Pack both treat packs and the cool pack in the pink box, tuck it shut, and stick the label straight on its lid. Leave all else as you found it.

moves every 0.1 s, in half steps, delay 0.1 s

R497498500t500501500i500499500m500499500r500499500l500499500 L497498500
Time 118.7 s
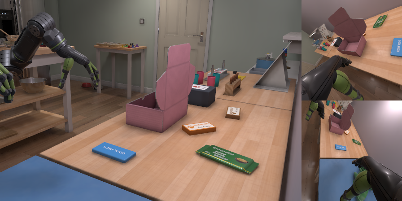C517 R417541373499600500593500538096t515488623i521606624m504606625r487607622l472604602e359516300 L440559474499600500407499463096t515512623i521394624m504394625r487393622l472396602e365548506

R506504495500490500500t500512501i500488501m500488500r500488500l500491505
R520512485500474500500t500511501i500488501l500492504
R533520475500462500500i500494501m500490500r500490500
R539524466500454500500t500504500i500497500m500496500l501496502
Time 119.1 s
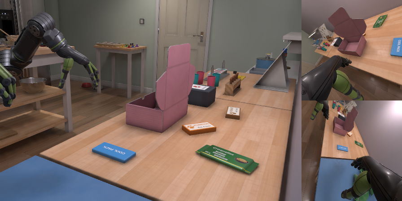C517 R420543371499600501587500549082t515498624i521594625m504596625r488596622l472596607e360521299 L440559474499600500407499463096t515512623i521394624m504394625r487393622l472396602e365548506

R542526466498452499500t500507501i500496500m500499500
R541526468498450499500t500501500i500498500m500499500l500501500
R541526468498448499500
R542526466498450499500
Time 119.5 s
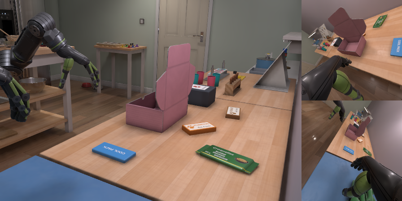C517 R428548364499600501567500574074t515503625i521591626m504594625r488594622l473594607e364532299 L440559474499600500407499463096t515512623i521394624m504394625r487393622l472396602e365548506

R542524466498450499500
R543524467500450497500
R543526467501448498500
R543526467500448500500
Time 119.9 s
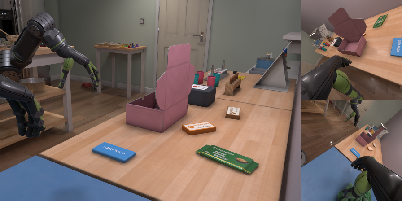C517 R439555356499600501531500595077t515501624i521593626m504593625r488594622l473593608e367522302 L440559474499600500407499463096t515512623i521394624m504394625r487393622l472396602e364548506

R543524467498448499500
R541524468500450497500
R537524470500454497500
R530520475500460500500
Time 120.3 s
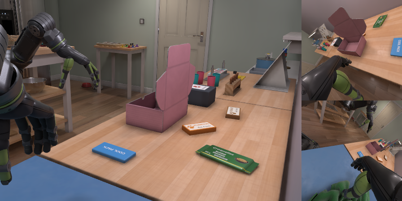C517 R449561349500600501493499600077t515501624i521593626m504593625r488594622l473593608e380515313 L440559474499600500407499463096t515512623i521394624m504394625r487393622l472396602e365548506

R520512485500474500500
R506504495498488499500
hold
hold
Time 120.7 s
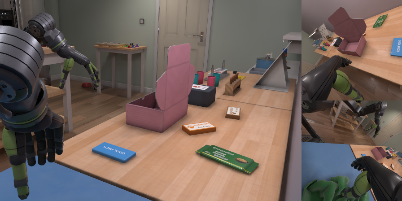C517 R454564346500600501477499597077t515501624i521593626m504593625r488594622l473593608e389515322 L440559474499600500407499463096t515512623i521394624m504394625r487393622l472396602e364548506

R497496500
hold
hold
B504501501
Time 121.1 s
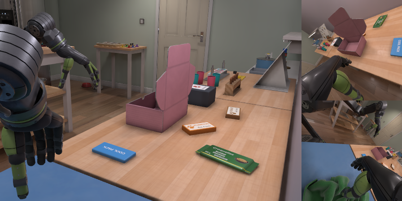C517 R454564346500600501477499597077t515501624i521593626m504593625r488594622l473593608e389515322 L440559474499600500407499463096t515512623i521394624m504394625r487393622l472396602e364548506

B510503502
B517506503
B523508505
R501498506500500500500 B530511506
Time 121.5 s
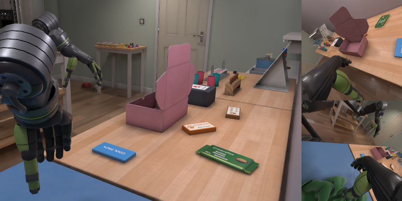C517 R458563350500600501476499597077t515501624i521593626m504593625r488594622l473593608e393515325 L443558478499600500407499462096t515512623i521394624m504394625r487393622l472396602e367548509

B536513507
B541514508
B545515510
B549517511
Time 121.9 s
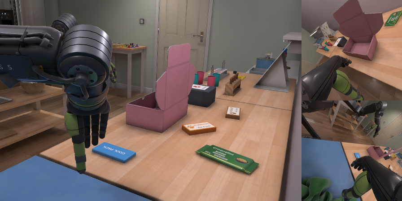C517 R473563365500600501474499597077t515501624i521593626m504593625r488594622l473593608e407515338 L455559493499600500408499460096t515512623i521394624m504394625r487393622l472396602e377548521

B553519511
B556520511
B558521512
B559521513
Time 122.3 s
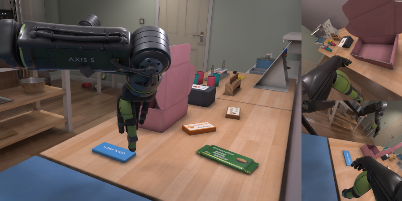C517 R493564388500600501471499596077t515501624i521593626m504593625r488594622l473593608e428515357 L471559515499600500410499457096t515512623i521394624m504394625r487393622l472396602e392548539

B560521513
B560521512
B559521512
B557521512
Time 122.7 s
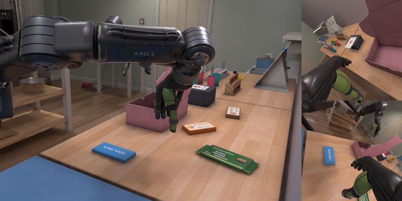C517 R515564413500600501467499594077t515501624i521593626m504593625r488594622l473593608e451515380 L489559539499600500412499453096t515512623i521394624m504394625r487393622l472396602e408548561

B555520511
B552518511
B549517510
B545516509
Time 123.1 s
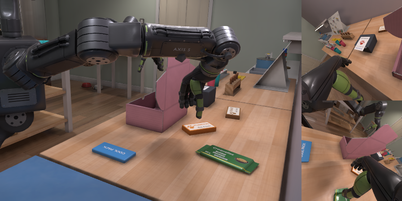C517 R534564438500600501464499593077t515501624i521593626m504593625r488594622l473593608e471515402 L503559563499600500413499450096t515512623i521394624m504394625r487393622l472396602e422548581

B540514508
B534512508
B528510506
B522508504
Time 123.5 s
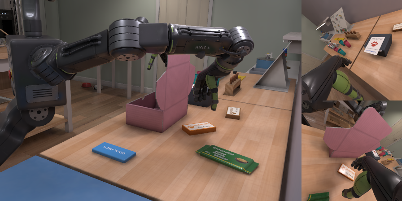C517 R547564455500600501462499592077t515501624i521593626m504593625r488594622l473593608e486515419 L513559579499600500414499448096t515512623i521394624m504394625r487393622l472396602e432548597

B516505503
B510503502
hold
hold
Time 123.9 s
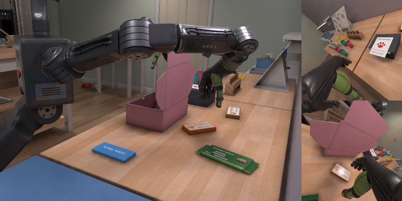C517 R552564461500600501461499592077t515501624i521593626m504593625r488594622l473593608e492515426 L516559585499600500415499448096t515512623i521394624m504394625r487393622l472396602e436548603

hold
hold
hold
L499500504
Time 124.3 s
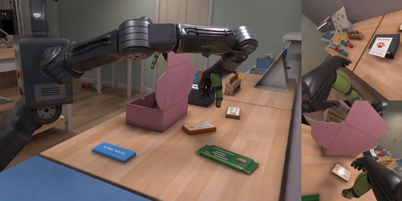C517 R551563461500600501461499592077t515501624i521593626m504593625r488594622l473593608e492515426 L516559584499600500415499448096t515512623i521394624m504394625r487393622l472396602e436548603

hold
hold
hold
R497502500 L497504500
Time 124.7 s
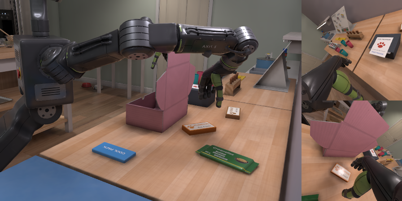C517 R551564461500600501461499592077t515501624i521593626m504593625r488594622l473593608e492515426 L516559585499600500415499448096t515512623i521394624m504394625r487393622l472396602e436548603

R496514502e502518504 L497514500e501516498
R496522502e502528504 L497522500e502524497
R497516500e502524504 L497518500e502520497
L497502500
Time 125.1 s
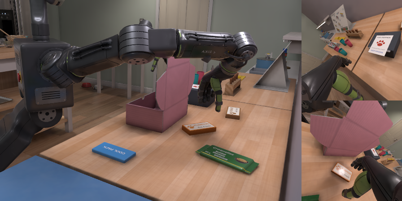C517 R551567461500600501461499592077t515501624i521593626m504593625r488594622l473593608e492518426 L516563585499600500415499448096t515512623i521394624m504394625r487393622l472396602e436551604

hold
hold
hold
R493510507
R488524516
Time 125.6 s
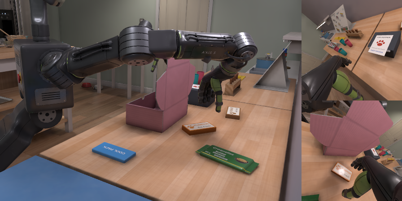C517 R551567461500600501461499592077t515501624i521593626m504593625r488594622l473593608e492519427 L516563585499600500415499448096t515512623i521394624m504394625r487393622l472396602e436552604

R485540524
R482550532
R482556536500498500500
R483552534
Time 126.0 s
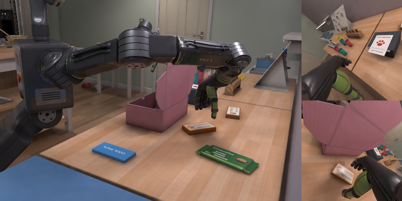C517 R549576466500600501461499592077t515501624i521593626m504593625r488594622l473593608e491521424 L516563585499600500415499448096t515512623i521394624m504394625r487393622l472396602e436552604

R486538527
R488524516
R493512507
R496502502
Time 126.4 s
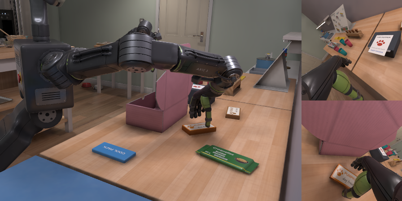C517 R546585472499600501460499592077t515501624i521593626m504593625r488594622l473593608e492524424 L516563585499600500415499448096t515512623i521394624m504394625r487393622l472396602e436552604

hold
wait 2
R496496502
R496494502
hold
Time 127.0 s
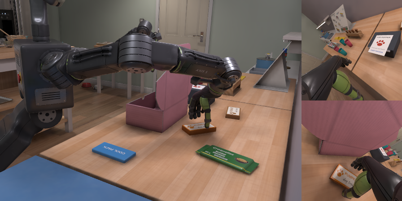C517 R546586472499600501460499592077t515501624i521593626m504593625r488594622l473593608e492524424 L516563585499600500415499448096t515512623i521394624m504394625r487393622l472396602e436552603

hold
hold
R496514499t500504500i500497500m500496500r500496500l500498501
R496532499t500506500m500495500l500495501
R497536500500498500500i500497500m500495500r500496500l500495501
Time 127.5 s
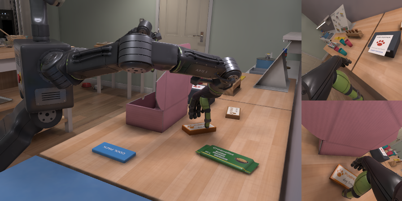C517 R546587472499600501460499592076t515501624i521592626m504592625r488593622l473593608e492524424 L516563585499600500415499448096t515512623i521394624m504394625r487393622l472396602e436552603

R497528500t500505500i500497500m500495500r500495500l500494500
R497514500t500505500i500497500m500495500l500495500
Rt500505500i500497499m500495500r500495500l500495500
Rt500505500i500496500m500495500r500495500l500494500
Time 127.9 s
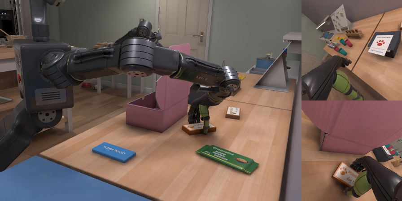C517 R546593472499600502459498591064t515508624i521589626m504586625r488587622l473585609e493526424 L516563585499600500415499448096t515512623i521394624m504394625r487393622l472396602e436552603

Rt500505500i500495500r500495500l500494500
Ri500494500m500495500r500495500l500494500
Rt500505500i500495500m500495500r500495500l500495500
Rt500505500i500495500m500495500r500495500l500495500
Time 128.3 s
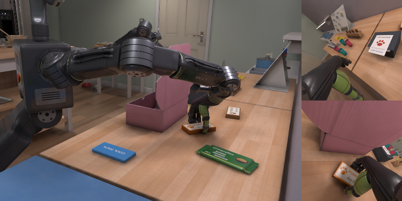C517 R546593472499600502459498591058t515511624i521585625m504582625r488581622l473577609e493526424 L516563585499600500415499448096t515512623i521394624m504394625r487393622l472396602e436552603

Rt500501500i500495500m500495500r500500499l500495500
Rm500501500r500501500l500495500
Ri500495500m500501500l500495500
Rt500501500i500495500l500495500
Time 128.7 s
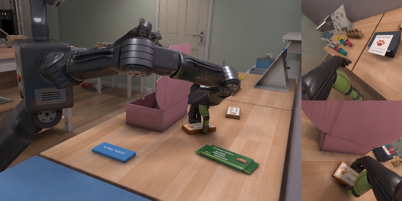C517 R546593472499600502459498591055t515511624i521582625m504579625r488579621l473571609e493526424 L516563585499600500415499448096t515512623i521394624m504394625r487393622l472396602e436552603

Rl500501500
Ri500495500
Ri500495500
hold
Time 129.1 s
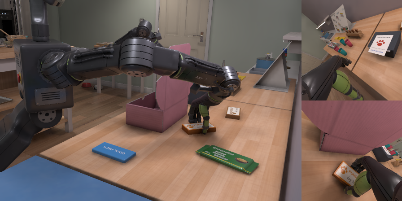C517 R546592472499600502459498591055t515511624i521581625m504580625r488580622l472570609e493526424 L516563585499600500415499448096t515512623i521394624m504394625r487393622l472396602e436552603

hold
Rt500505500i500498500m500499500r500499500l500506500
Rt500510500i500496500m500498500
Rt500514499i500494500m500497500r500498500
Ri500493500
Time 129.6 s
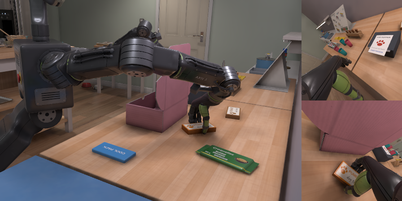C517 R546592472499600502460498591053t515513625i521581626m504580625r488579622l472577609e493526424 L516563585499600500415499448096t515512623i521394624m504394625r487393622l472396602e436552603

Ri500491499m500495499r500498499l500499500
hold
R497502498 L498498503t500495501i500505501m500506500r500506500l500504502
R497484498 L501498516t500489501i500512501m500512500r500512500l500509505e493492510
R497458498 L505498531t500492501i500509501m500512500r500512500l500508504e490480517
R497424500 L507496549t500494500m500505500r500505500l500506503e490482517
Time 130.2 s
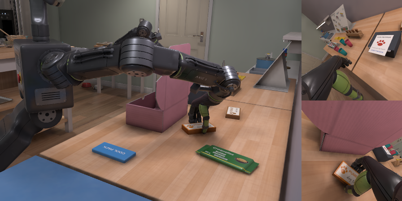C517 R546592472499600501460499591051t515514624i521580625m504579625r487578621l472576609e493526424 L517563586499600500415499448092t515507624i521400626m504400625r488399622l472400604e436551604

R496398502500502500500 L508496565t500496500i500501500r500503500e488490516
R496386502500506500500 L510496571t500485501i500507501m500503500
R498386503500508500500 L512496565t500495501i500502500m500502500
R499388502500514500500 L509498549t500487501i500506501m500506500
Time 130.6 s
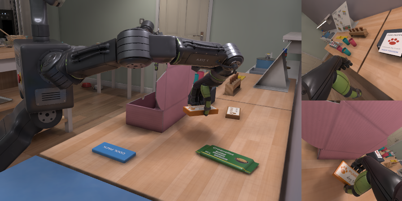C517 R546572472499600501461499592051t515514624i521580625m504579625r487578621l472576609e490520424 L519563599499600500415499448077t515498625i521407626m504405625r488406622l472405607e433548608

R497386500500522500500 L506498533t500506499i500498499m499500500
R494384501500526500500 L500496517m500499500
R496384502500528500500
R496386502500528500500e492468514
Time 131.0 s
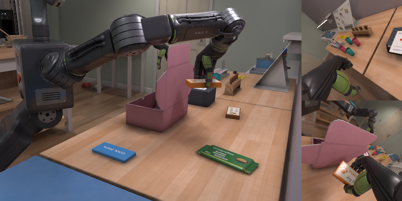C517 R546548472499600501475499597051t515514624i521580625m504579625r487578621l472576609e487512424 L521563607499600499415499448072t515495625i521408626m504408625r488407622l472406607e433547609

R496386502500528500500e496472519
R493388507498530499500e490462525 Lt500501500
R486392517498532499500
R467406535501534498500
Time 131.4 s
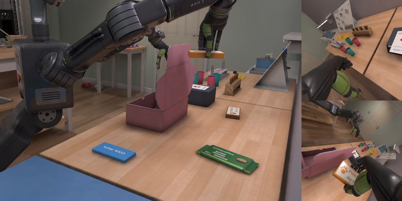C517 R546527472500600501494499600051t515513624i521580625m504579625r487578621l472576609e485504428 L521563607499600500415499448076t515499624i521407625m504407625r488407622l472406607e433547609

R448428556501536498500
R433458570500534500500e464482474
R428480579500530500500
R426492582501528498500
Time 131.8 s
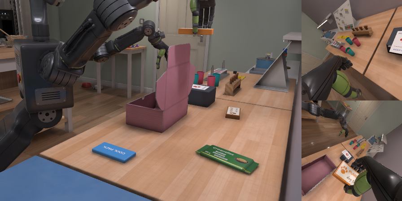C517 R536509483500600501522499598051t515513624i521580625m504579625r487578621l472576609e477496427 L521563607499600500415499448077t515499624i521407625m504407625r488407622l472406607e433547609

R424496586503528500500
R422498584502528501500
R422500584502530501500t501512499r500499501e476470512
R423508583503532500500e478472516
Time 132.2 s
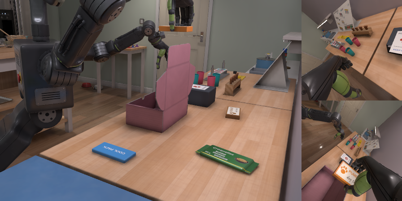C517 R520508501500600500542499591051t515513624i521580625m504579625r487578621l472576609e469491425 L521563606499600500415499448077t515499624i521407625m504407625r488407622l472406607e433547609

R430526577503532500500e483476520
R444554561500534500500e494486515
R461580541500534500500e505496511
R479598522502532501500e516510502
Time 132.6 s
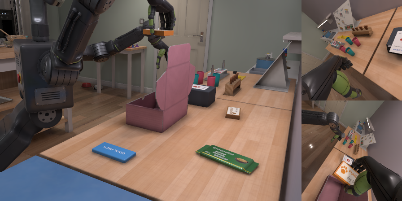C517 R505515517501600500563499578051t516513625i521580625m504579625r487578622l472576609e466486428 L521563607499600500415499448077t515499624i521407625m504407625r488407622l472406607e433547609

R490604507502530501500e514510500
R494604501502528501500e519510504
R494594501502526501500e523510509
R497572500500520500500e519506514
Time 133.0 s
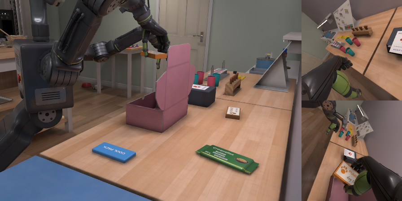C517 R503538520501600500579499561051t516513625i521580625m504579625r487578622l472576609e469488429 L521563606499600500415499448077t515499624i521407625m504407625r488407622l472406607e433547609

R497548500501512498500e516506512
R497522500501506498500e511504505
Re505502503
hold
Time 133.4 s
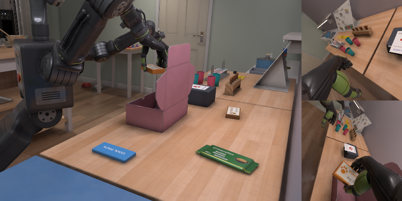C517 R503550520501600501585499553051t516513625i521580625m504579625r487578622l472576609e472489431 L521563607499600500415499448077t515499624i521407625m504407625r488407622l472406607e433547609

hold
hold
R497498500
L494496501
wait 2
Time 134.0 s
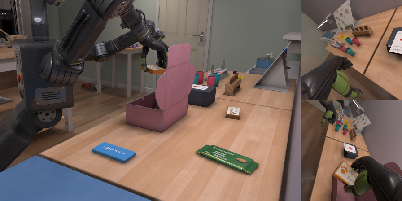C517 R503550520501600501585499552051t516513625i521580625m504579625r487578622l472576609e473489431 L521562607499600500415499448077t515499624i521407625m504407625r488407622l472406607e433547609

hold
B501501498
B503505492
B506510482
B509515472
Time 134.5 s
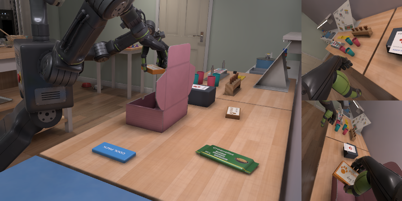C517 R503550519501600501586498552051t516513625i521580625m504579625r487578622l472576609e472489431 L522562606499600500414499448077t515499624i521407625m504407625r488407622l472406607e434547610

B513520463
Rt500512499r500498499 B516525455
B519529447
B521532440
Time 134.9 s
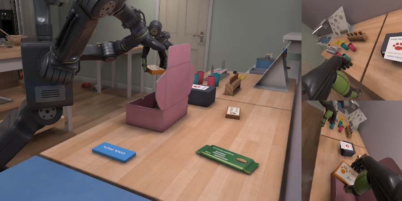C517 R504550517501600501591499542051t516513625i521580625m504579625r487578622l472576609e464489433 L532562602499600500409499458077t515499624i521407625m504407625r488407622l472406607e445547614

B524535434
B526538429
B528540425
B529542422
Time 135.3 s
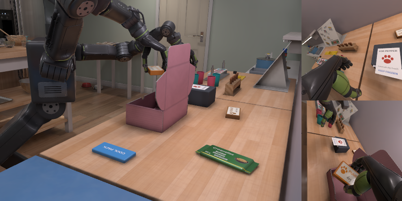C517 R505550513501600500597498524051t515513625i521580625m504579625r487578621l472576609e449489438 L549562590499600500403499477077t515499624i521407625m504407625r488407622l472406607e466547620

B529543420
B529543419
B530542420
B529541421
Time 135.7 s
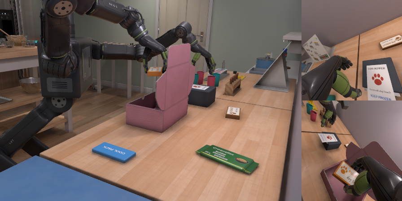C517 R506550508501600500600499499051t515513625i521580625m504579625r487578621l472576609e433489448 L567563572499600500400499501077t515499624i521407625m504407625r488407622l472406607e493547621

B528540424
B526539428
B524536433
B522533439
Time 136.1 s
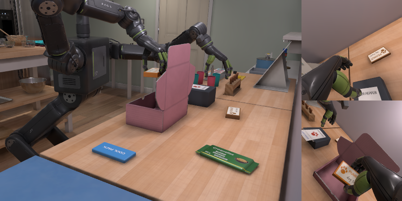C517 R505550503501600500597499476051t515513625i521580625m504579625r487578621l472576609e421489462 L579563551499600500403499524077t515499624i521407625m504407625r488407622l472406607e519547615

B520529446
B516525454
Rt499513498r500499500 B513520462
B510516471
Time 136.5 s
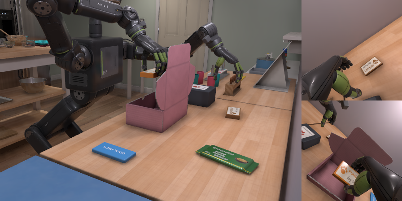C517 R504550499501600499592499460051t515513625i521580625m504579625r487578621l472576609e414489473 L585563535499600500408499540077t515499624i521407625m504407625r488407622l472406607e537547608

B507511480
B504506489
hold
hold
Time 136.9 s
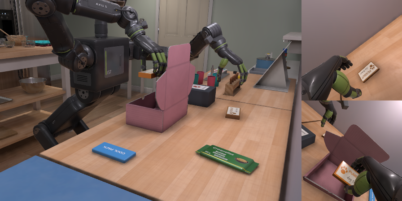C517 R503550498501600499589499454051t515513624i521580625m504579625r487578622l472576609e411489477 L587563528499600500411499546077t515499624i521407625m504407625r488407622l472406607e543547604

hold
hold
hold
R505516503 L502512497500498500500
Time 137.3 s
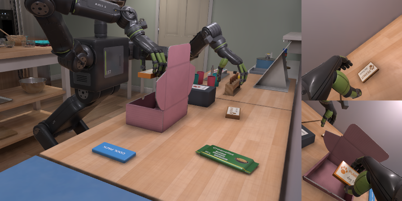C517 R503550497501600499589499454051t515513624i521580625m504579625r487578622l472576609e411489477 L586562527499600501411499546077t515499624i521407625m504407625r488407622l472406607e543547604

R512538504e527512487 L505530489498494499500
R518560503500502500500e542522479 L508550479498490499500
R520572502e550528475 L513564472498488499500
R519560504500502500500t501513499e546528477 L512570469500488497500
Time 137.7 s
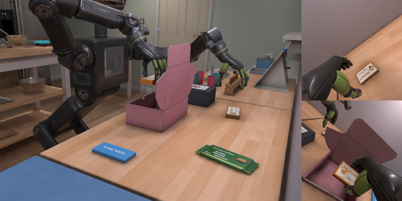C517 R505558498501600499589499454051t515513624i521580625m504579625r487578622l472576609e417491475 L588569525500600500409500542077t515499624i521407625m504407625r488407622l472406607e542550602

R511542505e533522485 L513566472500488497500
R504520505 L508550479498490499500
L504530488498492499500
L502514497
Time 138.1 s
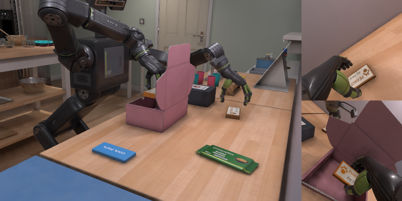C517 R509568498501600500588499453051t515513624i521580625m504579625r487578622l472576609e424496472 L591583518500600500406501534077t515499624i521407625m504407625r488407622l472406607e539555596

hold
hold
hold
R499514502 L498496503
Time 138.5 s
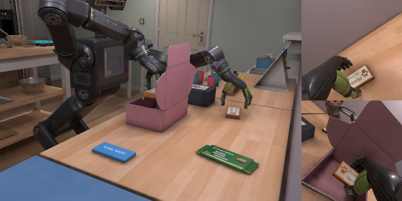C517 R509568498501600499588499453051t515513625i521580625m504579625r487578622l472576609e424496472 L591585517501600500405501532077t515499624i521407625m504407625r488407622l472406607e538555595

R499536502
R499560502e528532478
R499576502e537550470 L499502502t500496500i500504500m500504500r500504500l501503501
R499574502e535546476 L499518502t500495501i500503501m500501500
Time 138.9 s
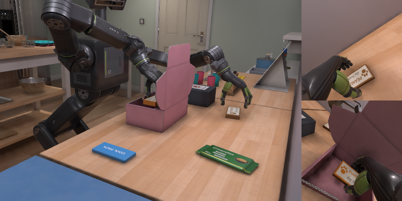C517 R509578498501600499588499453051t515513625i521580625m504579625r487578622l472576609e427499469 L591585517501600500405501532077t515499624i521407625m504407625r488407622l472406607e538555595

R498564503 L499532502t500495500i500505500m500504500r500504500l500504501
R499544504 L498534503t500495500i500505500m500505500r500505500l500507501
R499528504t501510499i499495500m500497500r500499500 L498528503t500497500i500503500r500505500l500507501
R499512502t500503500i500498500m500499500r500499500 L500514503t500496500i500505500m500505500r500505500l500506500
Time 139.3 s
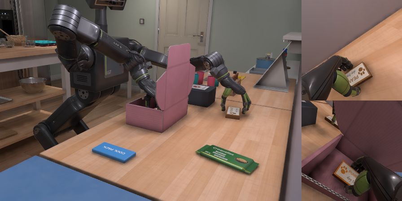C517 R509591498501600499588499453051t515513625i521580625m504579625r487578622l472576609e434507466 L591592517501600500405501532065t515493625i521413625m504413625r488413622l472413609e538559595

Rt500499500i500501500m500501500r500501500l500501500 Lt500496500i500505500m500505500r500505500l500505500
Rt500497500i500503500m500503500r500503500l500504500 Lm500505500r500505500l500504500
Rt500495500i500505500m500505500r500506500l500506500 Lt500496500i500505500m500505500r500505500l500505500
Rt500491500i500509500m500509500r500510500l500514499 Lt500496500i500505500m500505500r500505500l500505500
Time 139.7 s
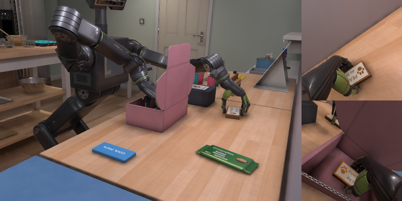C517 R509592498501600500588499453056t515511625i521582625m504581625r487580622l472578609e435508465 L591593517501600500405501532055t515489625i521418625m504418625r488419622l473419609e538560595

Rt500494500i500506500m500507500 L498498503t500501500i500505500m500505500r500505500l500505500
Ri500503500 Lt500499500i500501500m500500499r500501500l500501500
Rr500502500 Lt500493500i500502500m500500499
Lt500487499i500503500r500501500
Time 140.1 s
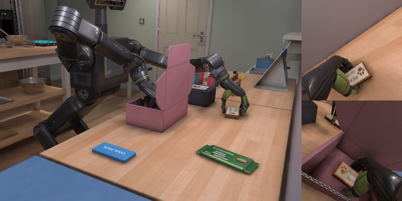C517 R509592498501600500588499453070t515504625i521589625m504589625r487589622l472591608e435508465 L591593517501600500405501532054t515490625i521421626m504421625r488422622l472424609e538560595

Rt500501500 Lt500486499i500504499m500502500r500501500
Li500506499m500504500l500501500
Li500508499m500506500l500502500
hold
Lm500505499
Li500507499m500504499
hold
R499496504 L499494502
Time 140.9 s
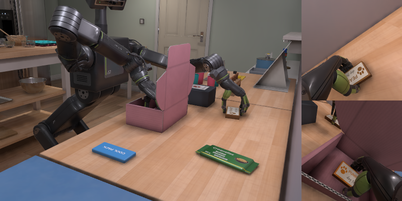C517 R509592498501600499588499453069t515505625i521589625m504589625r487589622l472591608e435508465 L591593517501600500405501532051t516488625i521422625m504421625r487421622l472425609e538560595

R500480503 L499478502
R499460502 L499456502
R499436502 L498430503
R498418503 L497410505
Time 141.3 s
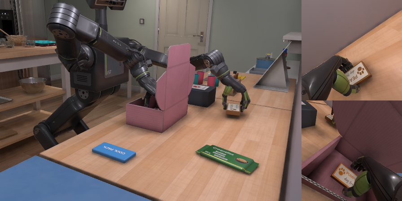C517 R509586498501600499588499453069t515505625i521589626m504589625r487589622l472591608e433506466 L591587517501600500405501532051t516488625i521422625m504422625r487421622l472425609e538558595

R494406501 L490406515
R487404498t500496500i500503500m500504500r500504500l500503499e450478508 L479416526500502500500
R471414492e440494501 L461440548500504500500e523490546
R459430488500500503500m500503500e436504496 L446462565500506500500e528510567
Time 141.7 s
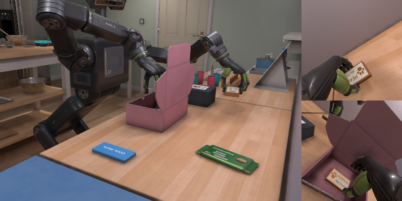C517 R507567497501600499588499453072t515503625i521590626m504591625r487591622l472592608e423499469 L588569521501600499406501533051t516488625i521422625m504421625r487421622l472425609e539549596

R461452489 L435482577502506501500e525526575
R471470492 L431490579502508501500e519530573
R484486498 L432494581500508503500e515530572
L432492581499508502500e514510577
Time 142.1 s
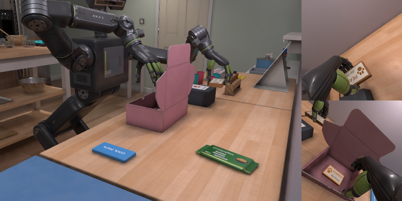C517 R499558494500600500588500453076t515501625i521592626m504592625r487593622l472594607e411500468 L574565536502600499408502538051t516488625i521422625m504422625r487421622l472425609e545553611

L432494581502508501500e514486584
L430494580502508501500e510466589
L432492577500506503500e505454590
R499498502 L439492572500506503500e499450583
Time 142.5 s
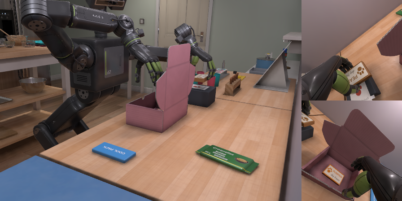C517 R499558494500600500588500453076t515501625i521592626m504592625r487593622l472594607e411501468 L559563553503600499410503543051t516488625i521422625m504422625r487421622l472425609e548552629

L453496555e495458565
L467500535500504503500e494472543
L483496517t499487498r500502500e495478524
Le498494506
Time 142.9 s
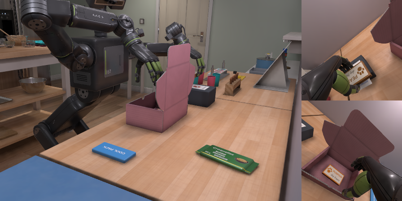C517 R499558495500600500588500453076t515501625i521592626m504592625r487593622l472594607e411500468 L550563564502600499411502546051t515488625i521422625m504422625r487421622l472425609e547543644

hold
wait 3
R497498500
L497498500
R497498500
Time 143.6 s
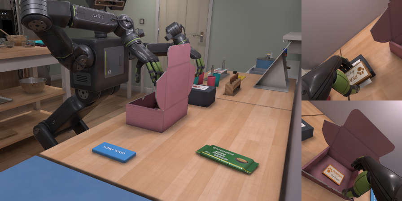C517 R499558494500600500588500453076t515501625i521592626m504592625r487593622l472594607e411501468 L550563564501600499411501546051t515488624i521422625m504422625r487421622l472425609e547542645

hold
hold
B500499500
B498494500
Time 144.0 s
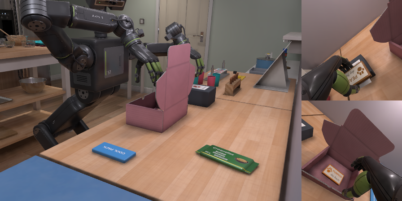C517 R499558494500600500588500453076t515501625i521592626m504592625r487593622l472594607e411501468 L550563564501600499411501546051t515488624i521422625m504422625r487421622l472425609e547542644

B496486500
B493475500
B490465499
B487456499
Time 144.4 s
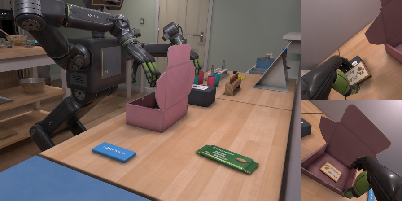C517 R494558489500600499588500453076t515501625i521592626m504592625r487593622l472594607e406501464 L545563559501600499411501546051t515488624i521422625m504422625r487421622l472425609e543542640

B485449499
B483444499
B482441499
Lt501487499i499506500 B482439499
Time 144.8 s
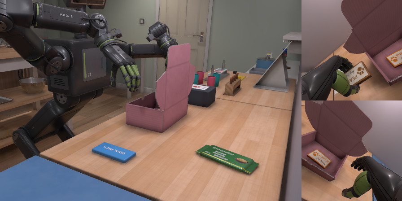C517 R477558471500600500588500453076t515501625i521592626m504592625r487593622l472594607e390501448 L527563540501600499412502547051t515488624i521422625m504422625r487421622l472425609e527542623

B482439499
B482441499
B483444499
B485450499
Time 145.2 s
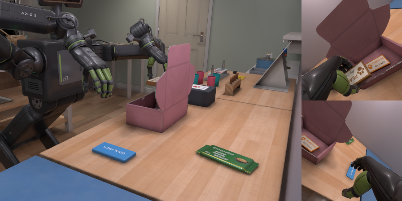C517 R457558451500600500588500452076t515501625i521592626m504592625r487593622l472594607e371501428 L508563520501600499412502547051t516487624i520421626m504421625r487421622l472425609e508542603

B488457499
B490466499
B493475499
B496485500
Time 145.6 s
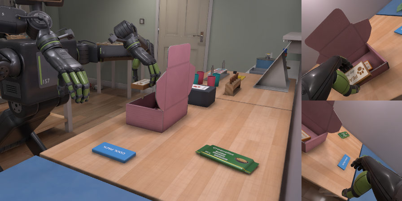C517 R444558437500600500588500452076t515501625i521592626m504592625r487593622l472594607e357501414 L495563506501600499412502547051t516487624i520421626m504421625r487422622l472425609e494542589

hold
hold
Lt499488499r501502499
hold
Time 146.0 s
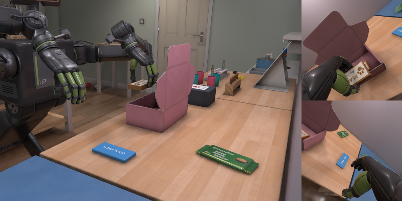C517 R443558436500600500588500452076t515501625i521592626m504592625r487593622l472594607e354500411 L494563505501600499412501547051t516487624i520421626m504421625r487422622l472425609e491542586

hold
hold
hold
hold
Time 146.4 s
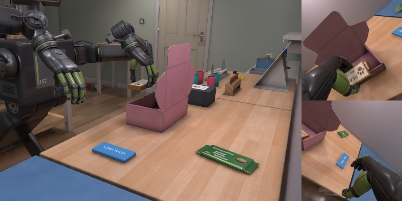C517 R442558436500600500588500452076t515501625i521592626m504592625r487593622l472594607e354501411 L494563505501600499412502547051t515488624i520422626m504422625r488422621l472425609e492542586

hold
hold
R500494497500500497500
R501490491496498495500
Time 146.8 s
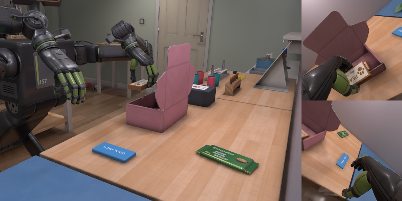C517 R443558436500600500588500452076t515501625i521592626m504592625r487593622l472594607e354501411 L494563505501600499412501547051t515488624i520422626m504422625r488422621l472425609e491542586

R504486484494496491500e487502501
R508480479494496488500e480502503
R510476473492496487500e477506501
R510470465489494485500e474510499
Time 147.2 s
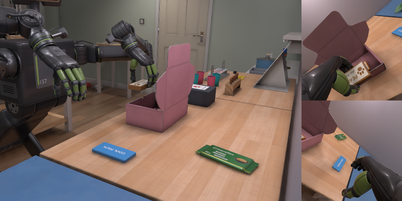C517 R445555432507600496589492455076t515501625i521592626m504592625r487593622l472594607e351502411 L494563505501600499412501547051t515488624i520422626m504422625r488422621l472425609e491542586

R510464458487492481500e466510500
R509460453484490478500e461514499
R508456451480490476500e460520498
R506452447477490474500e458522500 Li501506499m500505499r499501500
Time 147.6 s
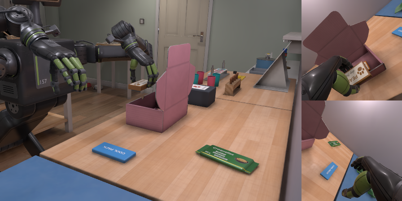C517 R448547421523596486589474462076t515501625i521592626m504592625r487593622l472594607e344504410 L494563505501600499412501547051t515488624i520422626m504422625r488422621l472425609e491542586

R504450444474488474500e457526499
R499448443470486473500e460534498
R496446443467486474500e458538497
R494446447463486473500e461544496
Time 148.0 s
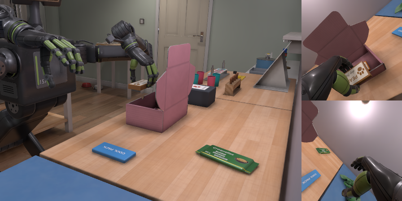C517 R450536408543585471584450479076t515501625i521592626m504592625r487593622l472594607e335510410 L494563505501600499412502547051t515488624i521422625m504422625r487421621l472425609e491542586

R493448448460486474500e466548496
R491452454456484476500e472552495
R492454463452482478500e476556493
R494460471448482477500e483562490
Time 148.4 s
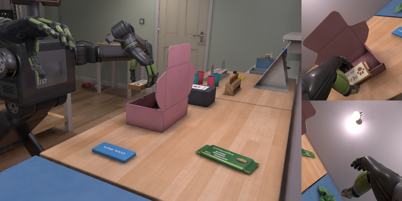C517 R449524396563563454573432507076t515501625i521592626m504592625r487593622l472594607e327520409 L494563505501600499412501547051t515488624i521422625m504422625r487421621l472425609e491542586

R498466482445482478500
R503472495442482481500
R510478507440480481500
R518482523434478482500
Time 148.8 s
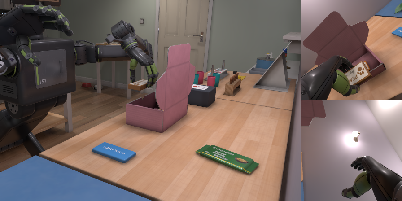C517 R450516393578529444558433545076t515501625i521592626m504592625r487593622l472594607e325534407 L494563505501600499412502547051t515488624i521422625m504422625r487421621l472425609e491542586

R525490540431476483500
R532496555428476483500
R536502570426474484500
R540506588423472484500e554530480
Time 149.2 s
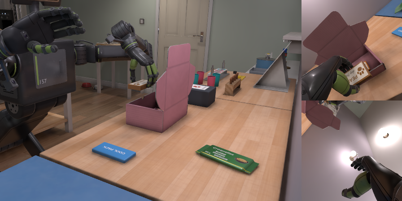C517 R456513402588490454539461584076t515501625i521592626m504592625r487593622l472594607e331546403 L494563505501600499412502547051t515488624i521422625m504422625r487421621l472425609e491542586

R543516602420468484500e563520481
R539520614417466482500e569516483
R537532620414464483500e575506485
R533542622412462481500e574494486
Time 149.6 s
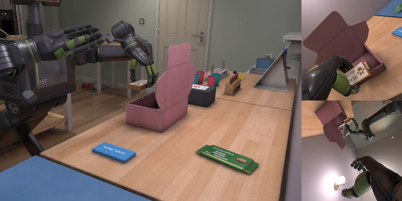C517 R465516426591459493515515598076t515501625i521592626m504592625r487593622l472594607e344552399 L494563505501600499412502547051t515488624i521422625m504422625r487421621l472425609e491542586

R525552619411460483500e576482490
R517562613408458484500e573472494
R512574600408458484500e571462497
R508582582409458486500e568454502 Le500504500
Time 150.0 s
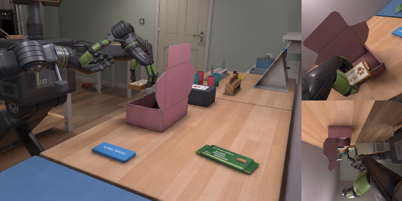C517 R470528453578461548496574567076t515501625i521592626m504592625r487593622l472594607e360549397 L494563505501600499412502547051t515488624i521422625m504422625r487421621l472425609e491542586

R503584561408458491500e563446505
R499584536409458494500e559440510
R496580512409458496500e551434515
R494572488412462499500e548434519
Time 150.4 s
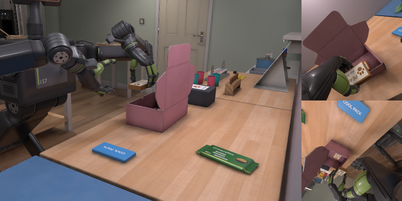C517 R470549466554503584492600502076t515501625i521592626m504592625r487593622l472594607e374538398 L494563505501600499412501547051t515488624i521422625m504422625r487421621l472425609e491543586

R492560467414464503500e541436522
R493546448417468507500e534432524
R491530434420472509500e526430529
R490514424423478511500e521434530
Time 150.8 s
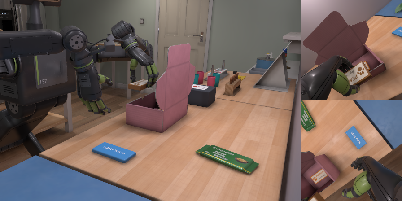C517 R467564457531557576498580441076t515501625i521592626m504592625r487593622l472594607e383524403 L494563505501600499412502547051t515488624i521422625m504422625r487421621l472425609e491543586

R489500419427482512500e517438532
R488484417432486513500e512442531
R484472420438490515500e508446530
R485464425443494514500e505452531
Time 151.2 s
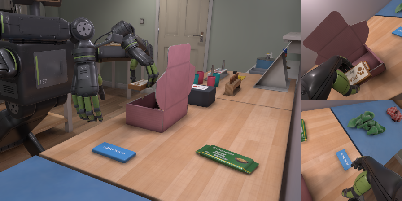C517 R465565437516591538503538408076t515501625i521592626m504592625r487593622l472594607e386510409 L494563505501600499412502547051t515488624i521422625m504422625r487421621l472425609e491543586

R485458432449496513500e502458528
R483456441456498513500e501462526
R482456450463500510500e500466524
R483458458467502508500
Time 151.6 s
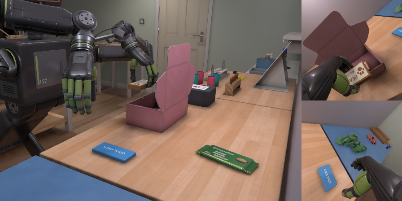C517 R461556421506600504504503400076t515501625i521592626m504592625r487593622l472594607e386500415 L494563505501600499412502547051t515488624i521422625m504422625r487421621l472425609e491543586

R485462467473502507500
R489470475480502508500
R493478483487502505500
R496488492492500501500
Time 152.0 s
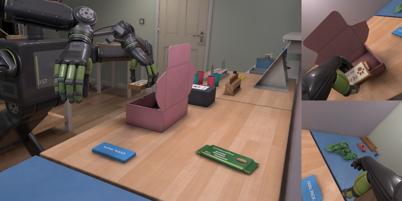C517 R458549413501599485503485401076t515501625i521592626m504592625r487593622l472594607e385496419 L494563505501600499412502547051t515488624i521422625m504422625r487421621l472425609e491543586

R496494499
hold
hold
hold
R510516507502510497500t500499500i500502500m500501500r500501500l500502500 L515504493
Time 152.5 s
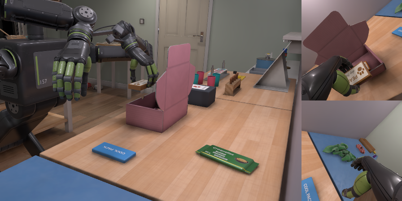C517 R458548412501598482503482402076t515501625i521592626m504592625r487593622l472594607e385495419 L494563505501600499412502547051t515488624i521422625m504422625r487421621l472425609e491543586

R521536515503520492500 L533510485
R536556526504532488500t500499500e565514519 L555518475
R547570531506540485500m500501500e582524527 L564520472
R552580535507544483500e586538527 L555518478500500500500
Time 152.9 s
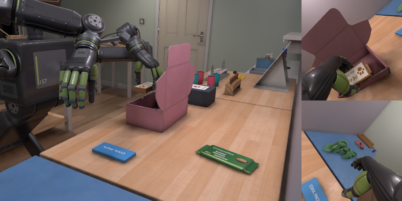C517 R462556415503599485488485402078t515500625i521594626m504593625r487594622l472594607e393497421 L501565502501600499412501547051t515488624i521422625m504422625r487421621l472425609e492544584

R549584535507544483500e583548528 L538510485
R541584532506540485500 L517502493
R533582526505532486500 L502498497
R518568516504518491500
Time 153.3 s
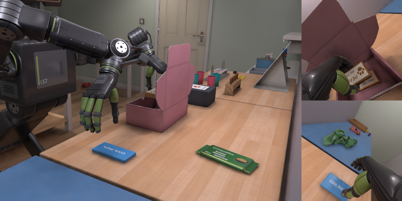C517 R474574422510599488456493410079t515500625i521594626m504594625r487594622l472594607e411506427 L510568498501600499412501547051t515488624i521422625m504422625r487421621l472425609e492546582

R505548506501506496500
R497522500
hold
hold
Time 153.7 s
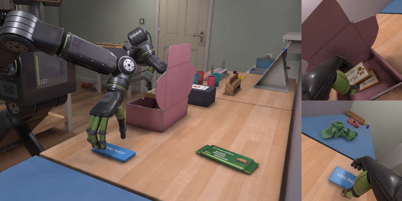C517 R477586424513598488448496414079t515500625i521594626m504594625r487594622l472594608e416513428 L510568498501600499412501547051t515488624i521422625m504422625r487421621l472425609e492546582

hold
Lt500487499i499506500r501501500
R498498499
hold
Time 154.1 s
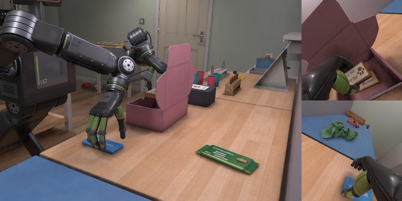C517 R477586424513598488449496414079t515500625i521594626m504594625r487594622l472594608e416513428 L510568498501600499412501547051t515488624i521422626m504422625r487421621l472425609e492546582

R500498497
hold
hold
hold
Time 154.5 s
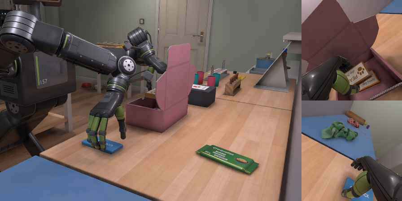C517 R477586424513598488449496414079t515500625i521594626m504594625r487594622l472594608e416513428 L510568498501600499412501547051t515488625i520422626m504422625r488421621l472425609e492546582

R488498513504500505500
R477498525509500509500
R468496538511500513500
R463496545514500515500
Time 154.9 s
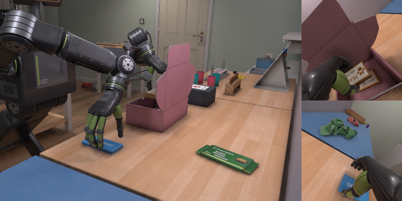C517 R474586428509599492449497414079t515500625i521594626m504594625r487594622l472594607e416513428 L510568498501600499412501547051t515488625i520422626m504422625r488421621l472425609e492546582

R468498541512500514500
R476498530507500510500
R487500515
R495498504502500501500
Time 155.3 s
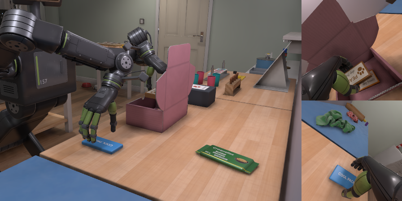C517 R467585436500600499449499414079t515500625i521594626m504594625r487594622l472594608e416512428 L510568498501600499412501547051t515488625i520422626m504422625r488421621l472425609e492546582

hold
hold
L497512500
L497530500
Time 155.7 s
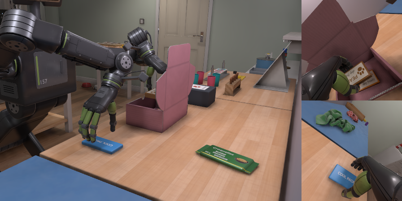C517 R467585436499600499449499414079t515500625i521594626m504594625r487594622l472594607e416512428 L510569498501600499412501547051t515488625i520422626m504422625r488421621l472425609e492546582

L499548502
R497502500t500504500i500496500m500496500r500496500l500498501 L497558500e497526515
R497518500500498500500i500498500m500499500 L497558500
R497534500500496500500i500496500m500496500r500496500l500495501 L498550499
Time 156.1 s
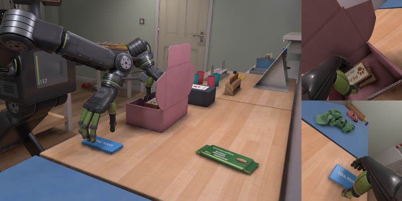C517 R467586436499600499449499414075t515502625i521592626m504592625r487592622l472593608e416512428 L510580498501600499412501547051t515488625i520422626m504422625r488421621l472425609e492551584

R497536500t500504500i500496500m500495500r500495500l500495501 L498538499
R497528500t500504500i500496500r500495500l500494501 L497524500t500490499i500505499m501504499r500501500
R497514500t500504500i500496500m500495500r500495500l500494500 Lt500497500i500502500m500501500
R497504500t500504500i500496500m500495500r500495500l500495500 L497500500t500501500i500499500m500499500r500499500l500499500
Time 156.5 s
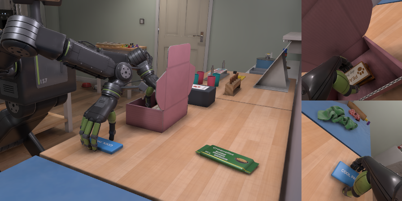C517 R467593436500600499450499413066t515506624i521587626m504587625r487586622l472586609e417516428 L510588498501600499412501547051t515488625i520422626m504422625r488421622l472425609e491555585

Rt500504500i500496500m500495500r500495500l500496500 Lt500503500i500497500m500497500r500496500l500496500
Rt499504500i500495500m500495500r500495500l500495500 Lt500505500i500495500m500495500r500494500l500494500
Rt499505500i500495500m500495500r500495500l500495500 Lt500509500i500489500m500490500r500491500l500485499
Ri500495500m500495500r500495500l500496500 Lt500505500i500492500m500492500
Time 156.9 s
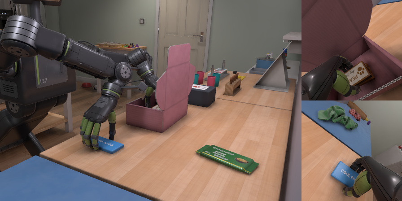C517 R467593436500600500451500413060t515507624i521582626m504581625r487581622l472579609e417516427 L510588498501600499412501547059t515492625i520417626m504418625r488417622l472420609e491555585

Rt500505500i500495500m500495500r500495500l500495500
Rt500501500i500495500m500495500r500495500l500495500 Lt500499500m500499500
Ri500495500m500499500r500499500l500495500
Rt500505500i500499500l500501500 Li501501500
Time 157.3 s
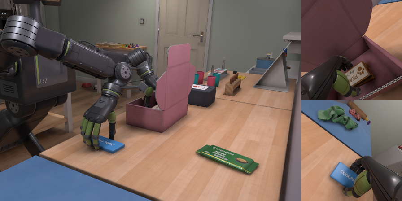C517 R467593436500600500450500413056t515506624i521577626m504577625r487575622l472573609e417516427 L510588498501600499412501547070t515496625i520411626m504411625r488411622l472409608e491555585

Rt500511500i500498500r500499500l500502500
Rt500516499i500496499m500498499
hold
Ri500493499m500496499r500498499l500499500
Rr500497499l500498500
hold
R496502499r501498500
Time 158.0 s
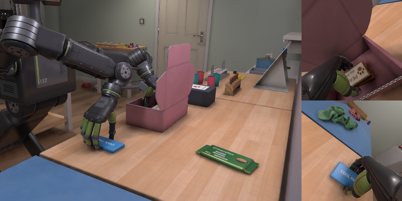C517 R467593436500600500451500413054t515508624i521577625m504576625r487576621l472573609e417516427 L510588498501600499412501547069t515495625i521411626m504411625r488411622l472409608e491555585

hold
L498498499
hold
L498496499
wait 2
L497498498
L497488498
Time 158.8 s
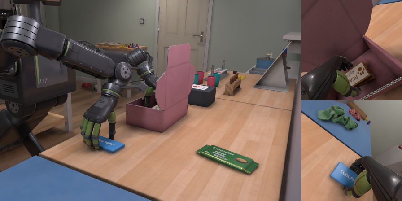C517 R467593436500600500450500413054t515508624i521577625m504576625r488576622l472573609e417516427 L510588498501600499412501547069t515495625i521411626m504411625r488411622l472409608e491555585

L498470499
R496492499 L498446499
R496474499 L497422500
R497444500 L497406500t500489500i500510500m500512500r500512500l500515501e505450489
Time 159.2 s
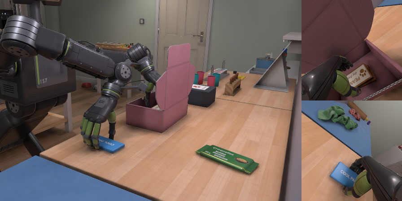C517 R467593436500600500450499413054t515508624i521577625m504577625r488576622l472573609e417516427 L510582498501600499412501547069t515495625i521411626m504411625r488411622l472409608e491553584

R497418500e480458510 L497398500
R501406506500496500500 L496394502500500497500t500490500i500509500m500512500r500512500l500513500
R508408516500488500500 L496394502t500490500i500512500m500512500r500512500l500511500
R521428532500476500500 L499396502500500497500t500491500i500513500m500512500r500511500l500505500
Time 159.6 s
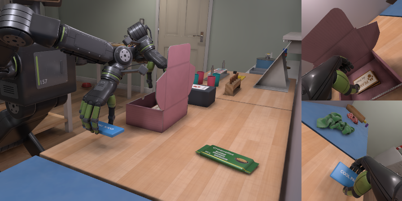C517 R467578436499600499452499412054t515508624i521577625m504577625r488576622l472573609e414508429 L510560498502600499412502547048t515485625i521421626m504423625r488423622l472424609e492542581

R534456549500464500500 L498396499500500497500t500490500i500507500m500505500r500505500l500505500
R541478559500458500500 L499396502500500497500t500500499i500503499r500504500l500503500
R542492565500454500500 L497396500498500496500t500495499i499505499m500502500e485428487
R544498566500452500500 L497396500t500496500i500503500e479418492
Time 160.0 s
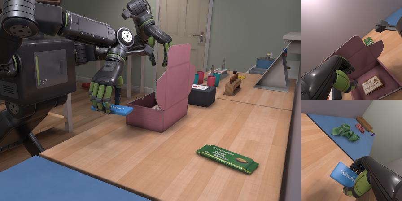C517 R474567446499600499474499403054t515508624i521577625m504577625r488576622l472573609e415503435 L510538498503600498412504547029t515476625i521432626m504431625r488432622l472431609e491530575

R542498565500452497500 L499394502498500496500t500496500i500502500m500501500e477426484
R542498565500454497500 L510404500t500492498i500504499m500502499e475434487
R542500565500454500500 L527422500498500496500t500499500i499500500m500501500e477446488
R543500563500452500500 L553444501i500499500e484468484
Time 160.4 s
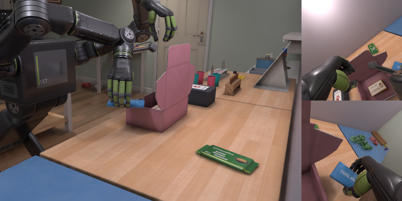C517 R484567460500600499510499400054t515508624i521577625m504577625r488576622l472573609e420503442 L511516498505600497412506547022t515472624i521436625m504434625r488434622l472433609e486513573

R543500563501452498500 L579470500498500496500e492488480
R543500563501454498500 L583494501498500496500
R542500565500454500500 L570514501498500496500
R542498565500452500500e524526515 L546526501498500496500
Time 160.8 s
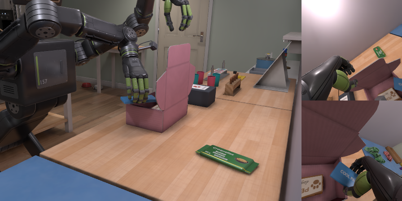C517 R494568474500600499544499410054t515508624i521577625m504577625r488576622l472573609e424505448 L526509498507600496412508547022t515472624i521435625m504435625r488434622l472433609e484509569

R541498564501452498500e528544505 L520532500
R541500564501454498500e530552507 L504524498
R540500561501454498500e530558509 L497512498
R536500553501460498500e525548513
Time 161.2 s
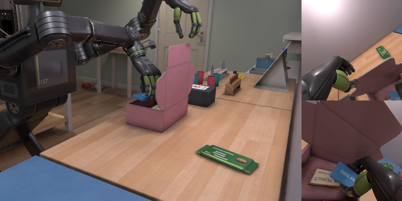C517 R503568489500600499573499432054t515508624i521577625m504577625r488576622l472573609e430513451 L533515498508600495412510547022t515472624i521435625m504435625r488434622l472433609e486513570

R527500541500470500500e518536516
R516498526500480500500
R505498511
R499498502501498498500
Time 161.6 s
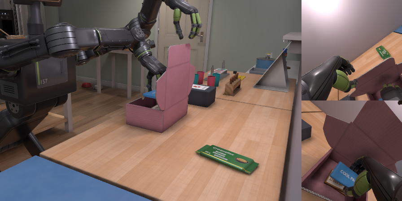C517 R510568499500600499587499451054t515508624i521577625m504577625r488576622l472573609e434521454 L533516498509599495412510547022t515472624i521435625m504435625r488434622l472433609e486513571

hold
hold
hold
R494516498
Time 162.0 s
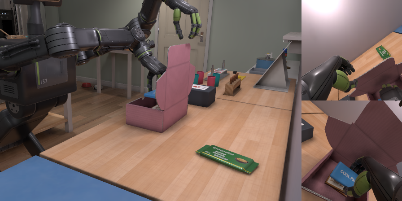C517 R510568499501600500588499452054t515508624i521577625m504577625r488576622l472573609e434521454 L533516498509600495412510547022t515472624i521435625m504435625r488434622l472433609e486513571

R494536498e507530493
R496552499e510550490
R497556498e510548493
R496546499e506536495
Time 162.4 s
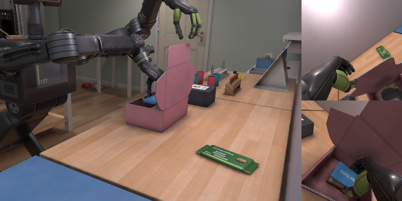C517 R510576499501600500588499452054t515508624i521577625m504577625r488576622l472573609e435526453 L533516498509600495412510547022t515472624i521435625m504435625r488434622l472433609e486514571

R496530499t500511500i500495500m500497500r499498500e506526499
R497514500t500504500i500498500m500499500r500499500e503518500
Rt500499500i500501500m500501500r500501500l500501500
Rt500497500i500503500m500503500r501503500l500504500
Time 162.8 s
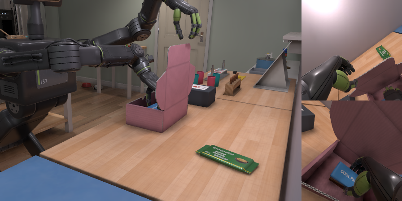C517 R510583499501600500588499452054t515508624i521577626m504577625r487576622l472573609e436532452 L533516498509600495412510547022t515472624i521435625m504435625r488434622l472433609e486513571

Rt500495500i500505500m500505500r500506500l500506500
Rt500492500i500513500m500512500r500514500l501516500
Rt500496500i500510500r500512500
Rt500501500
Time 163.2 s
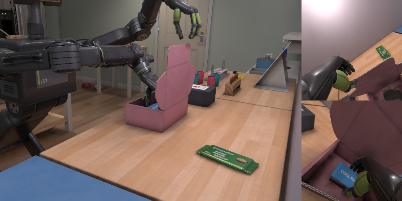C517 R510583499501600500588499452066t515503624i521584626m504583625r488583622l472581610e436532452 L533516498509600495412510547022t515472624i521435625m504435625r488434622l472433609e486513571

Rl500504499
hold
hold
R497480498
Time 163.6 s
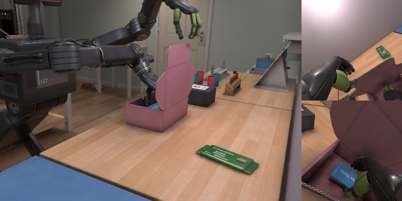C517 R510583499501600500588499452072t515503624i521590626m504590625r488591622l472591609e436532452 L533516498509600495412510547022t515472624i521435625m504435625r488434622l472433609e486513571

R497458498
R495434497
R490416493501500498500t500507500i500496500m500494500r500495500l500493501
R477410484506500495500t500513500i500490500m500488500r500489500l500486501
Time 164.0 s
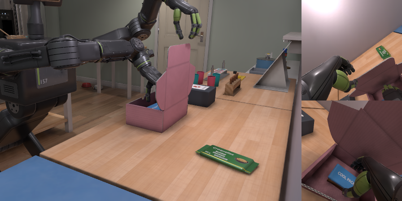C517 R510575499501600500588499452071t515503624i521590626m504590625r488591622l472592608e436528452 L533516498509600495412510547022t515472624i521435625m504435625r488434622l472433609e486513571

R461412472512500494500i500490500m500488500r500489500l500487500
R450418459516500492500t500511500i500489500m500488500r500488500l500489500
R445426453517500490500t500508500i500490500m500495500r500495500l500495500
R449430444520500490500t500502500i500495500m500495500r500494500l500497500
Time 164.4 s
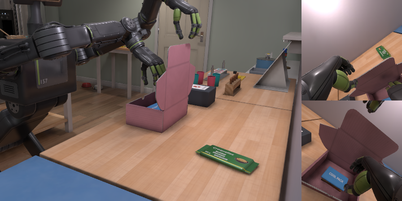C517 R503557493506600507588498452047t515516624i521579626m504577625r488579622l472577609e429520442 L533516498509600495412510547022t515472624i521435625m504435625r488434622l472433609e486513571

R459434434521498488500t500502500i500496500m500497500r500496500
R479442419521498488500i500497500m500499500
R500454411521500488500t500508499i500493499m500498500
R518468407520500490500t500503500i500497500
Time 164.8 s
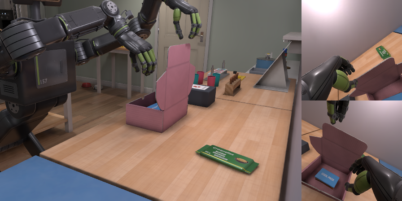C517 R495543479515596522588498452037t516520624i521572626m504572625r488573622l472574609e416519425 L533516498509600495412510547022t515472624i521435625m504435625r488434622l472433609e486513571

R529478408519500491500t499501500i500501500m500499500
R531480412517500490500
R529482422514500491500
R522488442510500493500t500499500
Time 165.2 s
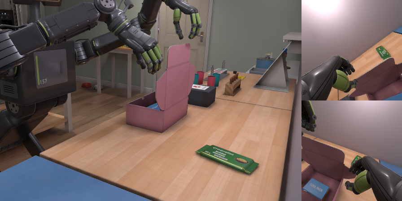C517 R502537460522591536588498452032t515523624i521570626m504571625r488572622l472574609e409525416 L533516498509600495412510547022t515472624i521435625m504435625r488434622l472433609e486513571

R514492463509500494500
R506494482
hold
hold
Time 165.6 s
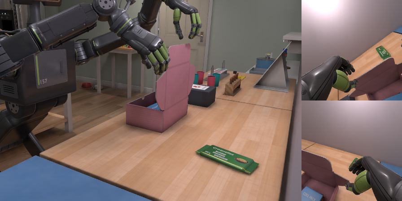C517 R506535451525587542588498452034t515522624i521571626m504571625r488572622l472574609e408527414 L533516498509600495412510547022t515472624i521435625m504435625r488434622l472433609e486513571

hold
R497498500
hold
R496498502
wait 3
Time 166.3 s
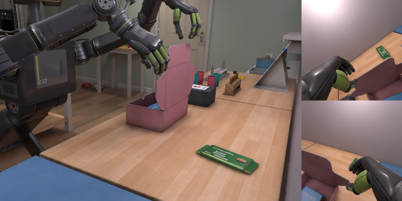C517 R505535451525587542588498452034t515522624i521571626m504571625r488572622l472574609e408527414 L533516498509600495412510547022t515472624i521435625m504435625r488434622l472433609e486513571

L500512500502500504500t500497500i500501500m500501500r500501500l500501500
L500528500506500509500t500492498i500503499m500502499r500506500l500505500
L500542500506498512500t500495500i500504500m500505500r500505500l500505500
R499498502 L500548500506498512500t500497500i500504500m500505500r500504500
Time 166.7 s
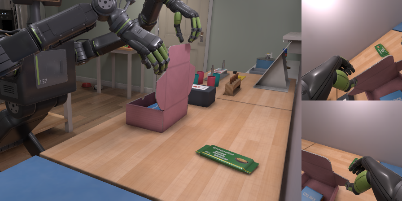C517 R505535451525587542588497452034t515522624i521571626m504571625r488572622l472574609e408527414 L533520498504600498412505547016t515467624i521436625m504436625r488437622l472435609e486515570

L499550502
L497550500t500498500m500501500
L497548500t501490497i500505499m500502499
L499540502500500497500t500497500i500501500m500501500
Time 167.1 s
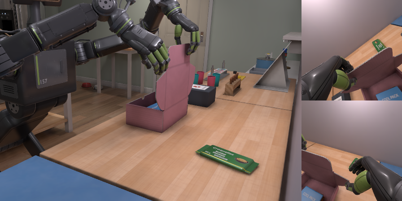C517 R505535451525587542588498452034t515522624i521571626m504571625r488572622l472574609e408527414 L533531498500600500412500547010t515465624i521440625m504440625r488440622l472438609e489520571

L496524502494502488500t501492498i500504499m500503499
L492508504488500476500t499505502i500499501m500499501
L488498506482500467500
L488496506480500463500t499506502i500498501e499522556
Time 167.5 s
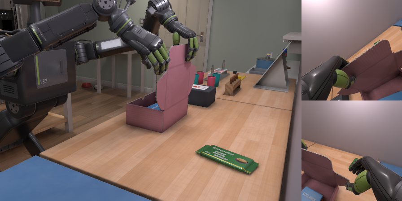C517 R505535451525587542588498452034t515522624i521571626m504571625r488572622l472574609e408527414 L533536498513599494413514546004t516461624i521442625m504442625r488440622l472438609e490526578

L488498506478500462500t500503500
L487502505478500459500t500501500
L485508507475500455500
L484512508475500453500
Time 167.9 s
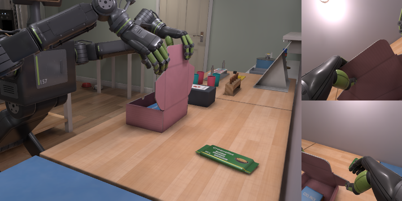C517 R505535451525587542588498452034t515522624i521571626m504571625r488572622l472574609e408527414 L532536499542588478422547541010t515466624i521440626m504440626r488440622l472438609e490532590

L484514508475500453500
L485518507475500453500
Re502500501 L489522505475500453500i500502499e492556529
L492524504475500453500l501501500
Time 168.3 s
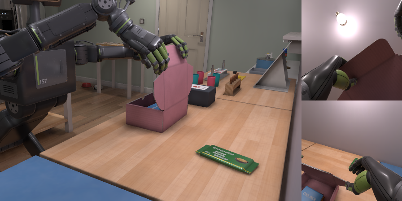C517 R505535451525587542588497452034t515522624i521571626m504571625r488572622l472574609e408527414 L529536500570562463445579529013t515467625i521439626m504440626r488440622l472438609e488543599

L493524503475500455500t501497499i500503499
L494524501477500456500
L496522502479500458500i499503499
L497520500479500460500i499503500e494546491
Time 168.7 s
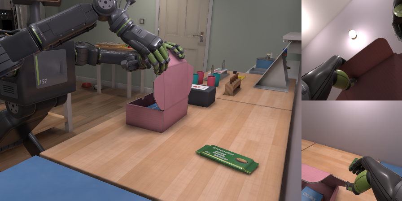C517 R505535451525587542588498452034t515522624i521571626m504571625r488572622l472574609e408527414 L528538501585528455475596513010t515465624i521440625m504440626r488440622l472438609e486555602

L498518499480500466500t499500500e497536488
L498514499484498471500t500501500l501501499
L501512498491498481500
hold
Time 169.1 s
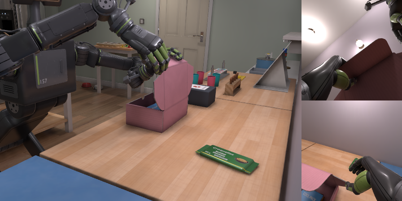C517 R505535451525587542588497452034t515522624i521571626m504571625r488572622l472574609e408527414 L527540501588502452498600500009t515465624i520442625m504440626r488440622l473438609e485563601

Li501501500
Li501500500
hold
Ll500500501
L503500500500498503500t500506500i500494499m500494499r500494500l500495501
L504496498508498516500t500512501i500486499m500488500r500490500l498487501
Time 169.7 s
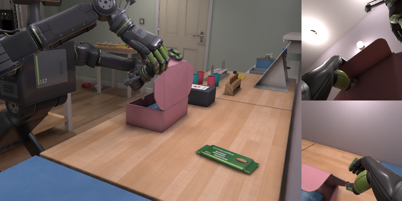C517 R505535451525587542588498452034t515522624i521571626m504571625r488572622l472574609e408527414 L527540501588500452500600500010t515466624i521441626m504440626r488440622l473438609e485564601

L508490496518498533500i500484499m500489500r500490500l498487500
L510484497524498542500t500507500i500487499r500493500l500489499
L507482497525498545500e510442500
L499474502525500545500i499497500l502497499
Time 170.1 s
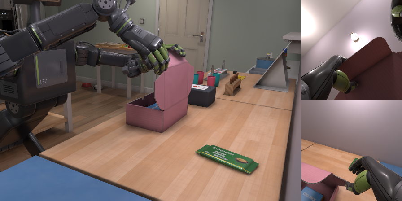C517 R505535451525587542588498452034t515522624i521571626m504571625r488572622l472574609e408527414 L529539500585528455475596513035t515477625i521424624m504429625r488429622l471423609e486559602

L489462505523500544500i499500501l501501500
L476440512523500544500i500504501l500504500
L466426517525500545500i500506501
L469430522522500541500
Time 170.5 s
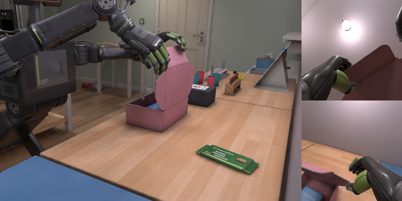C517 R505535451525587542588498452034t515522624i521571626m504571625r488572622l472574609e408527414 L525531503570561463446579528036t515478624i521425625m504428625r488428622l472424609e487544602

L486446529520500537500
L516470546517500532500e488464516
L543492560513502529500e484484533
L564506573509504531500
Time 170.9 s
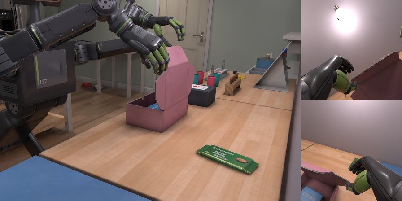C517 R505535451525587542588498452034t515522624i521571626m504571625r488572622l472574609e408527414 L525522511551582473428558538034t515478624i521428625m504428625r488428622l472426609e486532601

L568514573502506536500
L561524559490508542500
L550534543479510544500
L542538530470510542500
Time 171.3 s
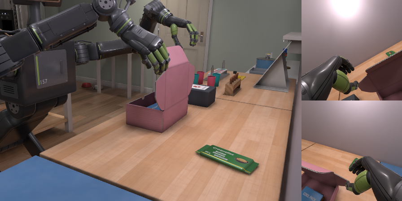C517 R505535451525587542588498452034t515522624i521571626m504571625r488572622l472574609e408527414 L538527525523592468416536542034t515478624i521428625m504428626r488428622l472426609e483534609

L537538524467510543500
L534540522467510543500
L534540522465510542500
L534540522465510542500
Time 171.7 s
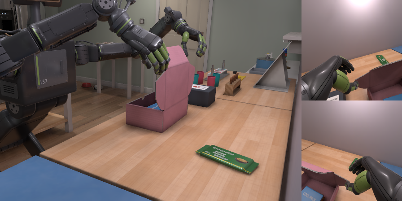C517 R505535451525587542588498452034t515522624i521571626m504571625r488572622l472574609e408527414 L545536530491584446411518542034t515478624i521428625m504428625r488428622l472426609e482540612

L532540521466510540500e509524487
L527538517472510536500
L522532514476508530500
L511516505486504517500
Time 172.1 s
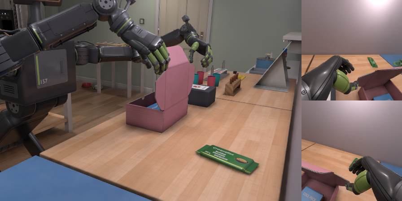C517 R506535451525587542588497452034t515522624i521571626m504571625r488572622l472574609e408527414 L552544534465562430411502546034t515478624i521428625m504428626r488428622l472426609e484546609

hold
L496496499500500500500
hold
R499500502 L496500499t500496500i500505500m500505500r500505500l500506500
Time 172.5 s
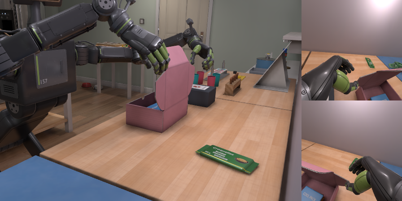C517 R505535451525587542588498452034t515522624i521571626m504571625r488572622l472574609e408527414 L552545534461557428412500547034t515478624i521428625m504428625r488428622l472426609e485548607

R504514508 L488508489
R510532517t500505500i500494500m500495500r500494500l500495500 L482516477500500497500t500496500i500505500m500505500r500505500
R514544522 L478522469498500496500t500501500i500501500m500501500
R512548524i500494500m500495500r500494500l500495500 L477524466t500496499i500503499m500502499r500506500l500506500
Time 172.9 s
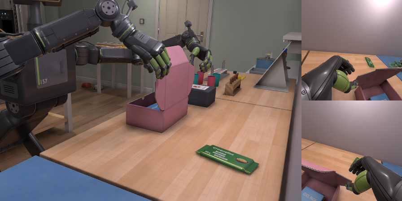C517 R507540454525587542588498452029t515524624i521568626m504569625r488569622l472571609e409529414 L550548531462557427412501547025t515474624i521434625m504434626r488433622l472431609e484549608

R511542523t500504500i500494500m500495500r500494500l500495500 L481522469t500497500i500505500m500505500l500504500
R507534517t500504500i500494500m500495500r500494500l500495500 L484518474r500505500l501505500
R503518510t500504500i500494500m500495500r500494499l500495500 L489508485t500498500m500505500r500505500l501505500
R499504502t500504500i500493500m500495500r500494499l500495500 Lt500497500i500505500m500505500r500505500
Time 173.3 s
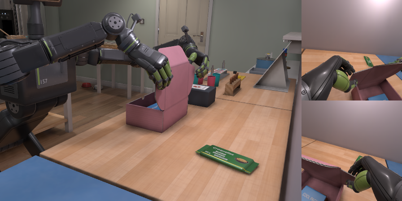C517 R510549458525587542588498452017t515530624i521561626m504562625r488562622l472565609e411533415 L547553525462557427412502547018t515471624i521438625m504438625r488439622l472437609e483553609

Rt500504500i500494500m500495500r500494500l500495500 Lt500496500i500505500m500505500r500505500l500504500
Rt500504500i500493500m500495500l500495500 Li500505500m500505500r500506500l500504500
Rt500504500i500494499m500495500r500495500l501495500 Lt499496500i500506500m500505500r500506500l500504500
Rt500504500m500495500r500495500l501495500 Lt499496500i500506500m500505500l500504500
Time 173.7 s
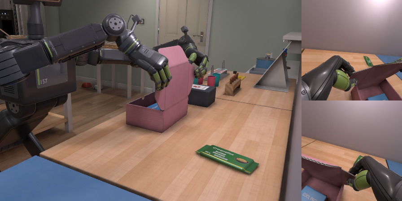C517 R510549458525587542588498452006t515534624i521554626m504556626r488555622l472559609e411533415 L547553525462557427412502547008t516467624i521443626m504444625r488446622l473442609e483553610

Rt500504500m500495500l500495500 Lt500496500i500506500m500505500l500504500
Rt500501500m500499500r500494500l500493500 Lt500496500
Rt501509497i499494498m500499499r500498499l500494500 Lt500496500m500501499
Rt502517493i499490496m500497497r500497499 Lt501493498i500505498m500502499r500504500l500505500
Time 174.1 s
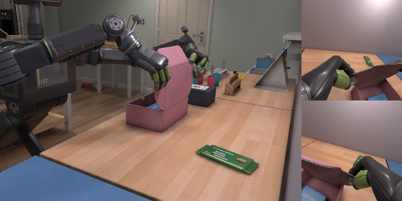C517 R510549458525587542588498452001t515535625i521551625m504552626r488550622l472552609e411533415 L547553525462557427412502547001t515464624i521448626m504448626r488449622l472447609e483553610

Rt502522491i499488495m500496497r500497498 Lt502485494i499509496m500504497
Rt502520492 Lt502480491i499513494m501507496
Rt502520492i498487495m501496498r501496498 Lt502481492
Lt502481493i499513495
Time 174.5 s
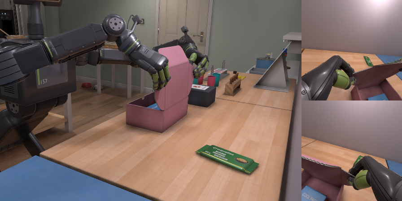C517 R510549458525587542588498452000t515538624i522550625m504551624r487550622l472549609e411533415 L547553525462557427412502547000t515462623i521449625m504449625r488453622l472451609e483553610

hold
Rm500497499
L496496499
R495498497
L496494499
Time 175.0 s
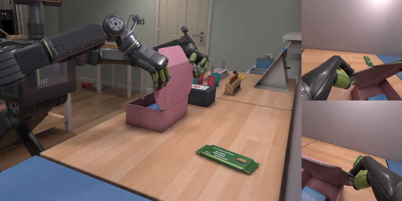C517 R510549458525587542588498452000t515537624i520550626m504551624r488550622l472549609e411533415 L547553525462557427412502547000t515462624i521449626m505449625r488453622l472451609e483553610

hold
hold
hold
R494498501500508500500 L493498503500490500500
R490496503500520500500 L487498505500480500500
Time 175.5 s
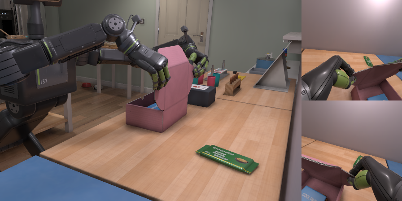C517 R510549458525587542588498452000t515537624i520550626m504551624r488550622l472549609e411533415 L547553525462557427412502547000t515462624i521449626m505449625r488453622l472451609e483553610

R487496505500528500500 L480498508500472500500t502481492m500506497r500503498
R485496507500530500500 L477496508498466499500
R487498508502534501500 L474498506500462497500
R487498511503538500500 L470498503500458497500
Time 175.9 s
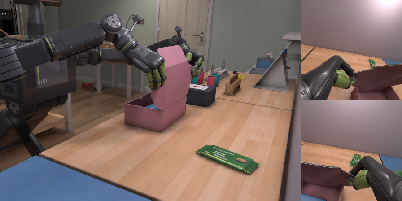C517 R508549459532587537578498437000t515537624i520550625m504551624r487551622l472549609e411531416 L544553526478557421404503528000t515462624i521449626m504448625r487453622l472451609e477552619

R488496513503540500500 L467500501498454499500
R490496515504540501500 L465500497498454499500
R491496516504540501500 L466500493497454500500
R490498517504542501500 L468500489499456502500
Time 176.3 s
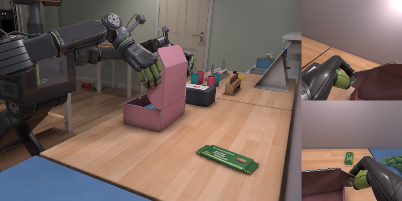C517 R506549461541587528556500417000t514537624i520550625m504551625r487552622l472549609e415527420 L539553527507557418400505495000t515461624i521449626m504448625r487453621l472451609e471549627

R492498519504540501500 L471500486498460503500e519500477
R494496518504538501500 L473500486497464505500
R496496519504536501500 L476500485496472509500
R496498519507534500500e523476544 L479502488497482510500t502486495i499511496m500505498r501502499
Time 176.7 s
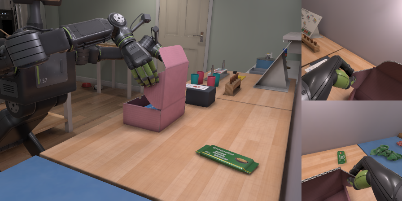C517 R505549463547586518532502405000t514538624i520550626m504551625r488551622l472549609e421524427 L535553527529556422405504468000t515461623i521449626m504448625r487453621l472451609e474549624

R497498518507530500500e515468540 L484502488t500495499i500504499m500502500r500501500
R498498516507528500500e514470539 L484502488503500502500t500501500i500499500m500499500r500499500l500499500
R500498514508526499500e510470537 L485502487503504502500t500503500i500494501m500496500r500496500l500496500
R500498514511524498500e507474532 L487502488503506502500t500499499i499500500m500499500r500499500l500499500
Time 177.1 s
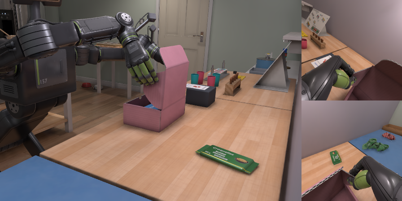C517 R505549465550586509507506400000t515538624i520551626m504551624r488550621l472549609e425518436 L532553525535556425409500458000t515462624i521448626m504448625r487453621l472451609e476550621

R498496513511520498500e506476529 L485500490502506501500t500500499i500497500m500498500r500498500l500498500
R499496512511520498500e505478528 L484498491502508501500t500504500i500494499m500494500r500493500l500495500
R499496512511520498500e507486527 L484500491502508501500t500512501i500485499m500489500r500488500l499486501
R499498512510518497500e509488526 L484498491500510500500t500508500i500489496m500494500r500492500l500489500
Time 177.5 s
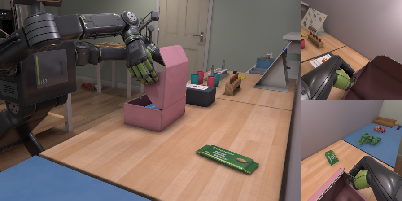C517 R505549468552585505487514402000t515538624i520550626m504551624r488550621l472549609e426513442 L529553523531557424407500462005t515465624i521444627m504445625r487450621l472448609e476550621

R500498510508518496500e508492523 L485498490500516500500t500508500i500484496m500491500r500491500l500488500
R500496510507518497500e509492526 L487498491500524500500t500502500i501489497m500494500r500490500l500492500
R500496510508518499500e509494526 L489498492500532500500t500504501i501490499m500491500r500489500l500491500
R500496510507518497500 L491496496500538500500t500505501i500498502m500492500r500490501l500492500
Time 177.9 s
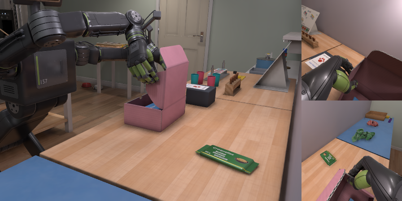C517 R506549469554584501473519406000t515537624i520550626m504551624r488550621l472549609e427511447 L526554521522558421404500474030t515474624i521426623m504432625r487437621l472433609e475550623

R499498509507516497500 L494498495500540500500t500504500i500503502m500494499
R500498507505512496500 L494498495500540500500t500505500i500503503m500494500r500494500l501494500
R500498507506508495500 L494498495500538500500m500498500
R498498506505506494500 L494498498498532499500i500503501m500500501
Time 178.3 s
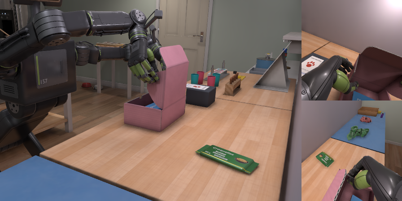C517 R506549471555583498462523410000t515537624i520550626m504551624r488550621l472549609e429511450 L524553520498558418400500502041t515479625i521422625m504424625r487427622l472425609e471549627

L496498499498518499500i500504500m500502500l500499500
hold
hold
Li500503499
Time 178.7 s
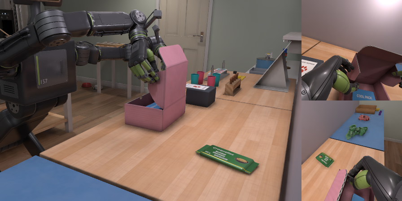C517 R506549471557582497460525412000t515537624i520550626m504551624r488550622l472549609e429511451 L523553520486557419401500517042t515481625i521424626m504424625r487424621l473422609e470549628

R496498502t503521492m500498500 L494500498503502500500t500503500i500500499m500498500r500497500l500497500
R491500506497500493500 L489502502503508500500i500499499
R483504510494500484500e490488490 L483504507500512500500t500505500i500495500m500495500r500495500l500496500
R471510516490498473500e483482483 L474510516500516500500i501496500l500497500
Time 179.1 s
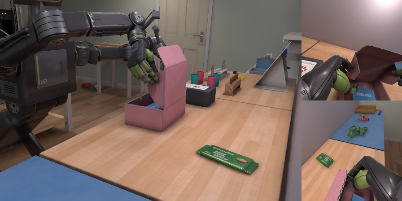C517 R506549471559581496460525412000t515537624i520550626m504551625r488550622l472549609e428511450 L522554521484558420402500519045t515483625i521424625m504423625r487422621l473420609e470549628

R462518522484498464500e486488482 L467516518500520500500t500505500i501494500m500495500r500496500l500496500
R459526522479498458500 L464522519500518500500i501495500r500497500l500496500
R461532524478498455500 L466526517500512500500t500505500i500493500m500495500r500495500l500496500
R465534522480498459500 L468526514500506500500t500504500i500494500l500498500
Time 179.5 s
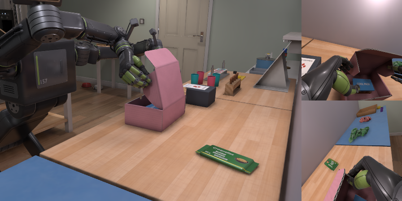C517 R499553475579559485467522408000t515537624i520550626m504551625r488550621l472549609e426508447 L515558525473557422405500532057t515489625i521416625m504417625r487417621l472414609e465548633

R470532518484498464500e519526511 L470526511t500506500i500493500m500495500r500495500l500496500
R475532514486498468500m500498498r500499499e526544509 L474524509l501499500
R479532512485498470500e527552507 L478522506t500505500i501494500m500495500r500495500l501497499
R483528510487498473500e526554509 L481520506i501495500l500496499
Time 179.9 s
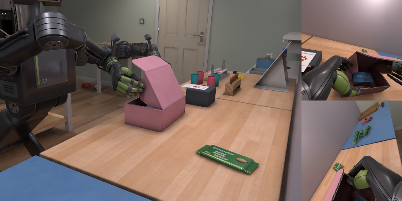C517 R493559477592534480472518406000t515537624i520550626m504551625r488550621l472549609e429513449 L509564528472557423406500534069t515495625i521409625m504412625r487412621l473411609e460547637

R487524508491498479500e519536514 L482516504t500505500i501493500m500495500r500495500l499494498
R491518506493498485500e512514518 L486510502
R494514505494498491500e507504517 L490506503502502501500t500507500i500492499m500493500r500493500l500495498
Re505502513 L505494511505502503500t500513498i500489498m500486500r501489500l500491496
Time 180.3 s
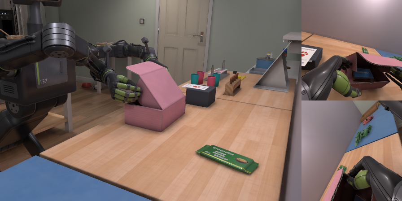C517 R491563478596519478475515404000t515537624i520551626m504552624r487550621l472549609e433520451 L506567529472557423406500534080t515500625i521403625m504407625r487406621l472405607e457546639

L519482521509502509500i500489497m500488500l500492496
L536470528514502515500i501491497r500493500l500494496
L549464528519502518500i500497499r500496500
L563464505522502524500i500502501e570512444
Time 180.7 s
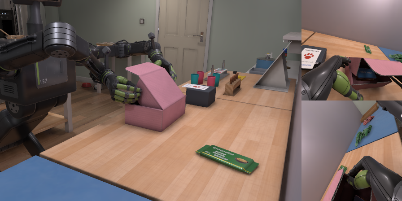C517 R491563479596518478475515404000t515537624i520550626m504552624r487550621l472549609e433520452 L512563535466560428407489535096t515512623i521390622m504394625r488395622l473398603e458546638

L572468478527502527500i500504502e596506411
R498500499501500498500 L580474457531502529500
L581478445531502529500i500502501
Rm500498500r500499500 L568484433529502528500
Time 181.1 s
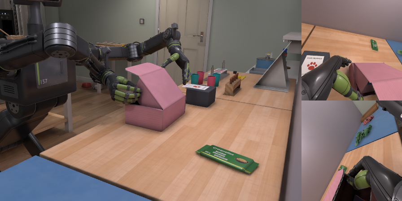C517 R491564479596518478475515404000t515537624i520550626m504552624r487551621l472549609e433520452 L528558531451565441413463532096t515512623i521393624m504394625r488393622l473399604e477547620

R498500499 L549492425527502524500
L519502415520502517500
L492514408515500513500
L476522406510500510500
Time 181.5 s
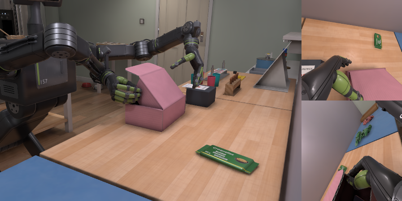C517 R491564479596518478475515404000t515537624i520550625m504552625r487551621l472549609e433520452 L536557514439564453421444526096t515512623i521394624m504394625r488393622l473399604e490541591

L469524406510500507500e506496433
L469522413508500506500e505496435
L473518421505500506500e500496441
L479514440504500505500e498498454
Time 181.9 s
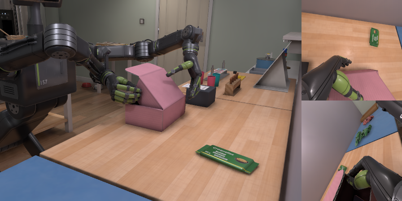C517 R491564479596518478475515404000t515537624i520550625m504552625r487552622l472549609e433520452 L530562495434563458426437522096t515512623i521394624m504394625r488393622l473399604e492540575

L484508461503500502500e499500467
L491504481
hold
hold
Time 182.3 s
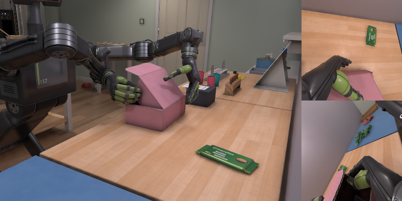C517 R491564479596518478475515404000t515537624i520550625m504552625r487552622l472549609e433520453 L528564488433562459427435521096t515512623i521394624m504394625r488393622l473399604e492540568

Ll499497498
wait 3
L497500500
Rt502521492i500488495m500497499r501497499
L498498499
hold
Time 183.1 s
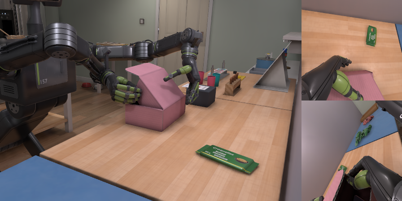C517 R491564479596518478475515404000t515537624i521550626m504552625r487552622l472549609e433520453 L528565488433562459427435521096t515512623i521394624m504394625r488393622l473399604e492540568

Rt501521491i498490496
hold
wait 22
Rt501512496i500494498m500498499r500499500 L483504503503498502500
Rt500501500i500499500m500499500r500499500 L471510506504498505500
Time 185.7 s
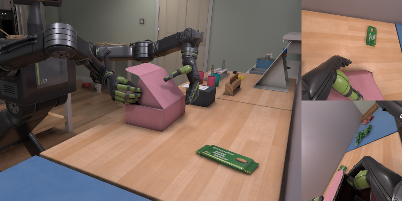C517 R491564479596518478475515404000t515537624i521550626m504552625r488551622l472549609e433520453 L528565488433562459427435521096t515512623i521394624m504394625r488393622l473398604e492540568

Rt500498500i500502500m500502500r500502500l500502500 L470512508503500507500
Rt500497500i500508502m500504500r500504500l500504500 L474510506501500506500
Rt500492499i500514500m500512500r500510500l500511500 L483504503
Rt500490499i500517499m500511500r500510500l499514500 L492500501502500501500
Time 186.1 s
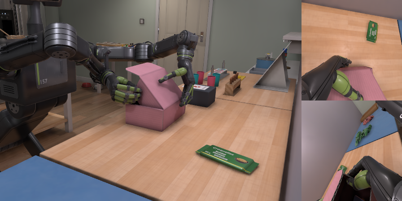C517 R491564479596518478475515404003t515534625i521551626m504553625r488553622l472551609e433520452 L522567489431560459429432519096t515512623i521394624m504394625r488393622l473398603e492542572

Rt500496500i500513499r500508499l500510500
R494496501i500504499r500506500l500508500
R478494504r500503500e496480509
R460490508500498500500t500507500i500494500m501495500r500496500l500495500e490460517
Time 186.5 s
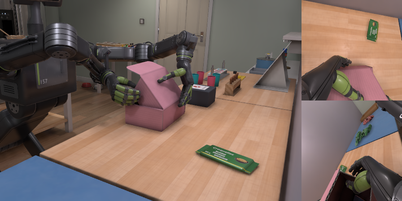C517 R491564479596518478475515404023t515528624i521567626m503564625r488564621l472564609e433520453 L522567489431560460430431518096t516512623i521394624m504394625r488393622l473398603e492542572

R447486506497494505500r500495500l500495500e484456508
R444486499492488514500i500495500m500495500r500495500l500494500e478460489
R455486487487478525500t500504500i500494500m500496500r500495500e470470459
R468486477484470533500t500501500i500498500m499500500e458470438
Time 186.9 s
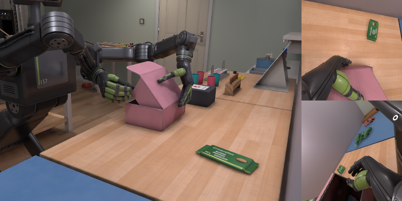C517 R481562480596522483480511403011t515534624i521561626m504560625r488561622l472561609e430511454 L521567490431560460430431519096t516512623i521394624m504394625r488393622l473398603e492542572

R473486473482468536500t501508498i500495499m500498499e448462435 Lt498500499
R473486476479466536500t500503499i500497499m500499500e439456441
R474486484480466535500t501509497i500494498m500496499e434458448
R474486491482466536500t500499500i500499500m501500500 Lt499497501
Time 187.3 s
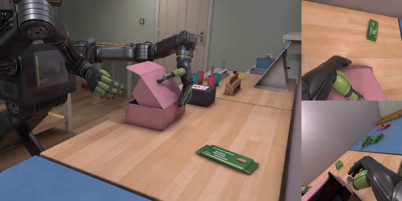C517 R475560476589545500503495400002t515539623i521556625m504557625r488557621l472559609e419503440 L521567489431560460430431519096t515513622i521394624m504394625r488393622l472397603e492542572

R477484505480466538500t501506498i500497499m500499499 Lt499495502
R478482516480466538500t500498501i500501500m500500501 Lt499494502
R481482526479466536500t500505499i500498499m500498500 Lt499495501
R482482532479466536500t501510496i499494498m500496499
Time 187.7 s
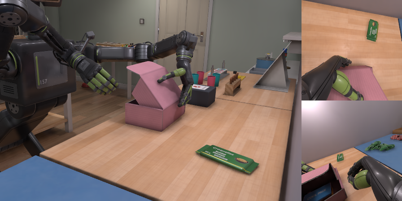C517 R469558477572569513531485406000t516542622i521554624m504556624r488557621l472559609e406495432 L521567489431560460430431519096t516511623i521394624m504394625r488393622l472397603e492542572

R483480534482466536500t499495502i500503501m500501500 Lt498498500
R483480534482466536500t500494502i500502501
R486480539480464538500
R495480548479466536500t500497501
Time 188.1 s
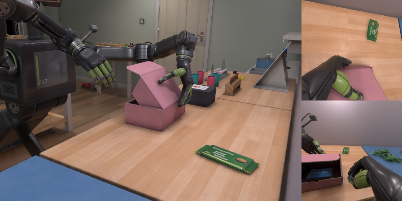C517 R465555485546587517558485420001t515540623i521556625m504556625r488557621l472559609e399491432 L521567489431560460430431519096t516509623i521394624m504394625r488393622l472397603e492542572

R513476561481468533500
R529470573483470530500
R544468583486474527500
R550466588488478523500e555496584
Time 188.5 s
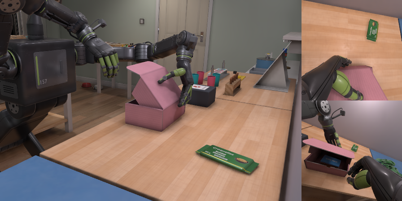C517 R466551497519597512579492439004t515537624i521556625m504557625r488557621l472559609e404488440 L521567489431560460430431519096t516509623i521394624m504394625r488393622l472397603e492542572

R551468586488480521500e556504587
R547468578488482516500e561526576
R537476558493486513500e550530558
R523484536496492509500 Lt497499500
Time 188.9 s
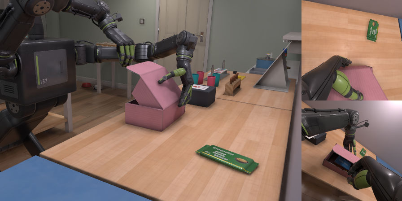C517 R477544516501600504588501452004t515537624i521556625m504557625r488557621l472559609e416490458 L522567489431560460430431519096t516508623i521394624m504394625r488393622l472397603e492542572

R510490517498496503500
Lt497499500
hold
hold
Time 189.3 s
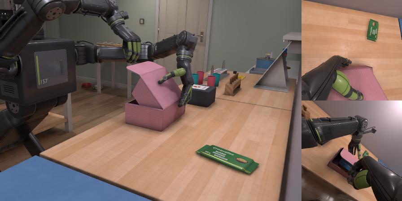C517 R480542521496600502590504456004t515537624i521556625m504557625r488557621l472559609e420492464 L522567489431560460430431518096t516508623i521394624m504394625r488393622l472397603e492542572

hold
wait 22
R500500497
R508504489 L496498499502502501500
R517510483 L494498501502502504500
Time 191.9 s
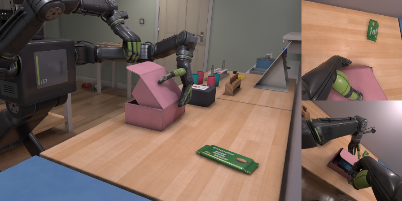C517 R480542521497600502590503456004t515537624i521556625m504557625r488557621l472559609e420492464 L522567489431560460430431518096t516508623i521394624m504394625r488393622l472397603e492542572

R508522489
R494536498
R489542505 L496496502500500500500
R493542503e519524494
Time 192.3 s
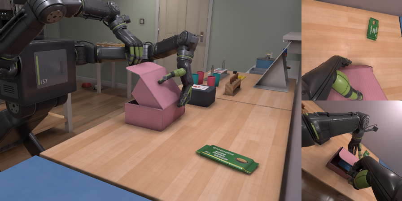C517 R482547519497600502590504456004t515537624i521556625m504556625r488557621l472559609e421494462 L521567489429559461432429518096t515508623i521394624m504394625r488393622l472397603e492542571

R501542498m500501501e524536490
R506540495e523536489 Lt499500499
R510538493e521536491
R514534491m500503501e523540489
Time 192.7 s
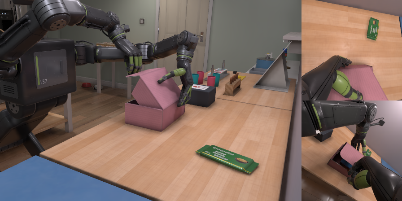C517 R482557519497600502590503456003t515537624i521556625m504554625r488557621l472559609e425500461 L521567490429558461432429518096t515508623i521394624m504394625r488393622l472397603e492542571

R514534491e521538491 Lt499500500
R515532489m500505502e520538490 L497498498500500497500
R515530489e520542490 L496498499498500496500t500500501l499498499
R515528489e516536492 L494500501497500493500t501500500l499499499
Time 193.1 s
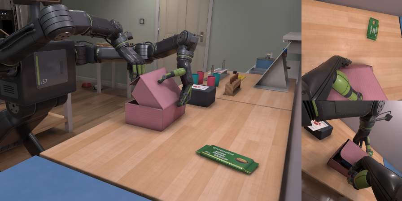C517 R486564518497600502590503456003t515537624i521556625m504555625r488557621l472559609e430508459 L521567490429559461431430518096t514508623i521394624m504394625r488393622l472397603e492542571

R513524492m499504501 L493500500496500492500
R510522493 L493500500496500492500
R506520495 L492500501495500489500
R503516495e510524497 L492502501492500484500
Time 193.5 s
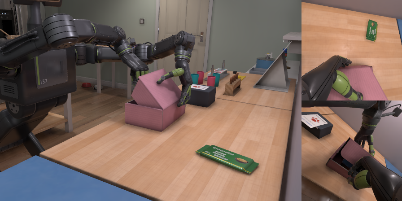C517 R489570516497600502590503456005t515537624i521556625m504557626r488557621l472559609e432514457 L520568490432561459428434520096t516508623i521394624m504394625r488393622l472396602e492543575

R501512496e511528495 L490504503491500481500
R501510496e508524496 L488506503491500479500
Rm500502500e504514498 L487506501491500479500
R498500496 L487508501491500481500t496499500
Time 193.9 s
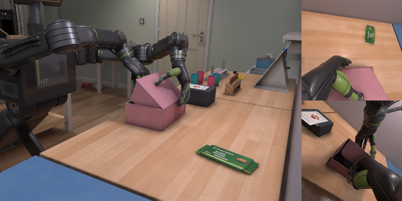C517 R490573516497600502590503456004t515537624i521556625m503557626r488557621l472559609e434518456 L520568491441567455420445524096t518509622i521394624m504394625r488393622l472396602e492545582

Rm501502500 L490506500494500488500t495498500
R500496497
Lt494499500
Lt493499500
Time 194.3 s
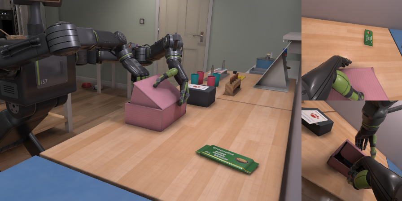C517 R490574516497600502589504456004t515537624i521556625m504556625r488557621l472559609e434519456 L519569491446569452416453526096t519509622i521394624m504394625r488393622l472396602e491547586

R500494500500500500500m500503501 Lt493499500
Lt492498500
L494504498501500496500
R498496499 L493508500497502488500t492498500
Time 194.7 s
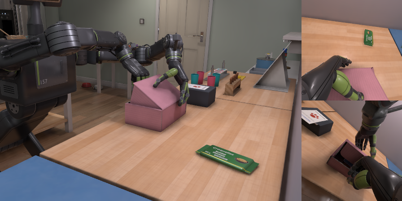C517 R490574516497600502589504455004t515537624i521556625m504556625r488557621l472559609e434519456 L519569491446569452416452526096t518509623i521394624m504394625r488393622l472396602e491547586

L490510503493502483500t492498500
R496494499498500499500 L490514503492500480500
R492492501498500496500m499504502 L489514502492500480500t491498500
R488492503499500494500 L490518500492500480500
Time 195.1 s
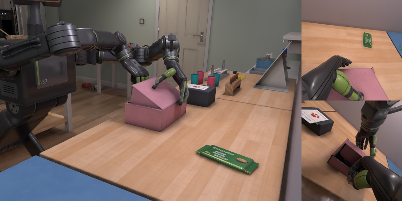C517 R489575516497600502589504455004t515537624i521556625m504555625r488557621l472559609e434519457 L519569491453571449412462528096t519509622i521394624m504394625r488393622l472396602e491548590

R486490502499500494500 L493518500491500479500
R489480502 L497520498490500473500e491510530
R493470503m500504501 L500520497488500472500l500497499
R493462503m500501500 L502516497487500473500
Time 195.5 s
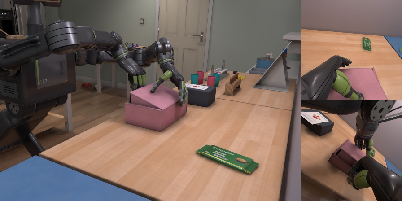C517 R487573517500600501589500455005t515537624i521556625m504558626r488557621l472559609e434518457 L518572491464574444407477530096t515510622i521394624m504394625r488393622l472396602e489551596

R490462503m500498499 L504514498489500475500l500501501
R490464503 L504510498491500479500t498497500
R492470501m500498499 L503508495493500485500
R496484499 L502506497496500492500t499497500
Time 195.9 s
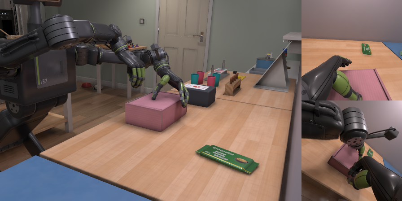C517 R485566518500600501590500455005t515537624i521556625m504558626r488557621l472559609e432514457 L520575490476574437405496531096t512510622i521394624m504394625r488393622l472395602e487554600

R498494499
R498498499
Lt498497501
hold
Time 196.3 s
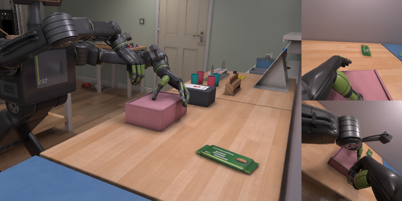C517 R485564518500600501590500455004t515537624i521556625m504557625r488557621l472559609e432513457 L520575490478574436405499532096t515511622i521394624m504394625r488393622l472396602e487555601

hold
hold
hold
hold
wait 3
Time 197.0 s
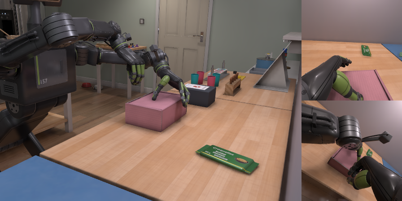C517 R485564518500600501590500455004t515537624i521556625m504557625r488557621l472559609e432513457 L520575490478574436405499532096t515511622i521394624m504394625r488393622l472396602e487555601

hold
hold
Lt498497500
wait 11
R498498479500498500500 L500484497
R498496454498496499500 L500462500502500494500t498488504i500505501m500506500r500506500l500504502
R496496426498494499500 L507440507503500485500t500481503i500512501m500512500r500512500l501509504
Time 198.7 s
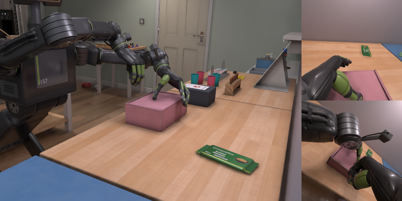C517 R485564515500600500590500456004t515537624i521556625m504557625r488557621l472559609e431513456 L520573490478574436405499532096t514508622i521394624m504394625r488393622l472396602e487554601

R495494408500492497500 L515432520507502473500t501484502i500514501m500512500r500512500
R496494396500492497500 L524442532508504461500t501492499i500512500m500512500r500512500
R495494393498490499500 L529460538510506455500t501496499i500511500m500512500r500512500l500510503
R497494392498490499500 L531470539512508452500t500493499i500511500m500512500r500512500l500521503
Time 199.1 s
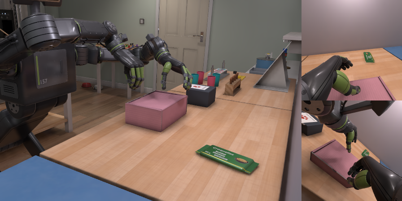C517 R485563498502600500592498461004t515537624i521556625m504557625r488557621l472559609e425514439 L524562494491580440407515534068t515492625i521409626m504407625r488407622l473404606e487549603

R497494392500490497500 L532474541512506452500t500490500i500511500m500512500r500512500
R497496392500490497500 L531474539512506452500t500490500i500511500m500512500r500512500l500507500e485490531
R497496392500492497500 L531474539512506452500t500499500i500501500m500501500r500506500l499500500
R497494392498492499500 L531472539512506452500t501492498i500505499m500502499r500505500l500501500
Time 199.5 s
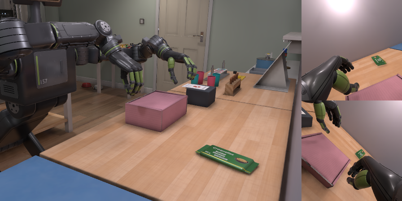C517 R486562471504600500595496469004t515537624i521556625m504557625r488557621l472559609e412518421 L534556505522583449422546542042t515482625i521424626m504424625r488424622l473423609e484548610

R497494392498490499500 L529476538511506454500t500501500i500501500m500501500
R498494390500490497500 L527478534509506460500t500493499i500506499m500505499
R498494390500490497500 L520482527508504469500t500500501i500502500m500504500l500501500
R495494390500490497500 L511490515504502481500t500494500i500503500m500501500
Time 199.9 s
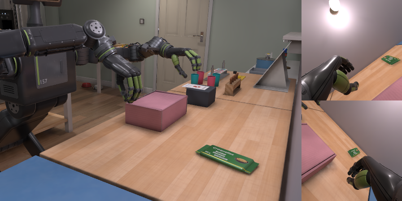C517 R486561448506600500597494476004t515537624i521556625m504557625r488557621l472559609e399523409 L541551513545576454442565550036t515478624i521428625m504426625r488427622l473425609e480548616

R495496393498492496500 Lt500502500i500499500
R496496396498492496500 L498498499500500500500t500501500m500501500
R497494404498492499500 Li500499500
R498494427498494499500
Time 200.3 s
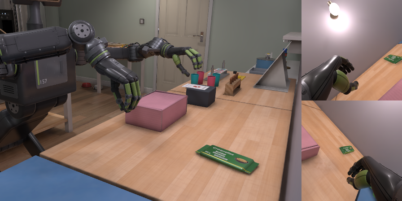C517 R486560425508600499598492482004t515537624i521556625m504557625r488557621l472559609e388528403 L543550514549574454446567551035t515478624i521428625m504427625r488427622l473425609e479548618

R497496453498496499500
R496498478
R497498493500498500500
hold
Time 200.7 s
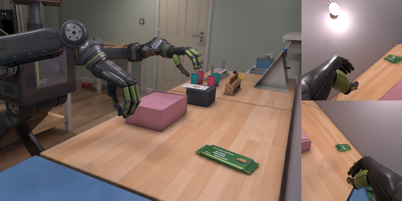C517 R486560416508600499599491485004t515537624i521556625m504557625r488557621l472559609e385530402 L543550514549574454446567551035t515478624i521428625m504428625r488427622l473425609e479548618

R499498502
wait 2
R498498503
R499498504
hold
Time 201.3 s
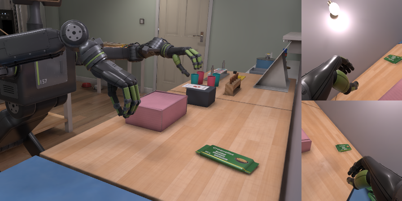C517 R486560416508600499599492486004t515537624i521556625m504557625r488557621l472559609e385530402 L543550514549574454446567551035t515478624i521428625m504428625r488427622l473425609e479548618

hold
hold
B499502505
B495509518
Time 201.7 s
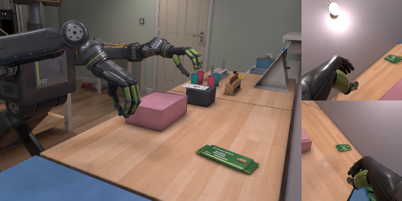C517 R486560416508600499599492486004t515537624i521556625m504557625r488557621l472559609e385530402 L543550514549574454446567551035t515478624i521428625m504428625r488427622l473425609e479548618

B489517536
B484523551
B481527559
B481527558
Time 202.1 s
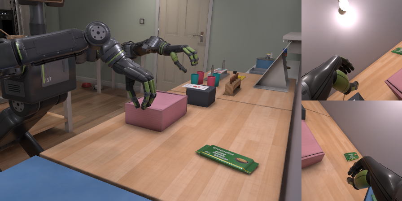C517 R498560439508600500600492497004t515537624i521556625m504557625r488557621l472559609e397530410 L542550543554574461440567544035t515478624i521428625m504428625r488427622l473425609e469548635

L497498498 B484523550
B489516535
B495507517
hold
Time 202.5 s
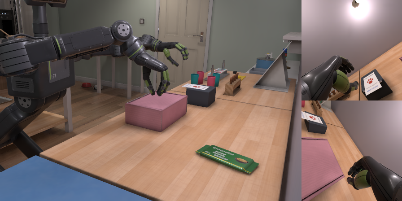C517 R507559468508600501599492511004t515537624i521556625m504557625r488557621l472559609e413530427 L537550576559574468435567535035t515478624i521428625m504428625r488427622l473425609e450548659

hold
hold
hold
hold
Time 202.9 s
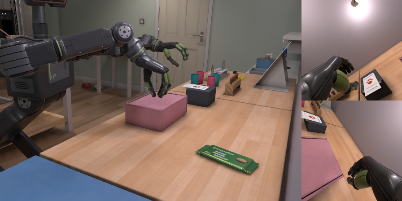C517 R508560465508600502599492511004t515537624i521556625m504557625r488557621l472559609e413530427 L538550574559574468435567536035t515478624i521428625m504428625r488427622l473425609e450548659

hold
hold
hold
hold
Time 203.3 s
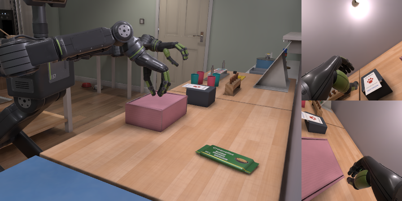C517 R507559466508600501599492511004t515537624i521556625m504557625r488557621l472559609e413530427 L537550575559574468435567535035t515478624i521428625m504428625r488427622l473425609e449548660

L498516496
L497540490
L498562486500498500500
L500572483
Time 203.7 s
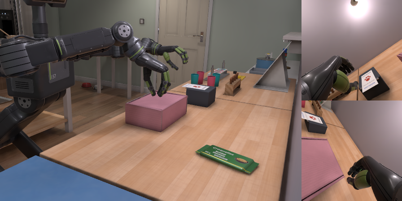C517 R507560466508600501599492511004t515537624i521556625m504557625r488557621l472559609e413530427 L537556574559574468435567535035t515478624i521428625m504428625r488427622l473425609e450550659

L499562484
L498544489
L496522495
hold
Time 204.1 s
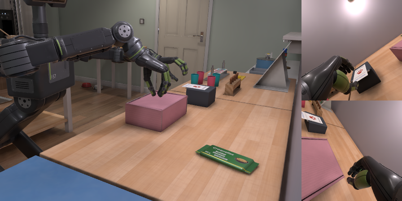C517 R507560466508600501599492511004t515537624i521556625m504557625r488557621l472559609e413530427 L537569571559574469434567535035t515478624i521428625m504428625r488427622l473425609e450557658

hold
hold
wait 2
L509506494
L518514488t500496500i500504500m500504500r500504500l500504500
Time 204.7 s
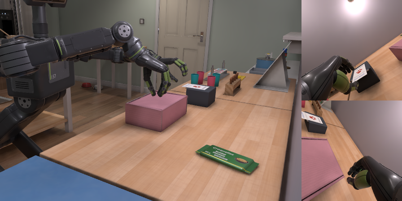C517 R507560466508600501599492511004t515537624i521556625m504557625r488557621l472559609e413530427 L537569571559574469434567535035t515478624i521428625m504428625r488427622l473425609e450557658

L522520486i500501500m500501500
L524522488t500496500i500503500m500503500r500504500l500504500
L521518488t500496500i500504500m500504500r500505500l500505500
L518512488t500496500r500505500l500505500
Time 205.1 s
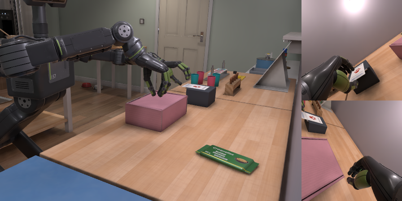C517 R507560466508600501599492511004t515537624i521556625m504557625r488557621l472559609e413530427 L542573568559575469434567535030t515475624i521430625m504430625r488431622l473429609e453560654

L509506494t500496500i500504500m500504500r500505500l500505500
Lt500496500i500504500m500504500r500505500l500505500
Lt500497500i500504500m500504500r500505500l500505500
Lt500497500i500504500m500504500r500505500l500505500
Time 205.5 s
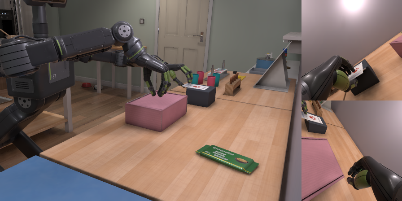C517 R507560466508600501599492511004t515537624i521556625m504557625r488557621l472559609e413530427 L545575567559574469434567535020t515470624i521435625m504435625r488437622l473435609e455561652

Lt500496500i500504500m500504500r500505500l500505500
Li500504500m500504500r500505500l500505500
Lt500496500i500504500m500504500r500505500l500505500
Lt499496500i500505500m500504500r500505500l500505500
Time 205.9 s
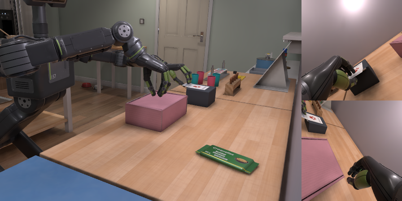C517 R507560466508600501599492511004t515537624i521556625m504557625r488557621l472559609e413530427 L545575567559574469434567535011t516466624i521440625m504440625r488443622l473441609e455561652

Lt499496500i500505500m500504500r500504500l500505500
Lt500496500i500505500m500504500l500503500
Lt500495500i500505500m500505500r500501500
Li500500499m500499500
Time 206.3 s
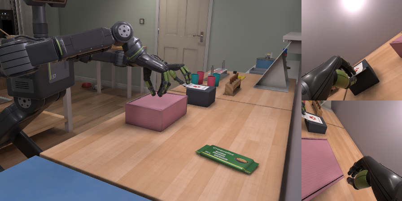C517 R507560466508600501599492511004t515537624i521556625m504557625r488557621l472559609e413530427 L545575567559574469434567535003t515463625i521445626m504445625r488447622l473447609e455561652

Lt501494498i500502499m500501499r500501499l500502500
L500500500t501490496i500504498m500502498r500502499
L501498498t501488495i499507498m500504498e504494498
L508484496e509486494
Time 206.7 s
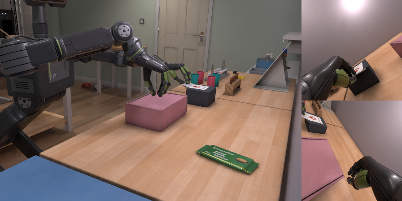C517 R507560466508600501599492511004t515537624i521556625m504557625r488557621l472559609e413530427 L545575567559574469434567535001t515462625i521446625m504445625r488448622l473448609e455561652

L513468492e517478487
L517454490t501491497r500503499
L517440490
L513426492t501493498i500506498m501503499r500501500
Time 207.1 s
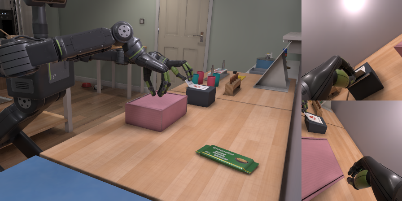C517 R507560466508600501599492511004t515537624i521556625m504557625r488557621l472559609e413530427 L548569565559574469434567535000t515458623i520447625m504446624r488449621l473449609e458557650

L506420495
L491424491500500497500
L477440481r500501500
L463466456498500496500
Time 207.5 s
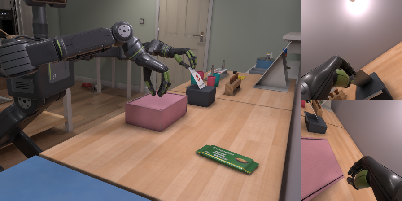C517 R507560466508600501599492511004t515537624i521556625m504557625r488557621l472559609e413530427 L549554564559574469435567535000t515458624i521447625m505447625r488450621l473449609e460550648

L453488432497500493500e519510470
L446502417496500492500e525518459
L442502409496500492500e530518448
L439506407497500493500
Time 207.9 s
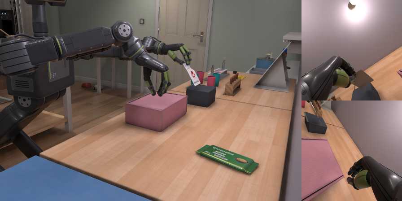C517 R508559466509600501599491511004t515537624i521556625m504557625r488557621l472559609e413529427 L540549551562571467438571533000t515458624i521447625m505447625r488451621l473449609e464551642

L437498406496500492500
L440500405496500492500
L440502405496500492500e527518421
L442502406496502492500e522516418
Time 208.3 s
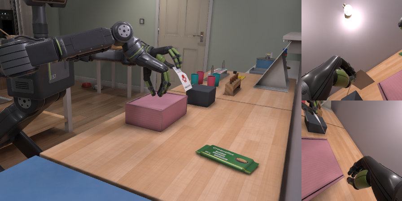C517 R507559466508600501599492511004t515537624i521556625m504557625r488557621l472559609e413530427 L528550530566566465441575531000t515458624i521447625m505447625r488451621l473449609e471556628

L440502408496502492500e517516414
L443504412496500492500e513516411
L445502419496500492500e507512411
L458500438
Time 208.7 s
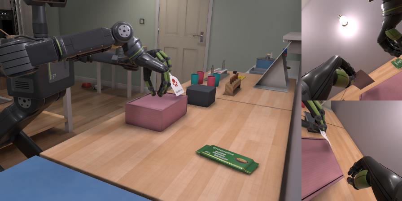C517 R507560466508600501599492511004t515537624i521556625m504557625r488557621l472559609e413530427 L516551509570561463446579529000t515458624i521447625m505447625r488451621l473449609e475559609

L472500460498500496500
L486498482
L495498497
hold
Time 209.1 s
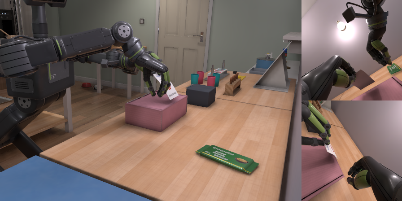C517 R507560466508600501599492511004t515537624i521556625m504557625r488557621l472559609e413530427 L509552499572559462448581528000t515458624i521447625m505447625r488451621l473449609e475561598

hold
hold
hold
L499498504
L500498507
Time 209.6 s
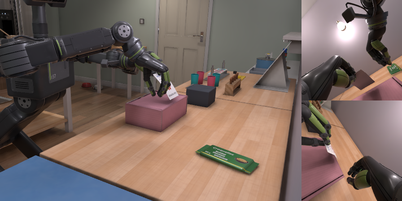C517 R507560466508600501599492511004t515537624i521556625m504557625r488557621l472559609e413530427 L509551499572559462448581528000t515458624i521447625m505447625r488451621l473449609e475561598

hold
hold
hold
L496510502
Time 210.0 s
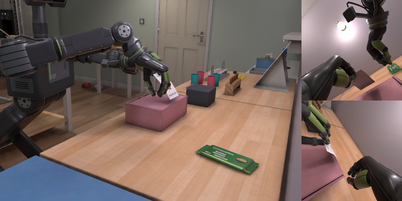C517 R507560466508600501599492511004t515537624i521556625m504557625r488557621l472559609e413530427 L509552499572559462448581528000t515458624i521447625m505447625r488451621l473449609e475561599

R499498504 L492524504500498500500
R508502520 L484532508502498501500
R517508542 L479534512502498504500e497514505
R529514565 L477534515504498505500e497512508
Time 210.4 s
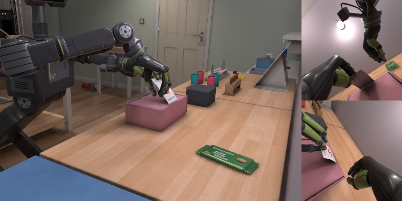C517 R509560468508600502599492511004t515537624i521556625m504557625r488557621l472559609e414530428 L507557500572559463448580528000t515458624i521447625m505447625r488451621l473449609e474564599

R538520584498498499500 L477534515504500505500t500494498i500506497r500501500e495516506
R541524594 L479534512503500507500e495518506
R538528591 L483532510504500508500e497512505
R526530573 L487526508504500508500
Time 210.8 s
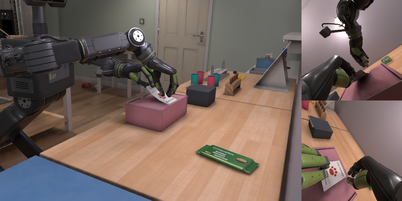C517 R517565486508600501599492512004t515537624i521556625m504557625r488557621l472559609e425530437 L503565503569564465444577529000t515459624i522447625m505446625r487452621l473449609e473568601

R514530549 L491520506503500507500t500495499i499504499m500502499
R504526525 L493512503502500504500t500498500i500501500m500501500
R500520510 Lt500501500i500499500m500499500r500499500l500499500
R499510502 Lt500503500i500497500m500497500r500497500l500496500
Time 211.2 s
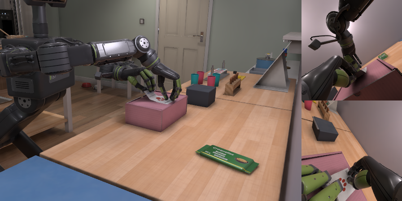C517 R520572495509600501599491512004t515537624i521556625m504557625r488557621l472559609e432532443 L501569503566567466441574531000t515459624i522447625m505446625r487452621l473449609e473569601

Lt500505500i500495500m500495500r500494500l499495500
Rt501500500 Lt501508500i500493500m500494500r500491500l500489500
Lt501508500r500492500l500492500
Rt502500500 Lt501507500r500492500l500493500
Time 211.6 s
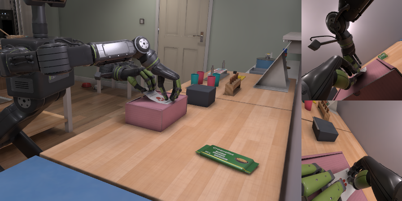C517 R520572496509600501599491512004t514537624i521556625m504557625r488557621l472559609e432532443 L501569503566567466441574531009t515465624i522441625m505441625r487445621l472441609e473569601

R497508500 Lt501505500
Rt502501500 Lm499499500
hold
hold
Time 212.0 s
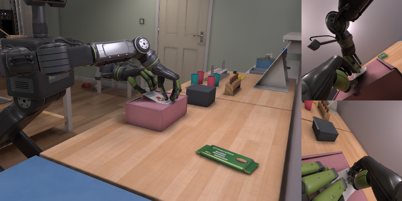C517 R520572496509600501599491512004t514537624i521556625m504557625r488557621l472559609e432532443 L501570503566567466441574531016t515470624i522439625m504439625r487439621l472436609e473569601

L495496504
R500510500 L491496506t500499500
L493498507t500497500
Rt502501501 L493500507
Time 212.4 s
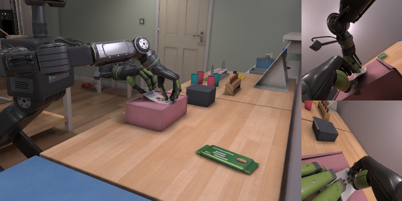C517 R520572495509600501599491512004t515537624i521556625m504557625r488557621l472559609e432532443 L500569504566567466441574531016t516471624i522439625m504439625r487439621l472436609e473569601

L490500507
L486500509
R497512500t503501500 L478498514
L470498518
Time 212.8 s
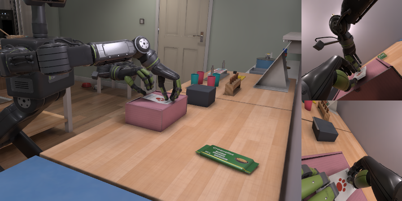C517 R520572495509600501599491512004t515537625i521556625m504557625r488557621l472559609e432532443 L497569505566567466441574531014t516468624i522439625m504439625r487439621l472436609e472570602

L467498518e501500506
L471498516
Rt503500499 L483498510
hold
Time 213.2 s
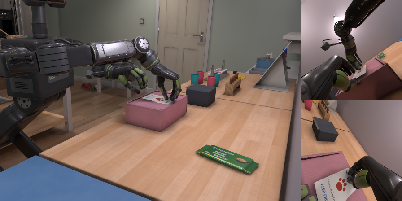C517 R520572495509600501599491512003t515538625i521556625m504557625r488557621l472559609e432532443 L491569509566567466441574531014t516468624i522439625m504439625r487439621l472436609e472571603

hold
hold
hold
hold
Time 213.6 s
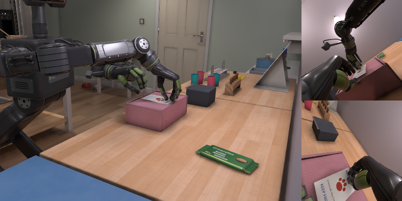C517 R520572495509600501599491512004t515537624i521556625m504557625r488557621l472559609e432533443 L491569509566567466441574531014t516468624i522439625m504439625r487439621l472436609e472571603

R495496504t503500501 L508496520
R489484509 L516492539
R473478517 L529488563e495486573
R459482522t498500500 L534486579t499507500i499492500m500493500r500492500l500493500e490478596
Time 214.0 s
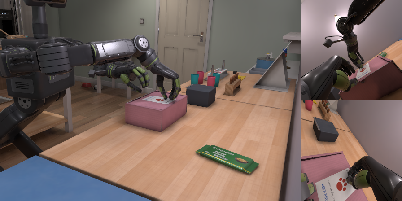C517 R519571496508600501599492512004t518537625i521556625m504557625r488557621l472559609e432532443 L494569514566567466441574531014t516468624i522439625m504439625r487439621l472436609e472571608

R464504519 L542480589500500503500t499515500i499484500m500485500r500489500l499485500e481474605
R482524512 L549476589504500508500r500489500l500488500e477462604
R495522504t499500500 L555470584506500512500r500490500l500491500
R497506500 L559468579505502513500
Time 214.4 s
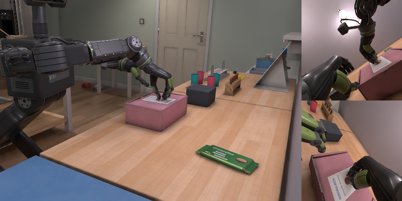C517 R513572500509600501599491512004t515537624i521556625m504557625r488557621l472559609e430531441 L504565533564570468438571533041t515481624i521425625m504425625r487427621l472423609e468565629

R494494501500500500500 L557468575505502513500
R488482503 L550470571506500512500
R470478515 L538474554506500509500
R453484525 L523482534504500505500
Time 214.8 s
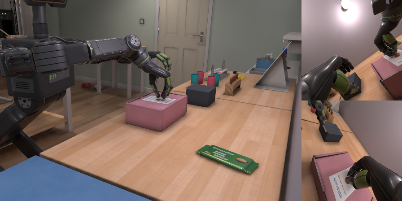C517 R511570501509600501599491511004t515538624i521556625m504557625r488557621l472559609e430531441 L515559549556577470432564536044t515483624i521423625m504424625r487422621l472421610e461556645

R460506521 L510490517502500504500e492484514
R481526509
R494524501
hold
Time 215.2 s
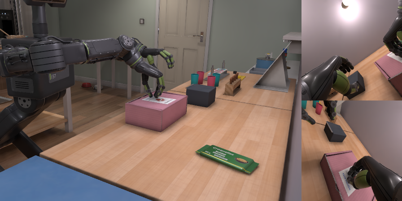C517 R505573504509600501599491512004t515538624i521556625m504557625r488557621l472559609e428531440 L517557552554579471430561537044t515483624i521423625m504424625r487422621l472421610e459552649

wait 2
Rt500499500
L498498496
L498500496
hold
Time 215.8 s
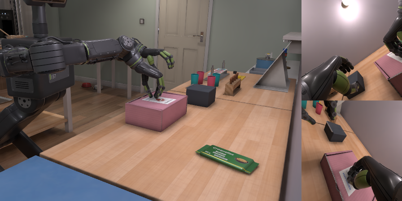C517 R504573504509600501599491512003t515538624i521556625m504557625r488557621l472559609e428531439 L517557552554579471430561537044t515483624i521423625m504424625r487422621l472421610e460552648

Rt500498501 L498498499
hold
hold
R497486500t500484500i500512500m500512500r500512500l500508500
R497464498t500470499i500522500m500523500r500519500l501522500
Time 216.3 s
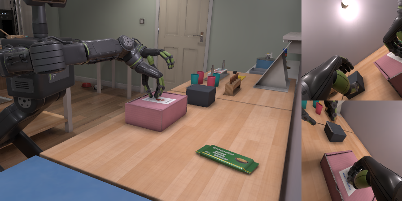C517 R504573504509600501599491512004t515538624i521556625m504557625r488557621l472559609e428531439 L518557552554579471430561537044t515483624i521423625m504424625r487422621l472421610e460552648

R493440490t500475499
R481432479501504498500t500488500i500513500r500512500l500513500
R465442456501510496500t500499500r500507500l500505499
R451458435499512494500t500503500
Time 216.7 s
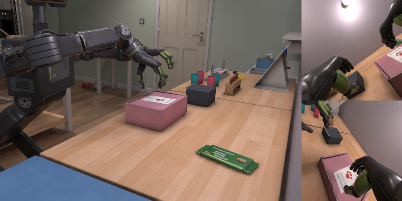C517 R502561501510600501599490509052t515512624i521578625m504579625r487577622l472581610e426526438 L518557552554579471430561537044t515483624i521423625m504424625r487422621l472421610e460552648

R443466422501514496500
R441468418501516496500
R439470417501516496500e421498453
R438468418500514497500
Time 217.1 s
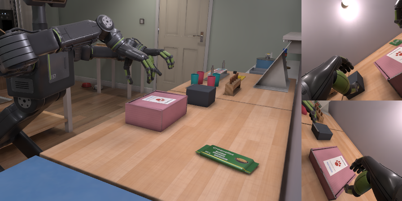C517 R490554484514599500599486498050t515514624i521579625m504580625r487580622l472582609e412525428 L518557552554579471430561537044t515483624i521423625m504424625r487422621l472421610e460552648

R442470424500514497500
R447474430500514497500
R460480446500510497500
R474486464500506497500
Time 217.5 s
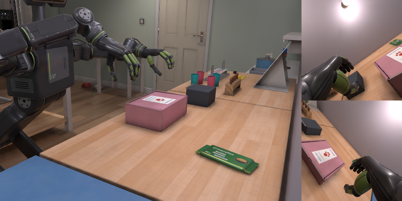C517 R479548467517599498598483488050t515514624i521579625m504580625r487580622l472582609e395527420 L517557552554579471430561537044t515483624i521423625m504424625r487422621l472421610e460552648

R487490483498504499500
hold
hold
hold
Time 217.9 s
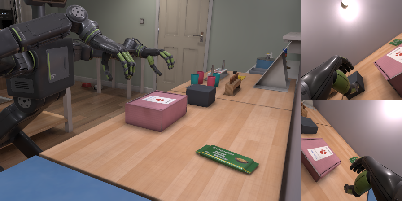C517 R477547464518598497597482486050t515514624i521579625m504580625r487580622l472582609e391528418 L518557552554579471430561537044t515483624i521423625m504424625r487422621l472421610e460552648

R497498500
hold
hold
hold
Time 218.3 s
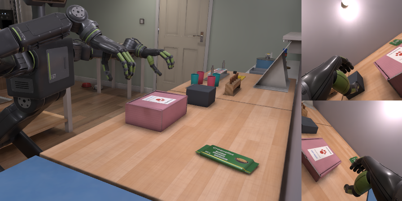C517 R476547464517598497597482486050t515514624i521579625m504580625r487580622l472582609e391528418 L518557551554579471430561537044t515483624i521423625m504424625r487422621l472421610e460552648

hold
hold
hold
hold
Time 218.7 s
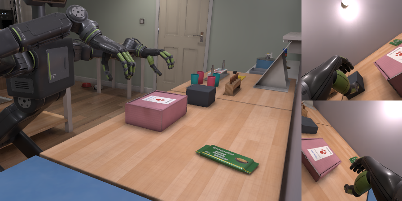C517 R477547464517598497597482486050t515514624i521579625m504580625r487580622l472582609e391528418 L518557552554579471430561537044t515483624i521423625m504424625r487422621l472421610e460552648

done
